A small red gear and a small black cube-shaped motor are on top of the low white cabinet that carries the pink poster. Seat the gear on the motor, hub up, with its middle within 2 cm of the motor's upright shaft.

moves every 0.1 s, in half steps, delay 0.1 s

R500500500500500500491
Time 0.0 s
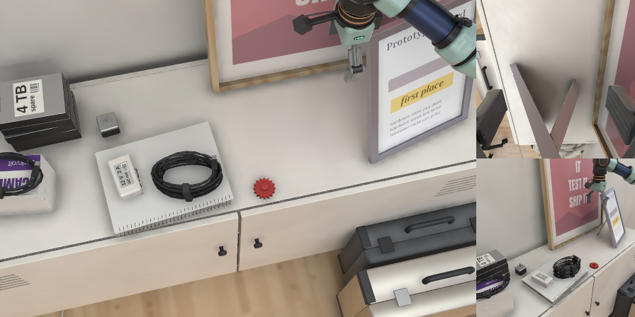C568 R553742401500600500478500598096e619706370

R495494489498502505500
R487488475496504515483
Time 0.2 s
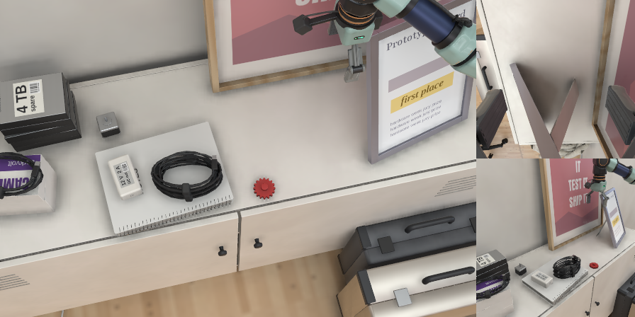C568 R553742401500600500478500598094e619706370

R479488457495506524500
R472492440495508528492
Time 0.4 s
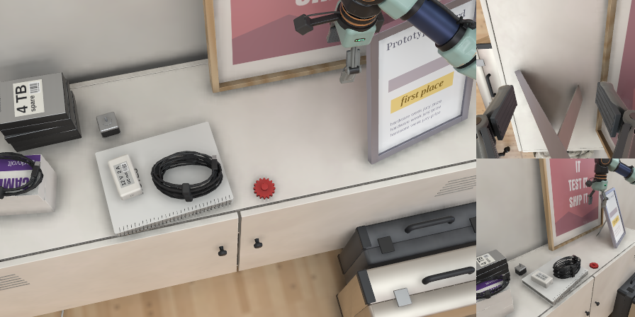C568 R552741399495600499479500598080e620707369

R465498430495510533500
R463504427495510533494
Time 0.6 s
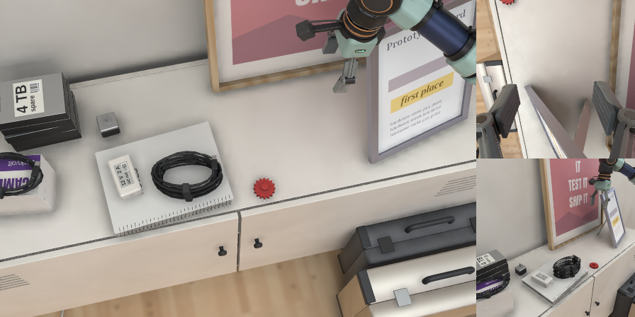C568 R548740391482598497483500599072e624708366

R461510421493508534500
R461512421495508533500
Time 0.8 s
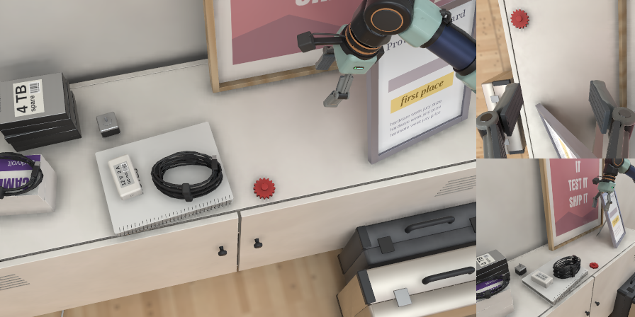C568 R544740383470595497487499599068e628710362

R461512421496508535500
R463514422496508535500
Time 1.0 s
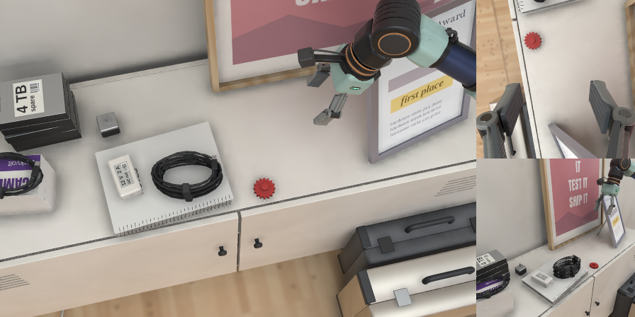C568 R539742375460591496490500599068e632712359

R466516428497508532500
R473516438498506525500
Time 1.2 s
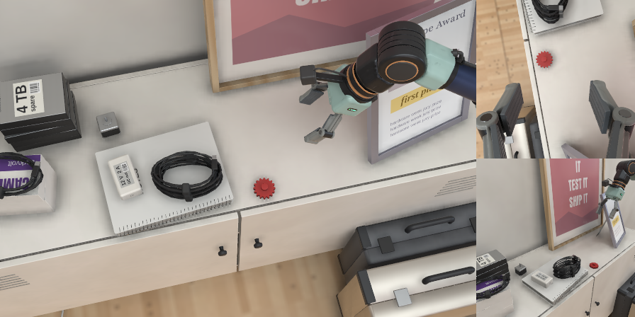C568 R535743366449586497493500600068e637713357

R482510460499504518500
R492506482
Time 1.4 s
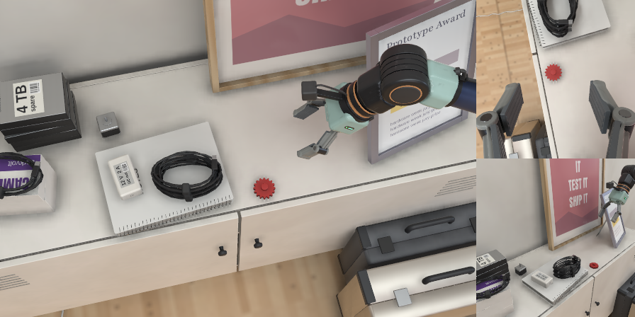C568 R533744362444583497495500600068e640713355

hold
hold
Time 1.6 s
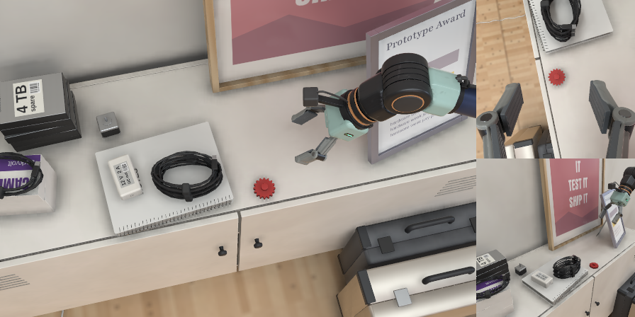C568 R532745359440580498496500600068e642713355

hold
R500502500
R500512500e500512500
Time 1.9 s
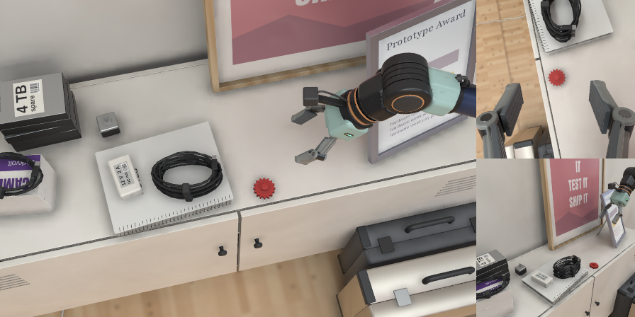C568 R532745359440580498496500600068e642713355

R500524500e500524500
R500534500e500536500
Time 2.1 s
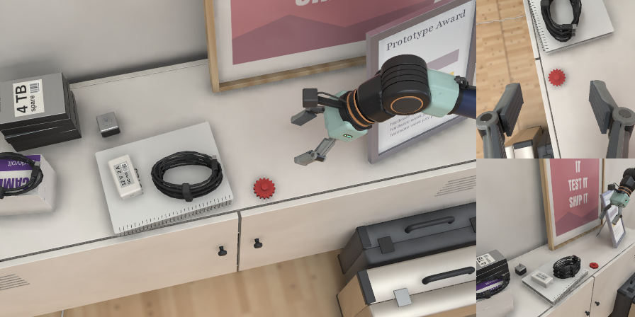C568 R532746359440580498496500600068e642714355

R500542500e500542500
R500552500e502544499
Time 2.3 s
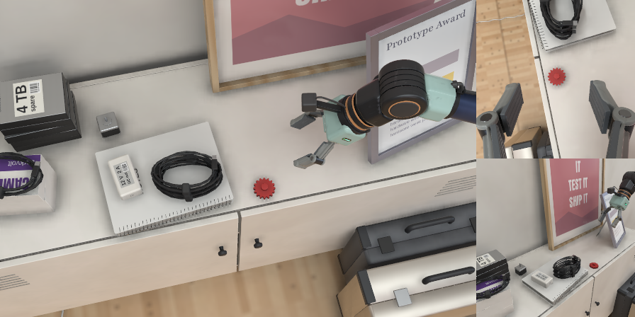C568 R532750359440580498496500600068e642718355

R500552500e502542499
R500546500e500542500
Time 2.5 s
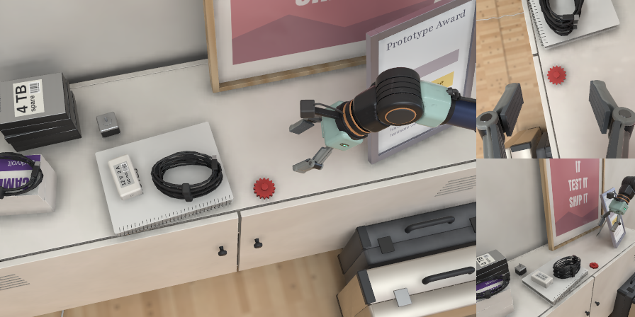C568 R532757359440580498496500600068e642722355

R500540500e500542500
R500540500e500542500
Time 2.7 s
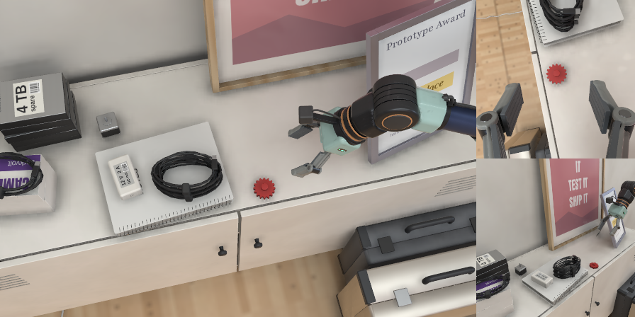C568 R532762359440580498496500600068e642727355

R500544500e500542500
R500540500e500542500
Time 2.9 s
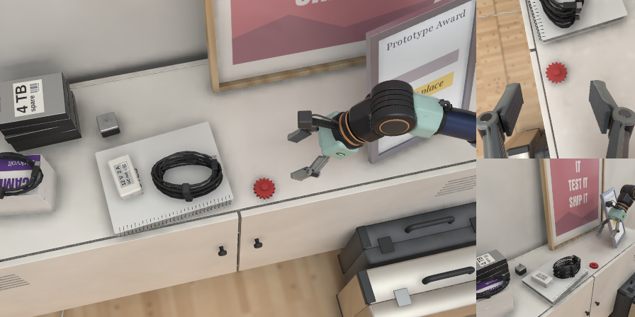C568 R532765359440580498496500600068e642731355

R500540500e500542500
R500540500e500542500
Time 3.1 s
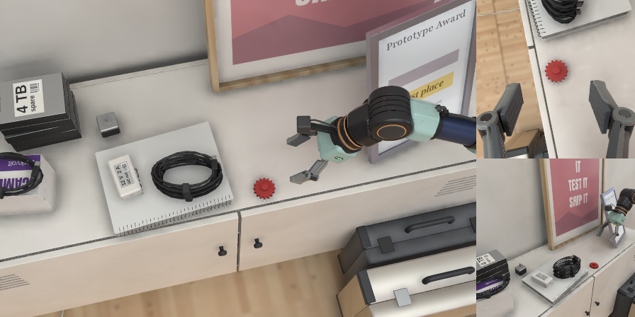C568 R532770359440580498496500600068e642736355

R500542500e500542500
R500542500e500542500
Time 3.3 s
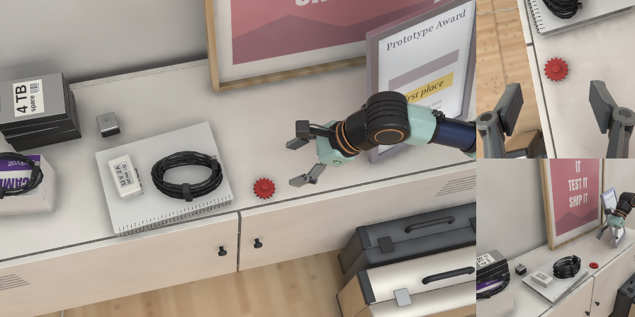C568 R532775359440580498496500600068e642740355

R500542500e500542500
R500540500e500542500
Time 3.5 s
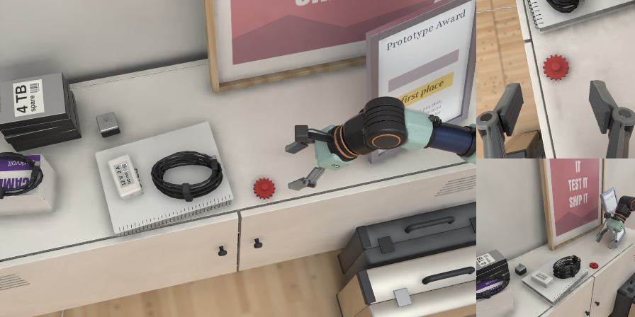C568 R532780359440580498496500600068e642745355

R500542500e500544500
R500542500e500544500
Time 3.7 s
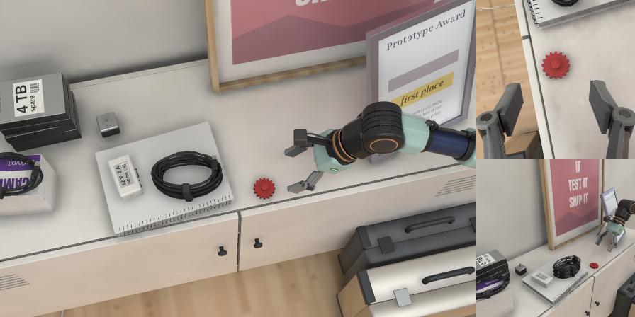C568 R532784359440580498496500600068e642749355

R500538500e498542501
R500530500e498540501
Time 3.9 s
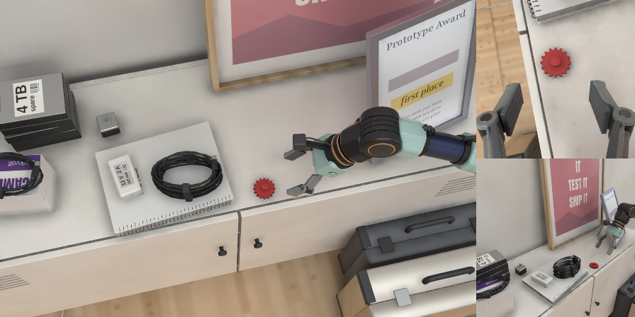C568 R532789359440580498496500600068e642754355

R500518500e498528501
hold
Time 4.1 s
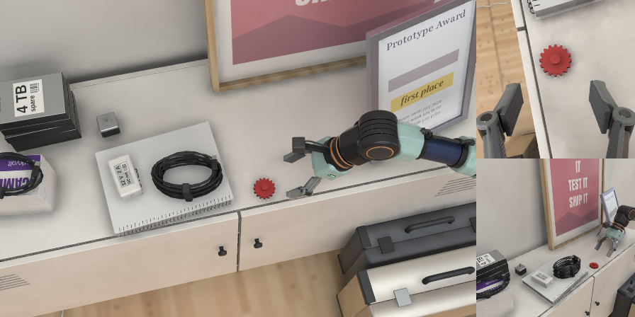C568 R532791359440580498496500600068e642758355

hold
R485516500
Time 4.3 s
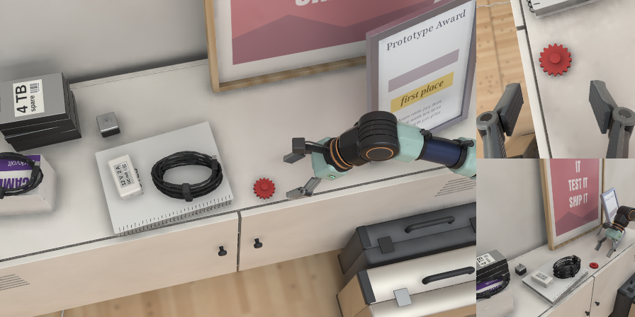C568 R532791359440580498496500600068e642760355

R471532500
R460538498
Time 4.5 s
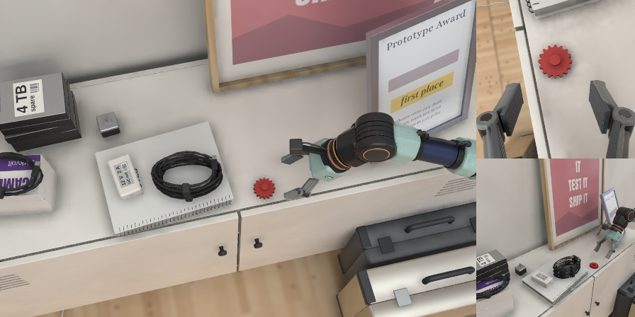C568 R530794359440580498496500600068e641760355

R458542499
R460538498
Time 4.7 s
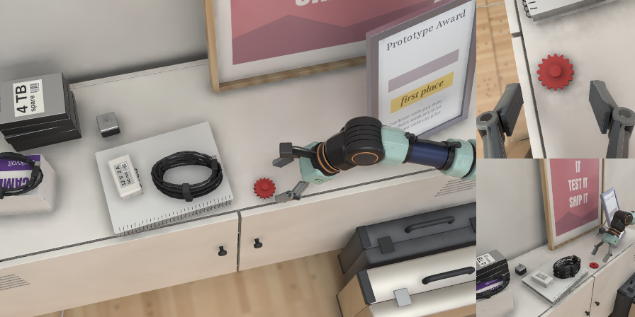C568 R526798359440580498496500600068e637759355

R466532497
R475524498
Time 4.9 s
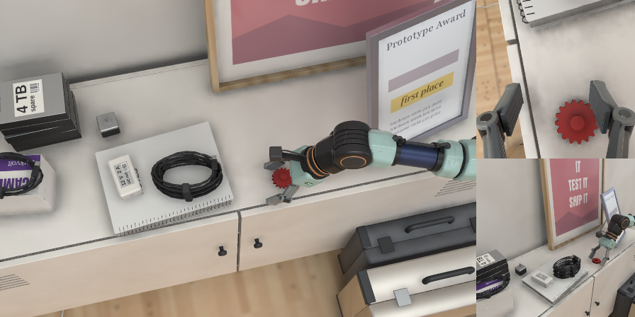C568 R522801359440580498496500600068e633758355

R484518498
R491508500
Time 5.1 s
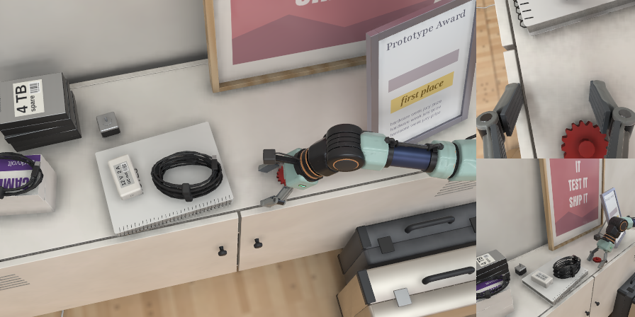C568 R519804359440580498496500600068e631758355

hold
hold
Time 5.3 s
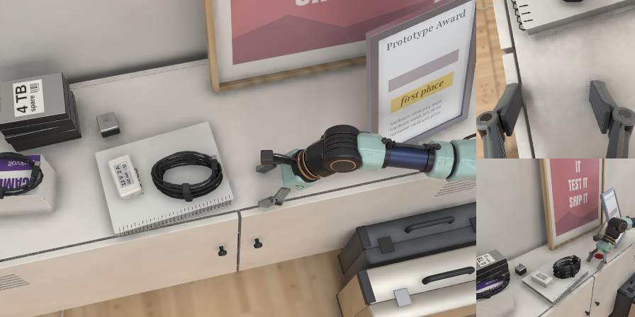C568 R518805359440580498496500600068e629758355

R512488503498508501500
R525476507498516501500
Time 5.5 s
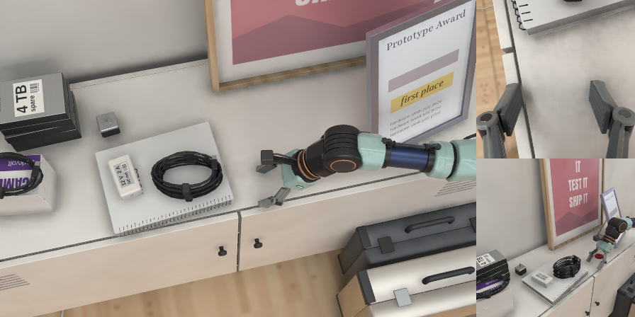C568 R519805359440580498496500600068e629758355

R542478512500522500500
R556484517500526500500
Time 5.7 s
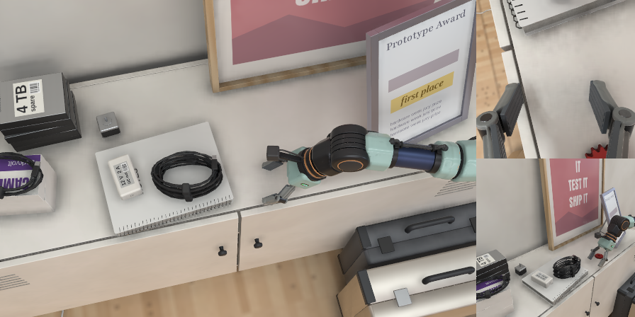C568 R522802360440580501503501600068e632758355

R570490524500532500500
R579496526500534500500
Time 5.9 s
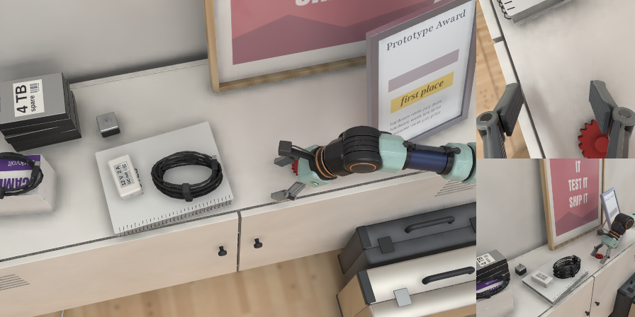C568 R527800361440580506510501599068e638759354

R576498528501532502500
R565500528501530502500
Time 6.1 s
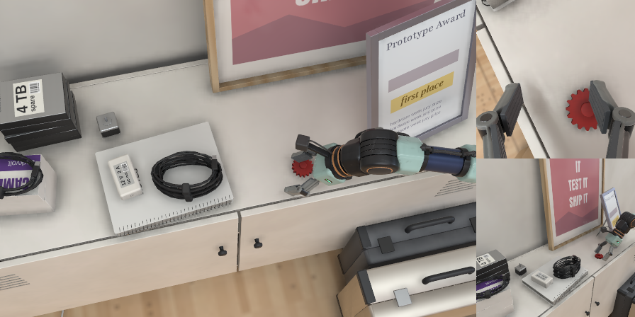C568 R537799365441580515525501597068e645760354

R527514525500520500500
R487526521500510500500
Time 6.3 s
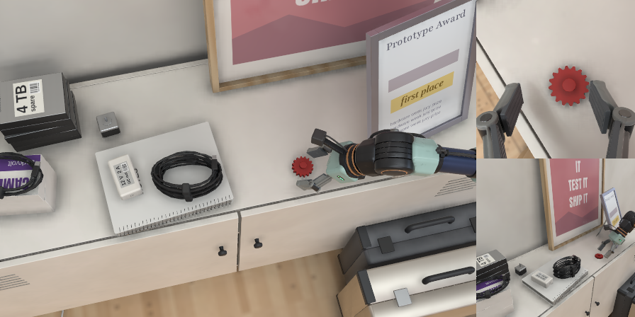C568 R543800367443579520535501594068e652760354

R472526515
R480520509502502499500
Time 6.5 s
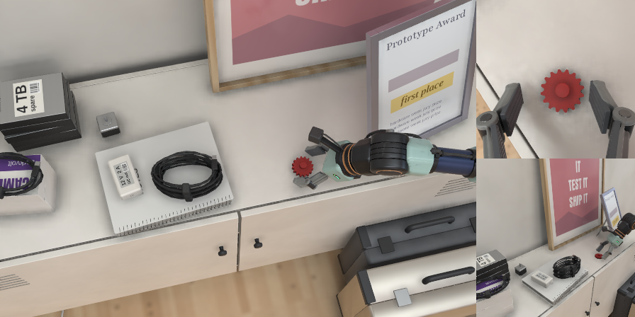C568 R540803370443579522537501593068e651760354

R493512503
hold
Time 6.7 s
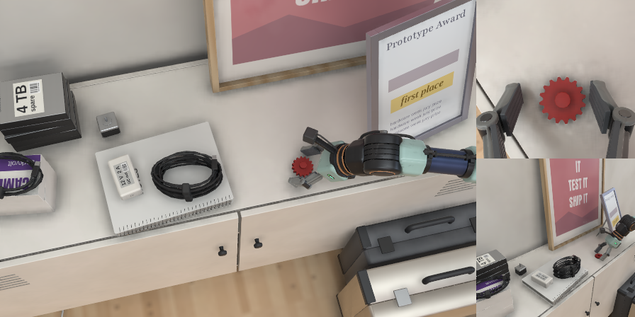C568 R539804370443579522537501593068e648760354

hold
R500500500
R501500502
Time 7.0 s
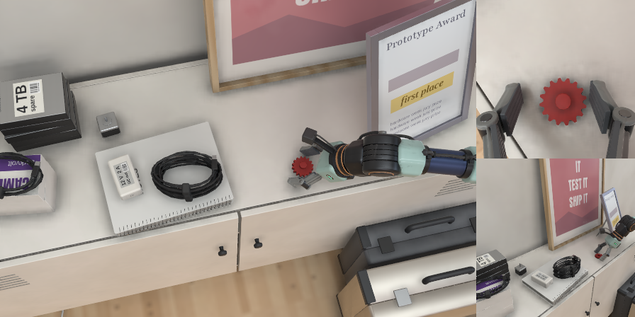C568 R539805370444579523538500593068e648760354

R505498507
R510498509
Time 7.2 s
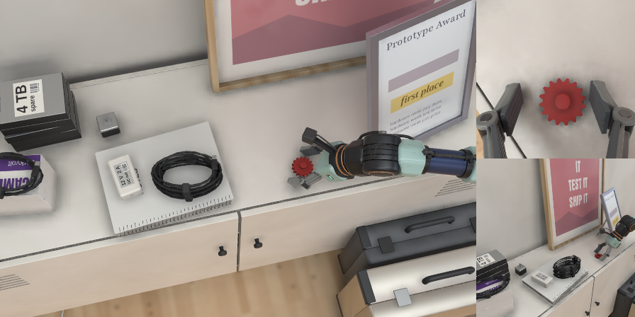C568 R539805370444579523538500593068e648760354

R510498507
hold
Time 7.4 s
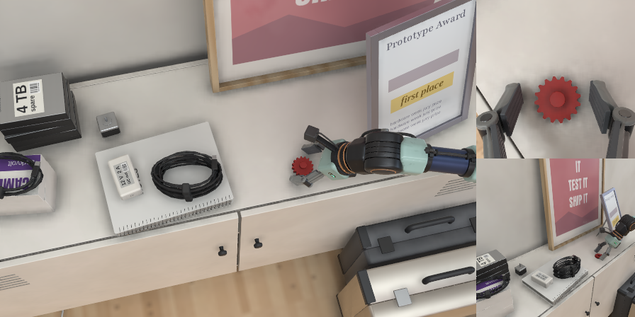C568 R540804371444579523538500593068e649760354

R500500500501500502500
hold
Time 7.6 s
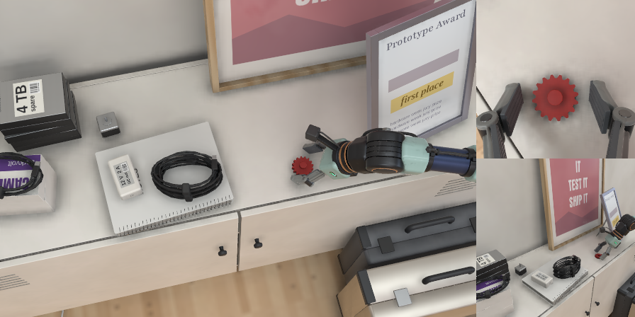C568 R540804372444579523538500593068e649760354

hold
R500500500500500500460
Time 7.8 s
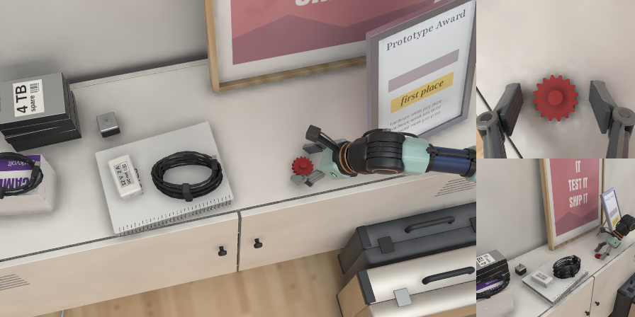C568 R540804372443579523537500593068e650760354

R500500500500500500460
R500500500500500500460
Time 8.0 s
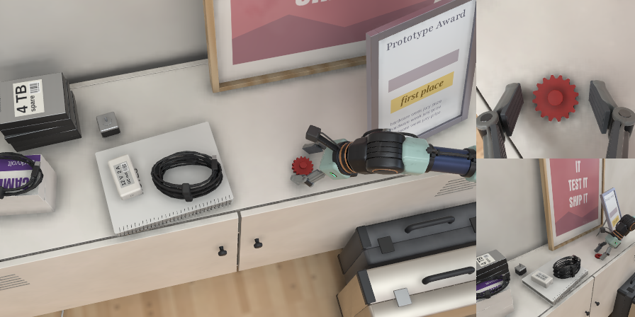C568 R540804372443579523537500593065e650760354

R500500500500500500460
R498500501500500500460
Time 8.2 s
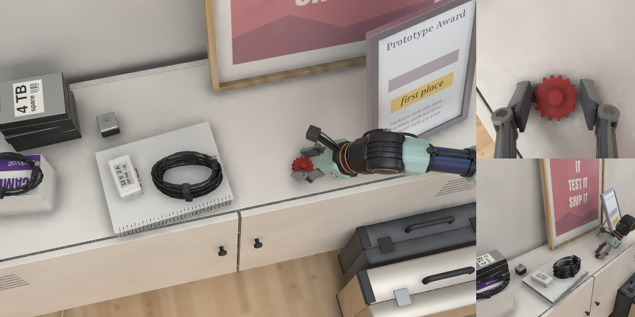C568 R540804372443579523537500593046e650760354

R500500500500500500490
R498498501500500500490
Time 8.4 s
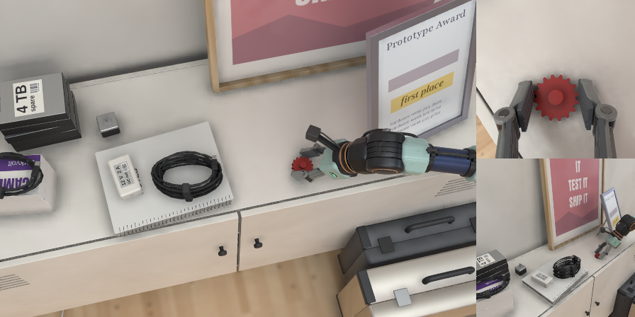C568 R540804372443579523537500593046e650760354

R492484506500500500490
R482466514500502500500
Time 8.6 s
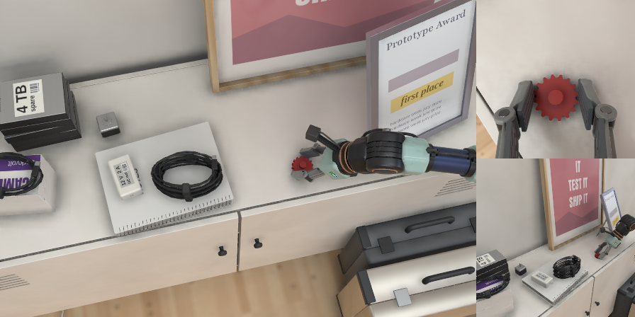C568 R540804372443579523537500593045e650760354

R467452523500504500500
R451448533499504498500
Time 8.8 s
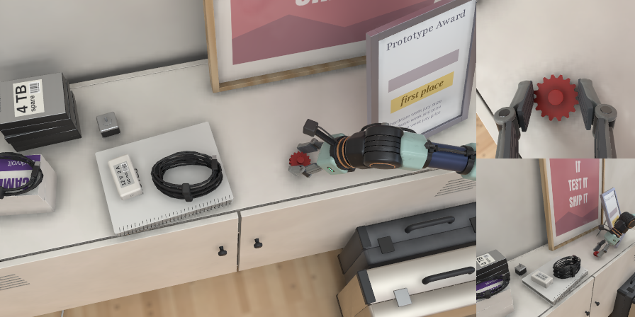C568 R538800373443579523538500592045e648760354

R435448540499506498500
R425454544500508500500
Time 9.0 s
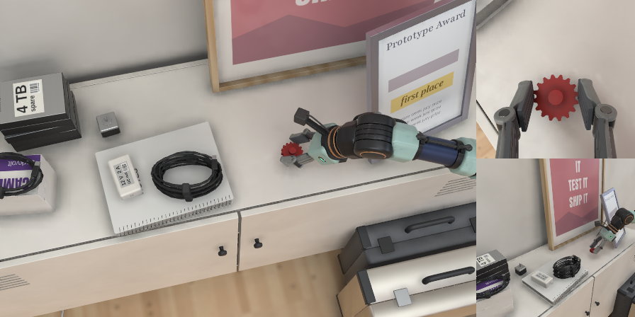C568 R532794377444579524540501592045e642760355

R420460546500508500500
R417466545502508499500
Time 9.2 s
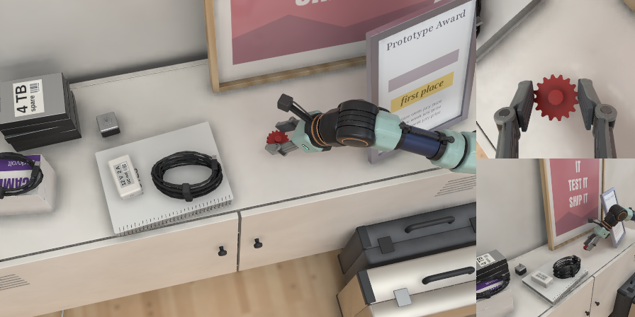C568 R524790382445579525542501591045e633758356

R415470544502508499500
R412474543501506502500
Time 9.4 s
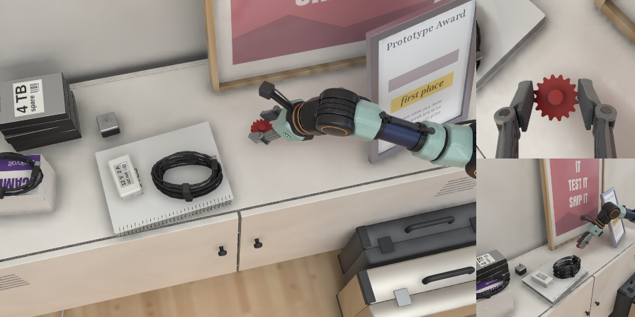C568 R515786387446580527545500589045e623755358

R416476542501506502500
R421478539500506500500
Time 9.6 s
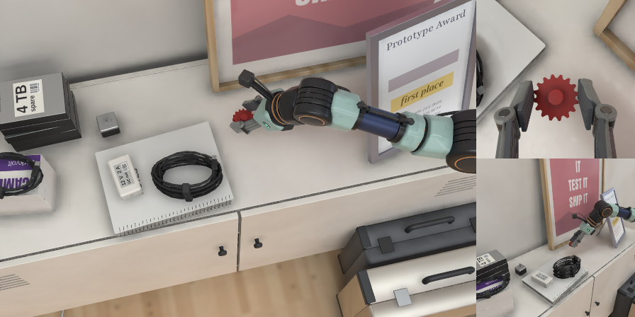C568 R505784392446579529547500588045e613751361

R429480532500506500500
R444484522
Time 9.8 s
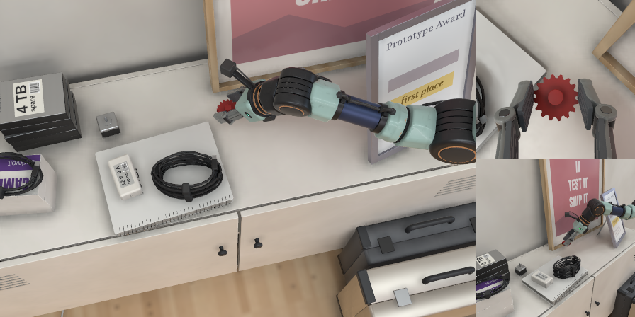C568 R497781396447580530549500587045e604746363

R470492511
R491498504
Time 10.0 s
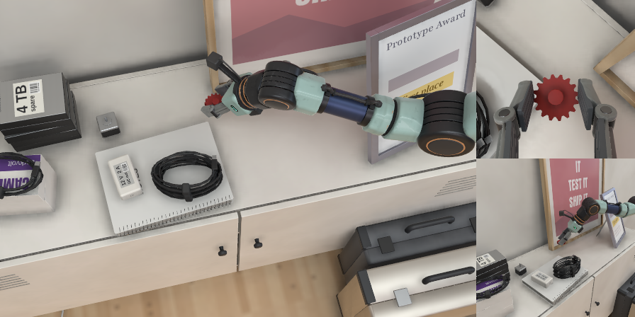C568 R491780398448580530550500587045e597741365

hold
R502502499
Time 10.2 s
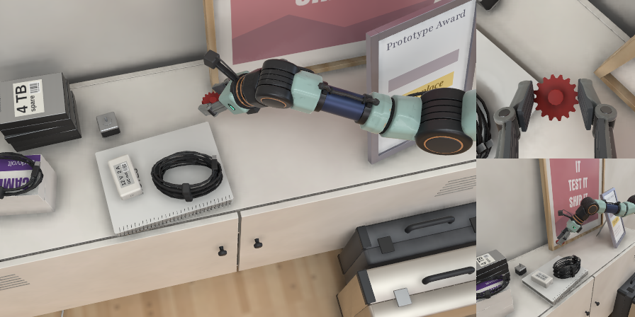C568 R491780398447579530550500587045e596740365

B501500500
B508500500
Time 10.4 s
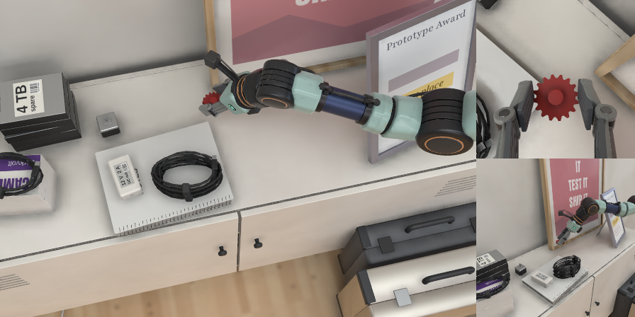C568 R491780398447579530550500587045e596740365

B521500500
B535500500
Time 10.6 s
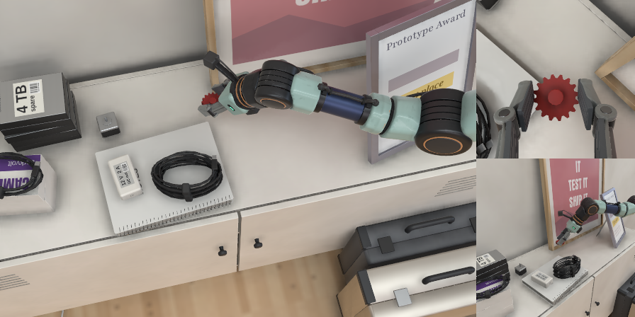C568 R491780398447579530550500587045e595740365

B547500500
B557500500
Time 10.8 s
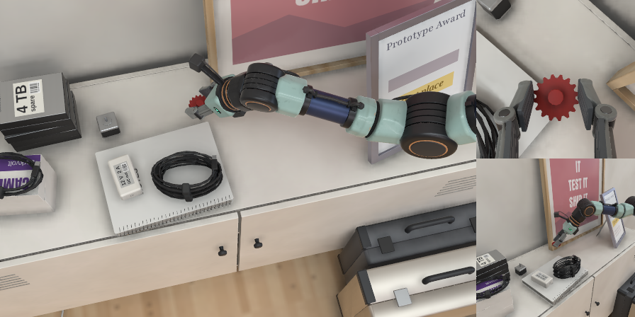C568 R481780396447579530550500587045e589740363

B561500500
B561500500
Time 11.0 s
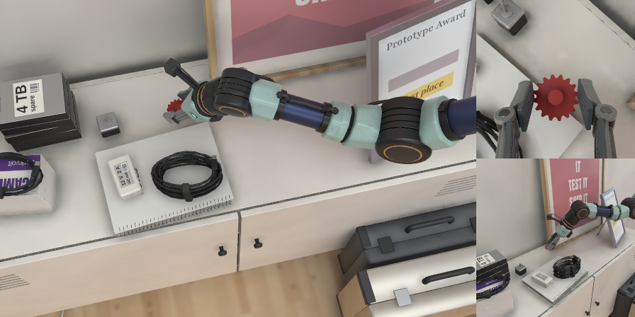C568 R472780394447579530550500587045e578740361

B557500500
B549500500
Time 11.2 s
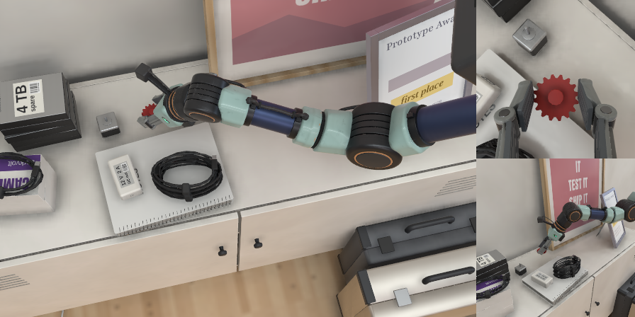C568 R456780390447579530550500587045e565740358

B536500500
B521500500
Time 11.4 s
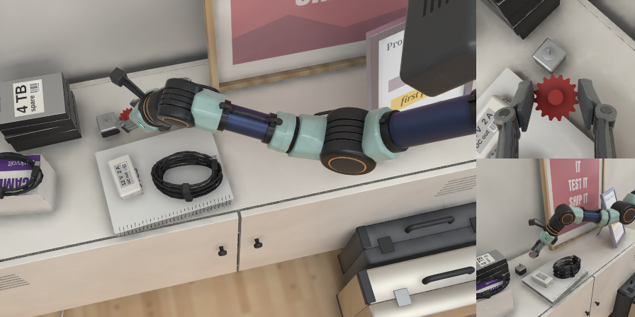C568 R448780388447579530550500587045e554740356

hold
hold
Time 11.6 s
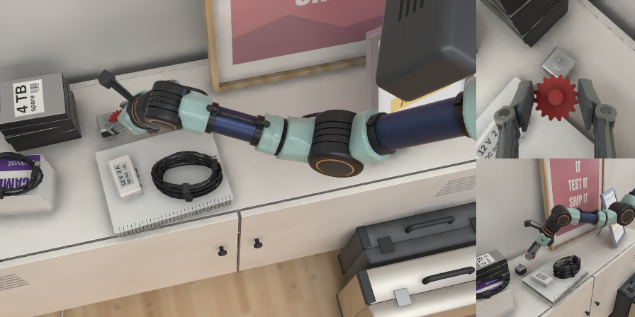C568 R442780387447579530550500587045e548740354

hold
hold
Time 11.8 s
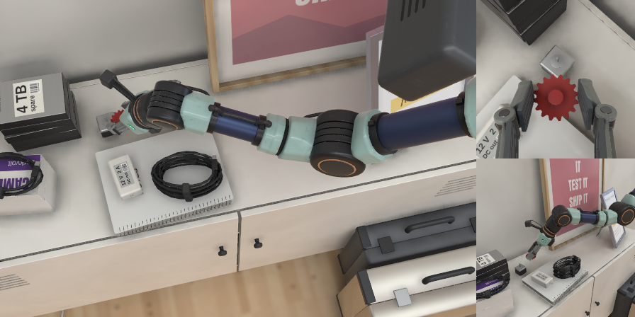C568 R443780387447579530550500587045e548740354

hold
hold
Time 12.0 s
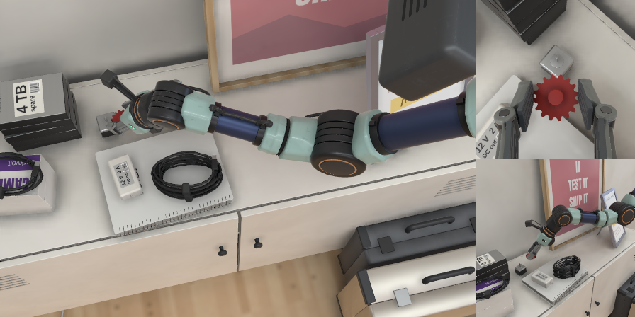C568 R443780387447579530550500587045e549740354

R485502511
R466506522
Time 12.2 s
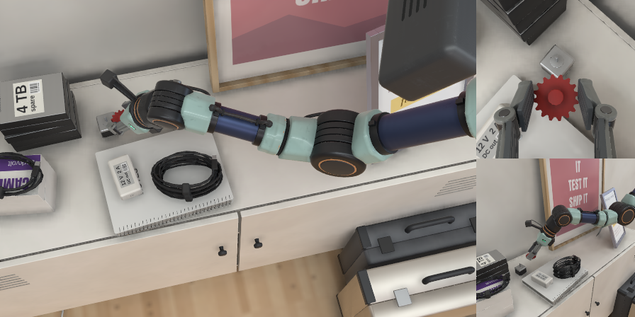C568 R443780387447579530550500587045e549740354

R450508531
R449514529
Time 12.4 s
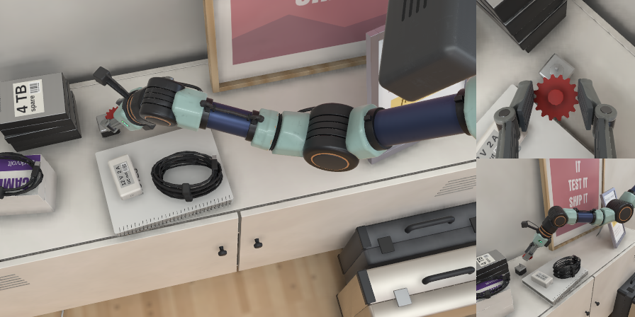C568 R440781390448580531550500587045e545737356

R460522524
R472528517
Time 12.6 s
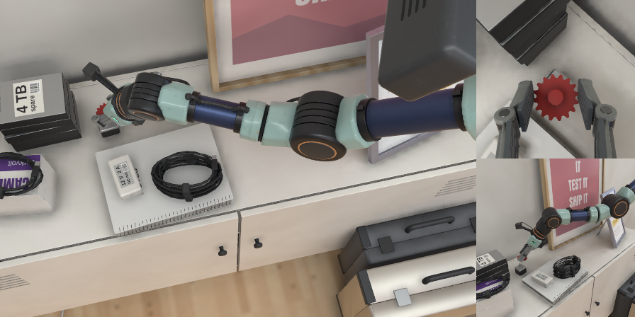C568 R433783393448580531550500587045e539730358

R486530508
R495524502
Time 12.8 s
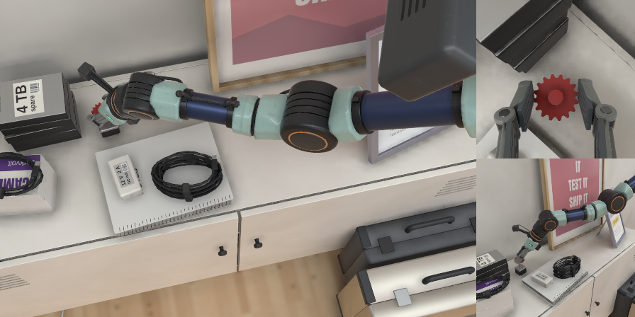C568 R431786395448580530550500587045e535725360

R500514500
hold
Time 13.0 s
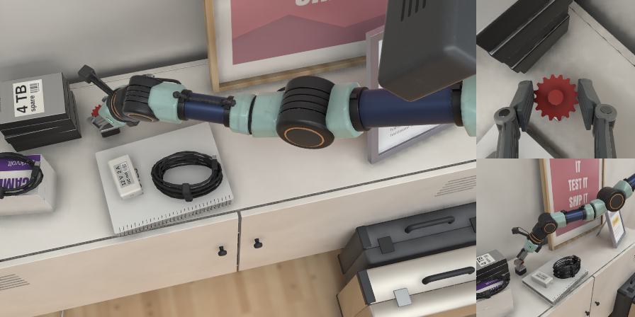C568 R431789395447579530550500587045e533722360

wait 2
R502502499
R503504501
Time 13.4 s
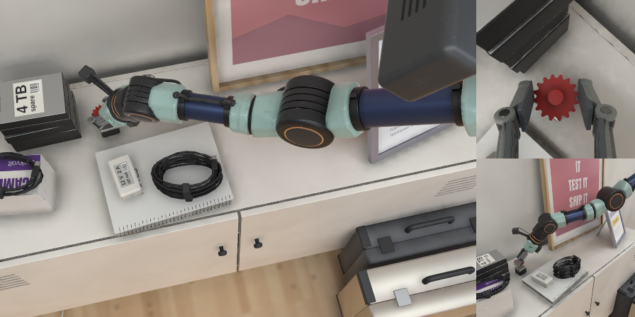C568 R431789395447579530550500587045e533722360

R503506501
R500506500
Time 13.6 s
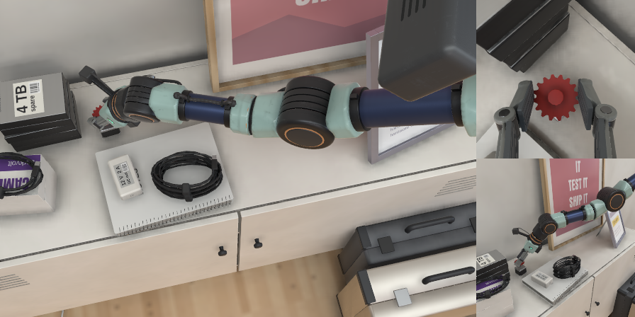C568 R431789395447579530550500587045e533722360

hold
hold
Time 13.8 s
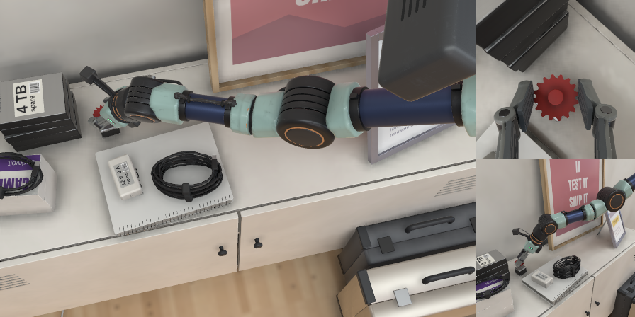C568 R431789395447579530550500587045e533722360

hold
R502504499500500500514
hold
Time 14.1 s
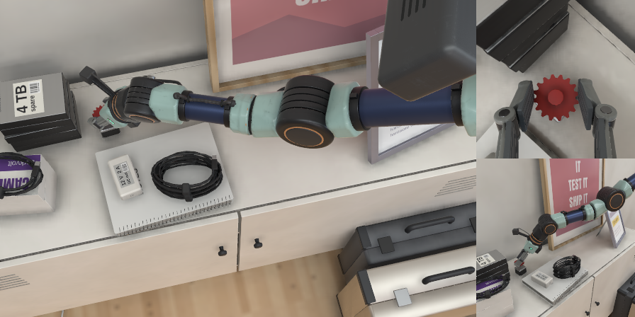C568 R431790395447579531550500587045e533722360

hold
hold
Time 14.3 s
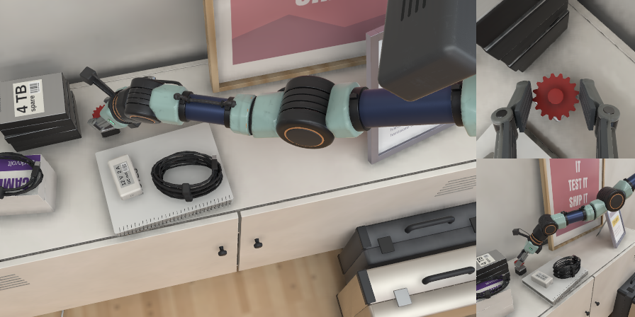C568 R431790395447579531550500587049e533722360

hold
hold
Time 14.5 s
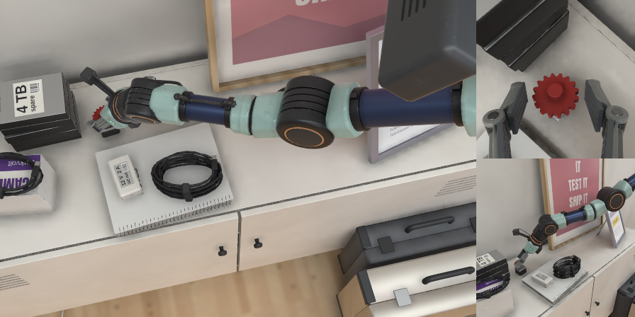C568 R431790395447579531550500587060e533722360

R504492498
R512478493
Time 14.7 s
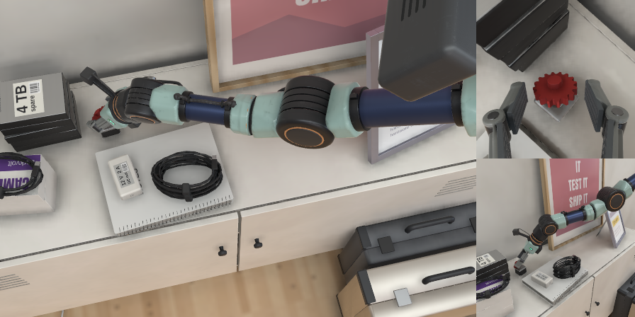C568 R431790395447579531550500587060e533722360

R524464485
R536456478
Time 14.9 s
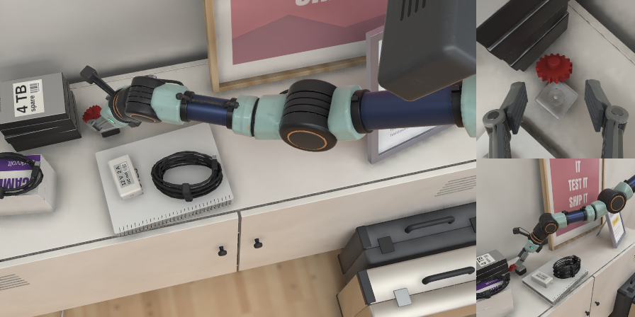C568 R432788395447579530550500587060e536726359

R544450472500500500521
R553448466
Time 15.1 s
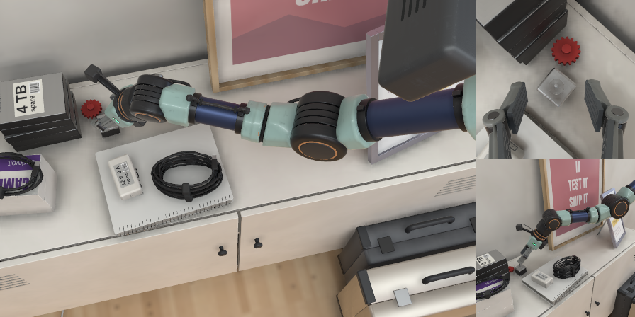C568 R436783392447579530550500587060e541732358

R553454468500500500528
R545460474
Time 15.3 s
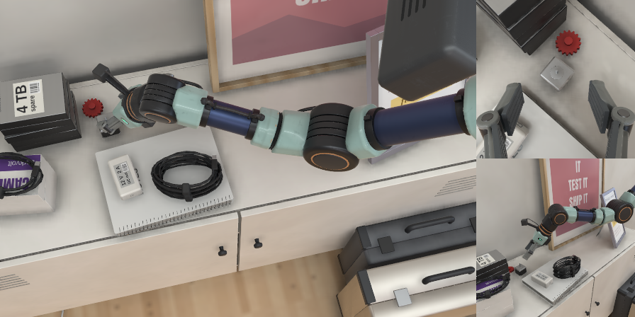C568 R441777389447579530550500587072e547738355

R528472483
R512488493
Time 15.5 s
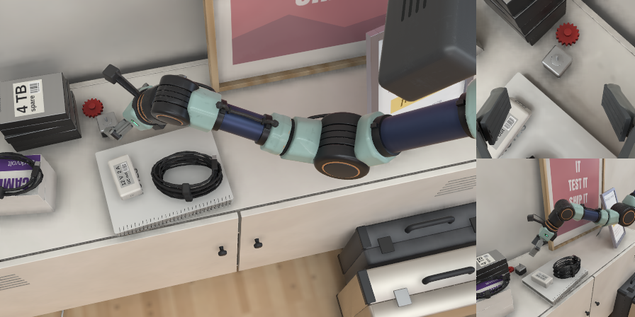C568 R446774386447579530550501587090e551742354

hold
R500500500
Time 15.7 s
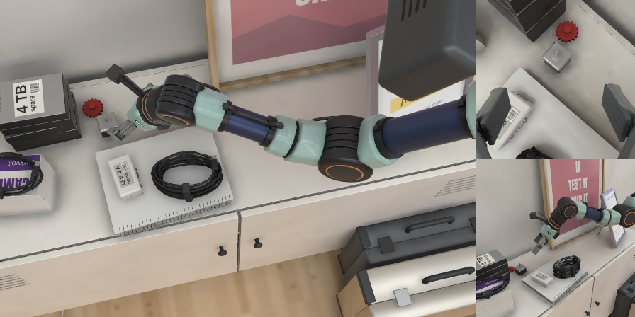C568 R448771385447579530550500587090e552743353

hold
R489494509500498500476
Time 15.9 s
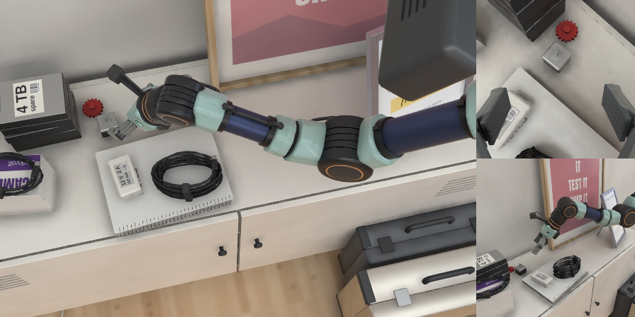C568 R448771385447579530550500587090e552743353

R472484526501492502500
R456474544504486505460
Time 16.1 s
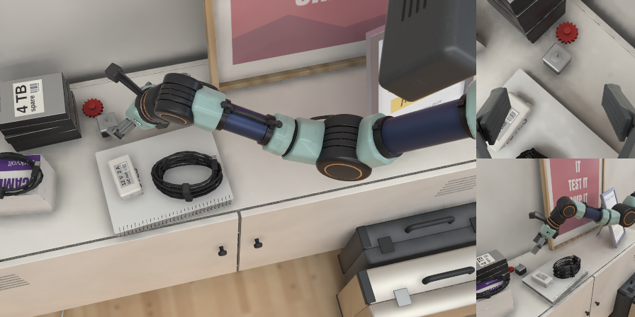C568 R448771385447579530549500587090e551742353

R446470557505478507460
R441470559503474507460
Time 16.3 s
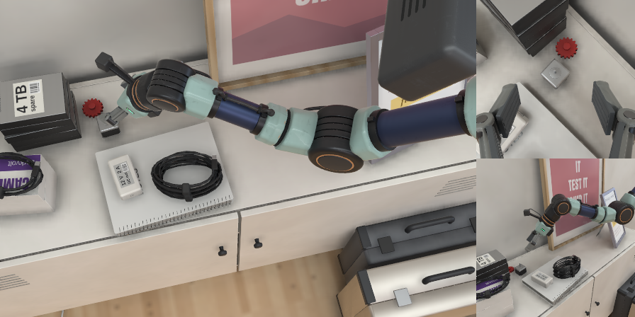C568 R441768391443578528543499590067e548739356

R440472562502472510464
R445478555502476510500
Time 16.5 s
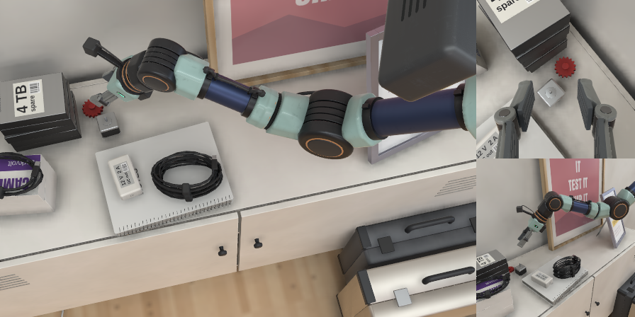C568 R435764398439576523534499594038e544734361

R457484545501482506500
R469488533500490504500
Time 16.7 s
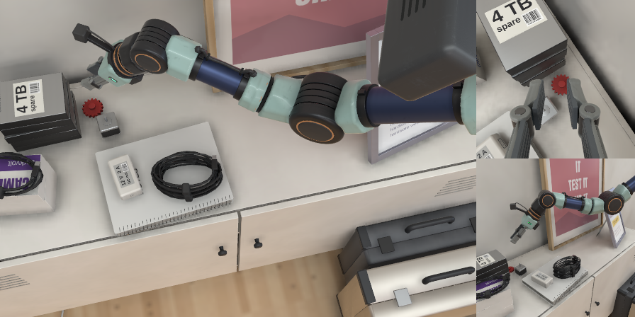C568 R429763403435574518526500597024e540728366

R485494515501496502500
hold
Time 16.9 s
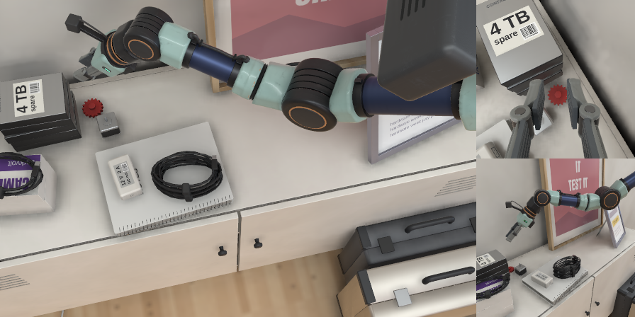C568 R426761406434573516524500597024e537723369

hold
hold
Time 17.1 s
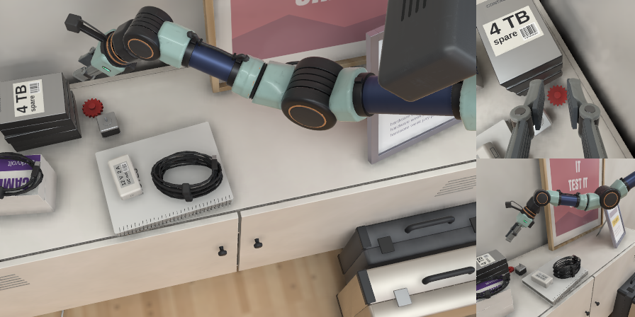C568 R426762406434573516523500597024e536722369

R500504500
R500514500e502516499
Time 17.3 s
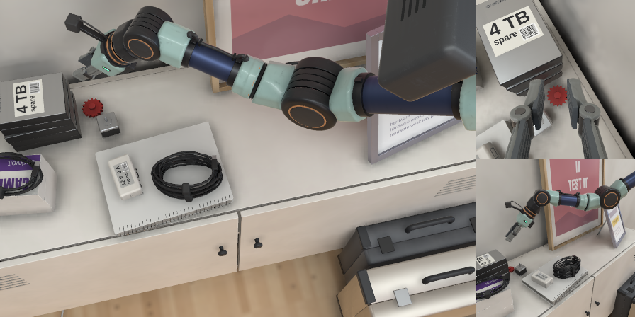C568 R426761406434573516523500597024e536722369

R500528500e502532499
R500542500e502544499
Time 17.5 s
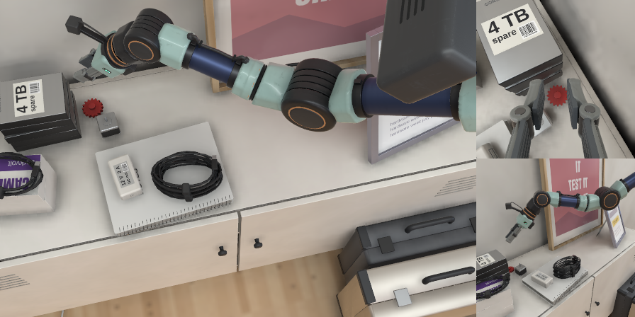C568 R426763406434573516523500597024e536723369

R500552500e502546499
R500558500e502548499
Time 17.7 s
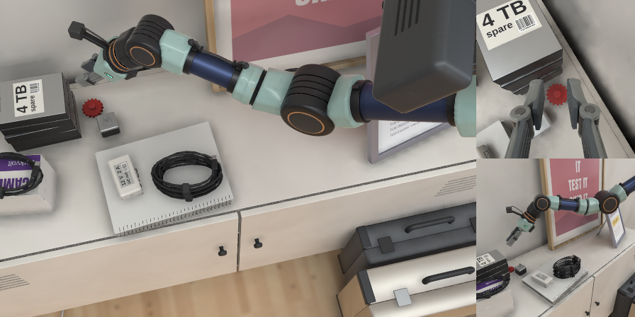C568 R426769406434573516523500597024e536728369

R500552500e502546499
R500544500e502544499
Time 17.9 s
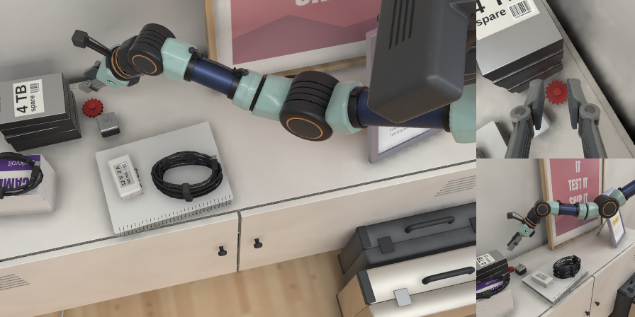C568 R426775406434573516523500597024e536733369

R500544500e502544499
R500540500e500542500
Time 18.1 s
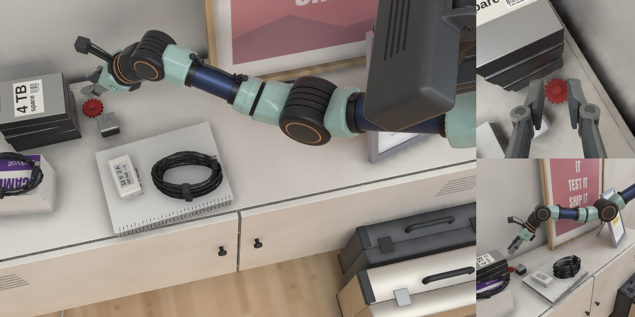C568 R426780406434573516523500597024e536738369

R500542500e500544500
R500542500e500546500
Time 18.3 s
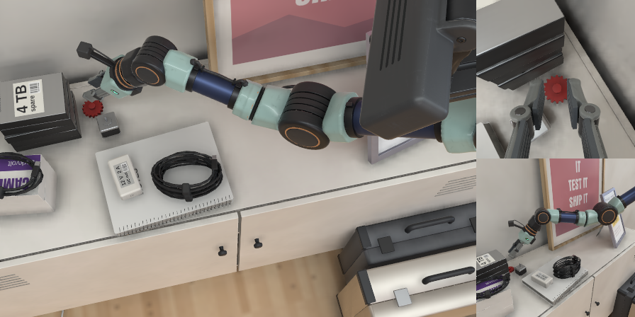C568 R426784406434573516523500597024e536742369

R500540500e500544500
R500532500e500544500
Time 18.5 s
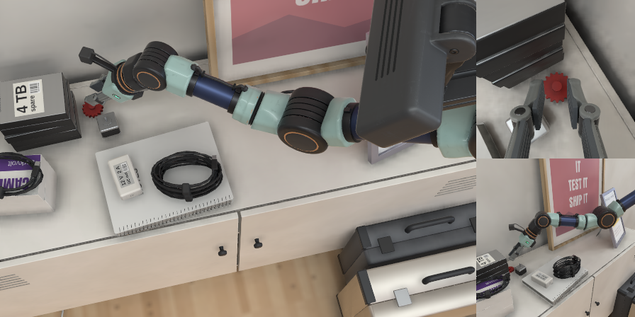C568 R426789406434573516523500597024e536747369

R500516500e500528500
hold
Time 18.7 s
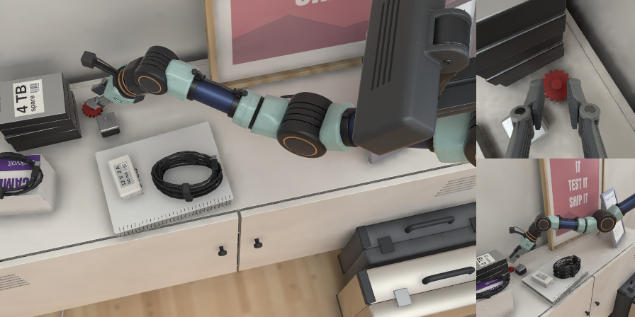C568 R426792406434573516523500597024e536752369

hold
hold
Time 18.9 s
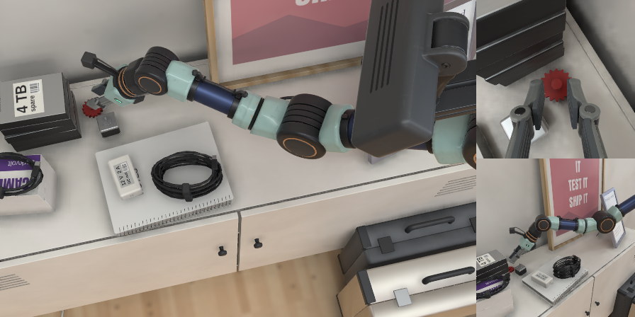C568 R426792406434573516523500597024e536753369

hold
R491518504
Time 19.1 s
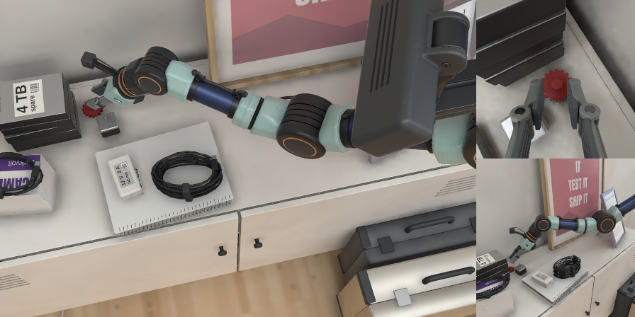C568 R426792406434573516523500597024e536753369

R479532507
R477536508
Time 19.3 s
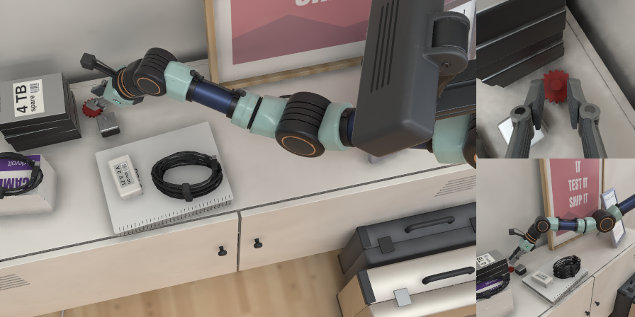C568 R425794407434573516523500597024e536752370

R481536506
R488532503
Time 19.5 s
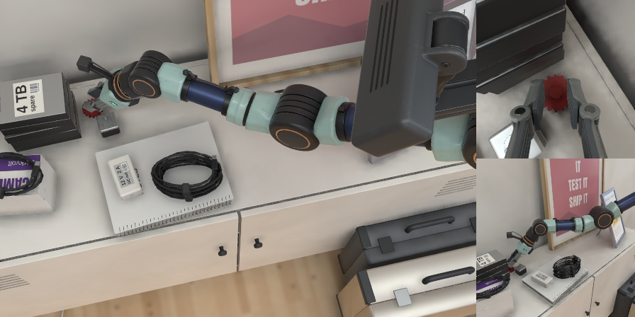C568 R422798407434573516523500597024e533747371

R494522501501500502500
R498512501
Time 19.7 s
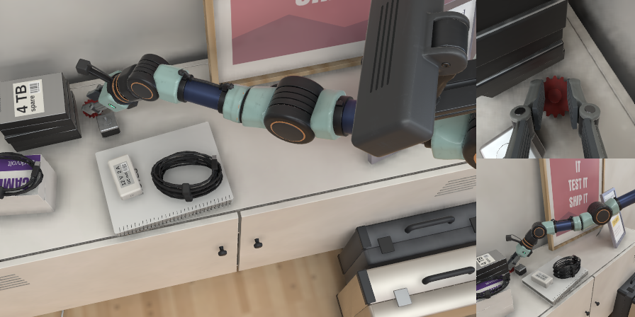C568 R421801408433573516523500597024e530741372

hold
hold
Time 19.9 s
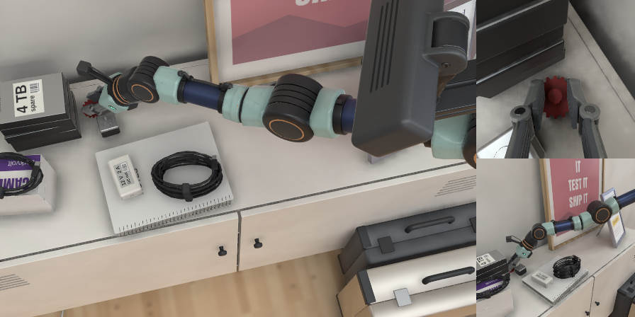C568 R421802408433573516523500597024e529740372

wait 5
R502502499500500500477
hold
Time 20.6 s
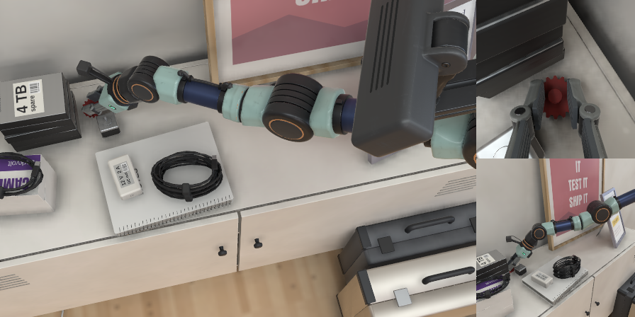C568 R421802408433573516523500597024e529740372

hold
hold
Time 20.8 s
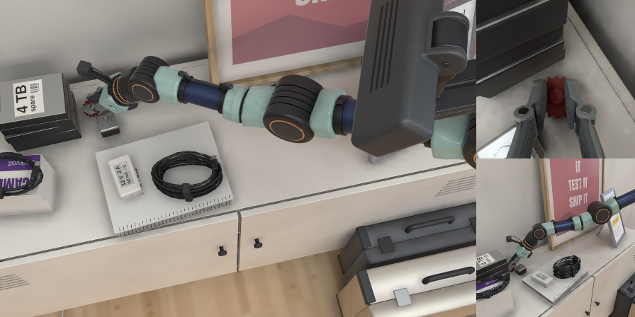C568 R421802408433572516523500597016e530741372

hold
hold
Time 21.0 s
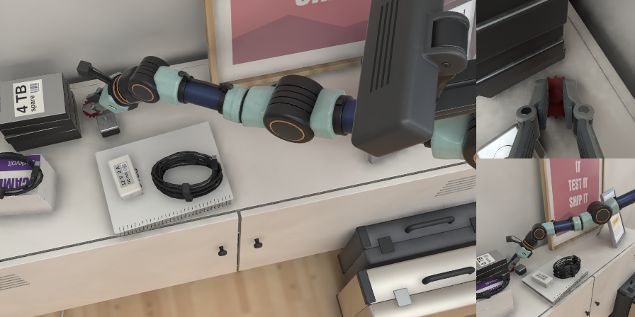C568 R421802408433572516523500597015e530741372

R501492502
R503478501
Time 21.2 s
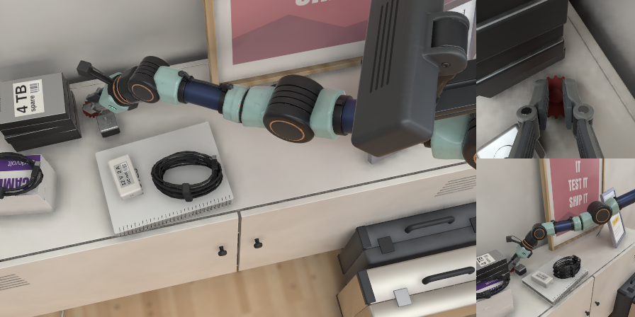C568 R421802408433572516523500597015e530741372

R504458498498500501500
R508444494
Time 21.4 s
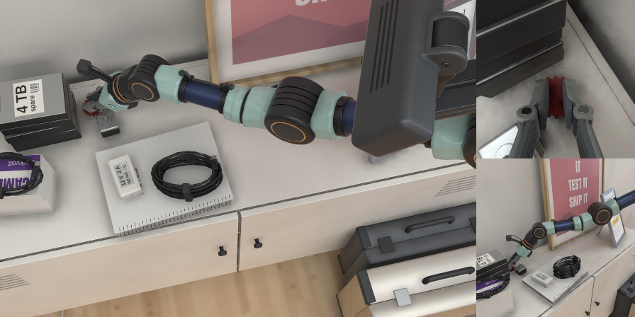C568 R422801408433573516523500597015e531743371

R514434487
R524428474
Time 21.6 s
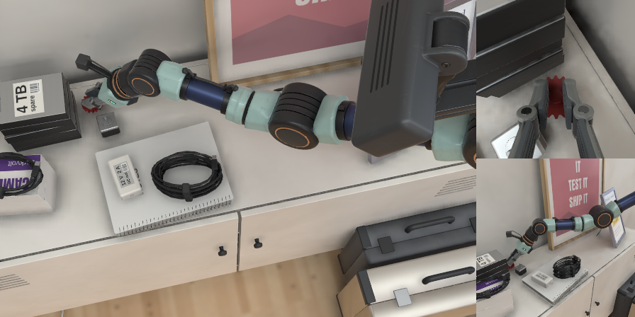C568 R423794407433573516523500597015e533747371

R531442460
R534474452
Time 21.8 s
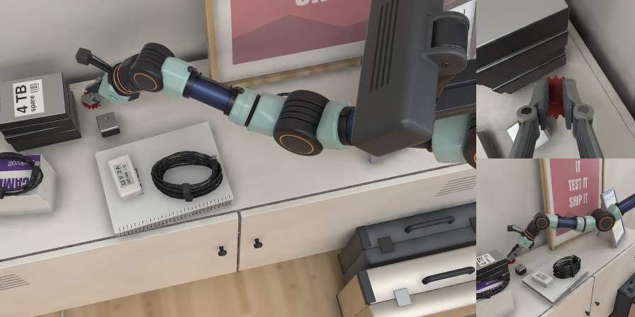C568 R425786405433572516523500597015e535752369

R530498454
R526510465
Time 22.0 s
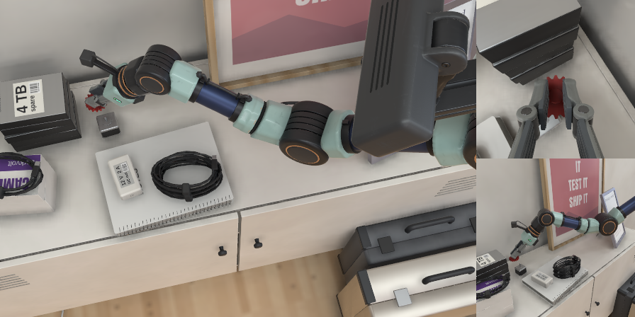C568 R429783400433572516523500597015e538757366

R514512478
R504508489
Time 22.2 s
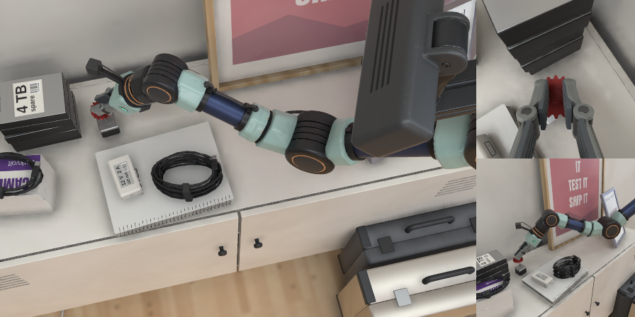C568 R432784396433572516523500597015e541761364

hold
R500500500
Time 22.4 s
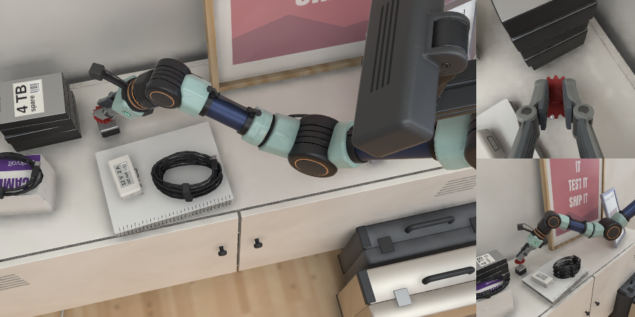C568 R432785395433572516523500597015e542762363

hold
R500502500
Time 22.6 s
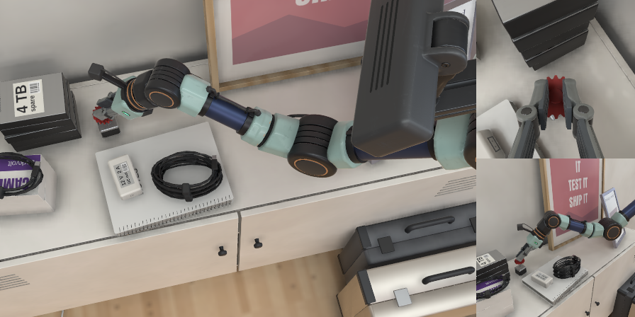C568 R432785395433573516523501597015e542762363

R497506499
R497510499
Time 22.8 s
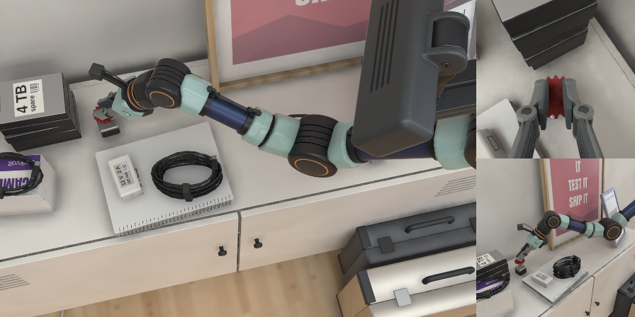C568 R432785395433573515523501597015e542762363

R500510500
R500508500
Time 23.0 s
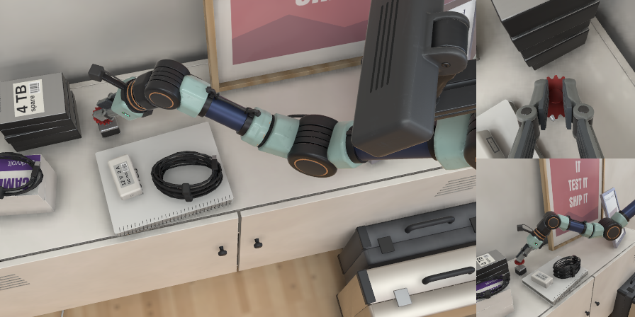C568 R432786395433573515523501597015e542762363

R500506500
hold
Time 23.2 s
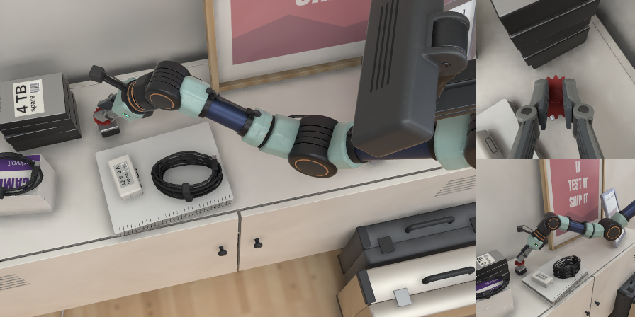C568 R432787395433573515523501597015e542762363

hold
R500502500500500500510
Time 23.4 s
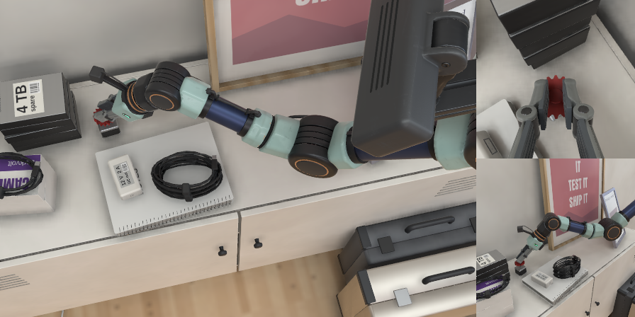C568 R432787395433572516523501597014e542762363

R500500500500500500507
hold
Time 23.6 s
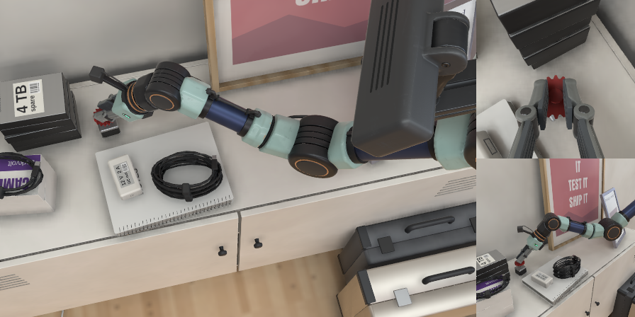C568 R432787395433572516523501597019e542762363

hold
R500500500500500500506
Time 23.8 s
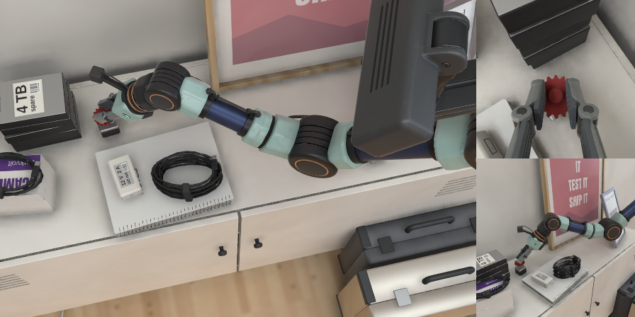C568 R432787395433572516523501597022e542762363

hold
hold
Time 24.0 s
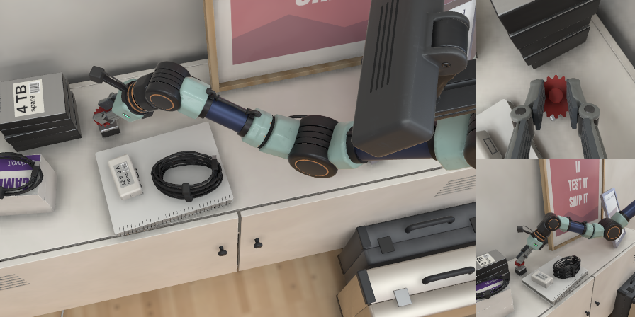C568 R432787395433572516523501597027e542762363

hold
R502498499
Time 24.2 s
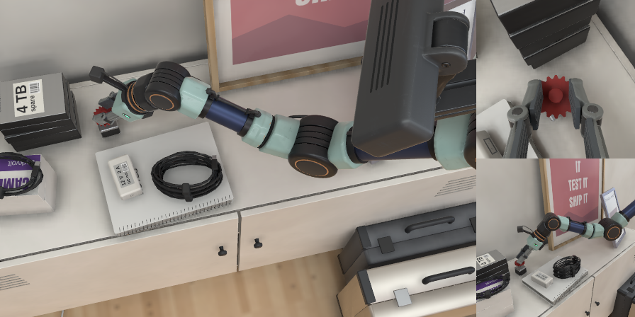C568 R432787395433573516523501597028e542762363

R506484499502500499500
R510468498502500499515
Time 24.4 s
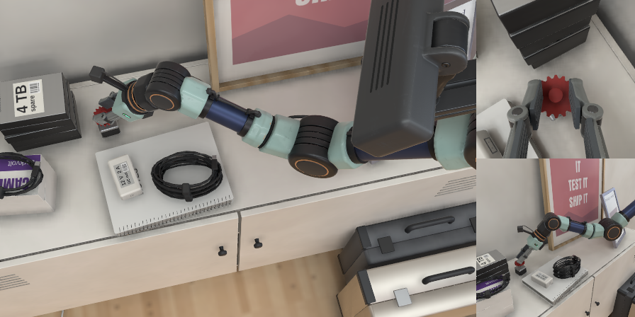C568 R432787395433572516523501597028e542762363

R522452495
R534440492500500500540
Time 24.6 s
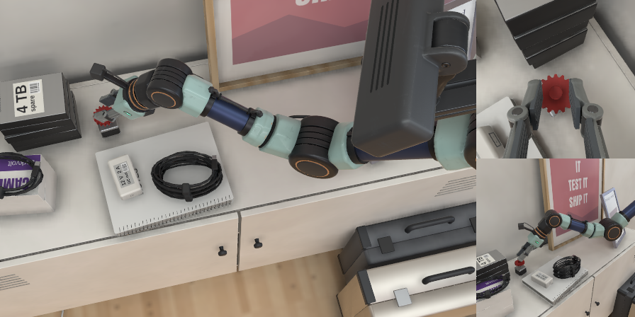C568 R434782394433573516523500597028e542763363

R546436491
R552436488499500498540
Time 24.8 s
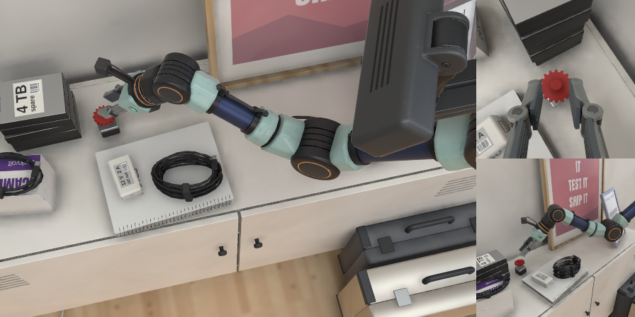C568 R438776393433572516523500597029e544764363

R550446489499500498540
R540458491500500500537
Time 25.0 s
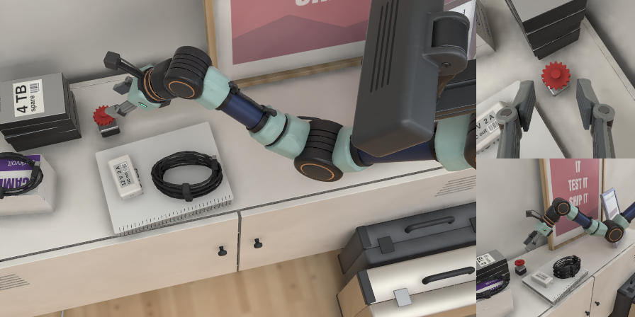C568 R444769392433572516523500597050e545765362

R522478495
R507494497499500498500
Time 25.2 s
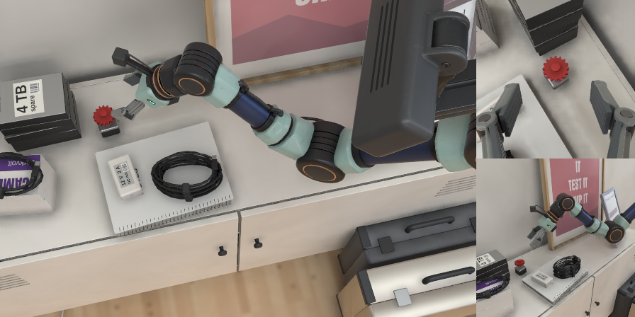C568 R448765391433572516523500597077e546767362

R500500500
hold
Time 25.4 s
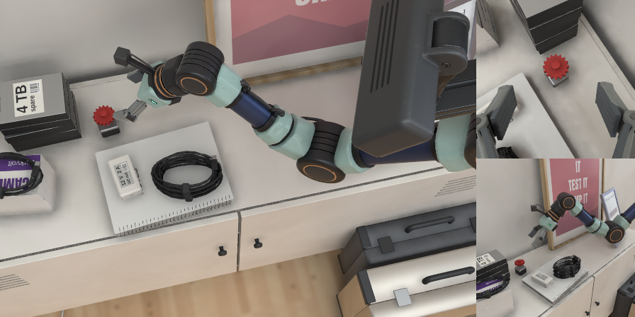C568 R448765391433572516523500597080e546767362

hold
hold
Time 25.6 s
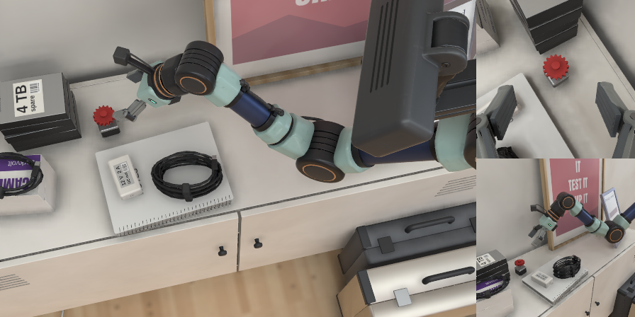C568 R448765391433573516523500597080e546767362

hold
hold
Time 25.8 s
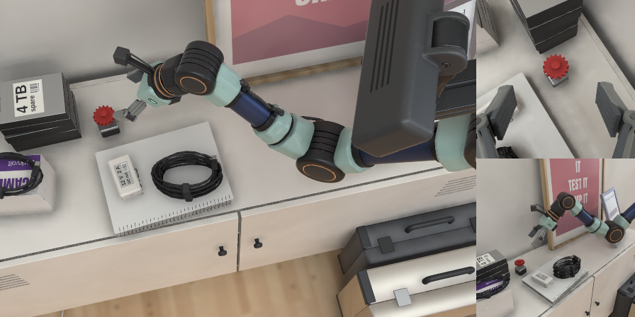C568 R448765391433573516523500597080e546767362

hold
hold
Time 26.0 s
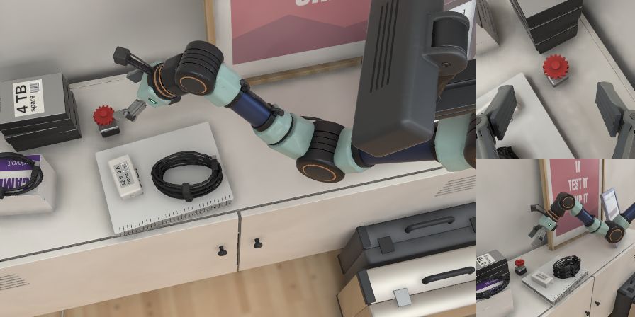C568 R448765391433573516523500597080e546767362

hold
hold
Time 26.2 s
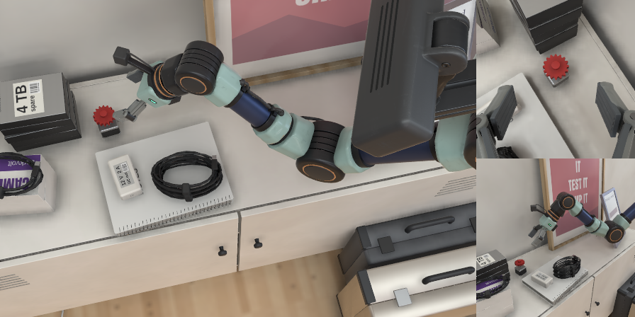C568 R448765391433573516523500597080e546767362

done
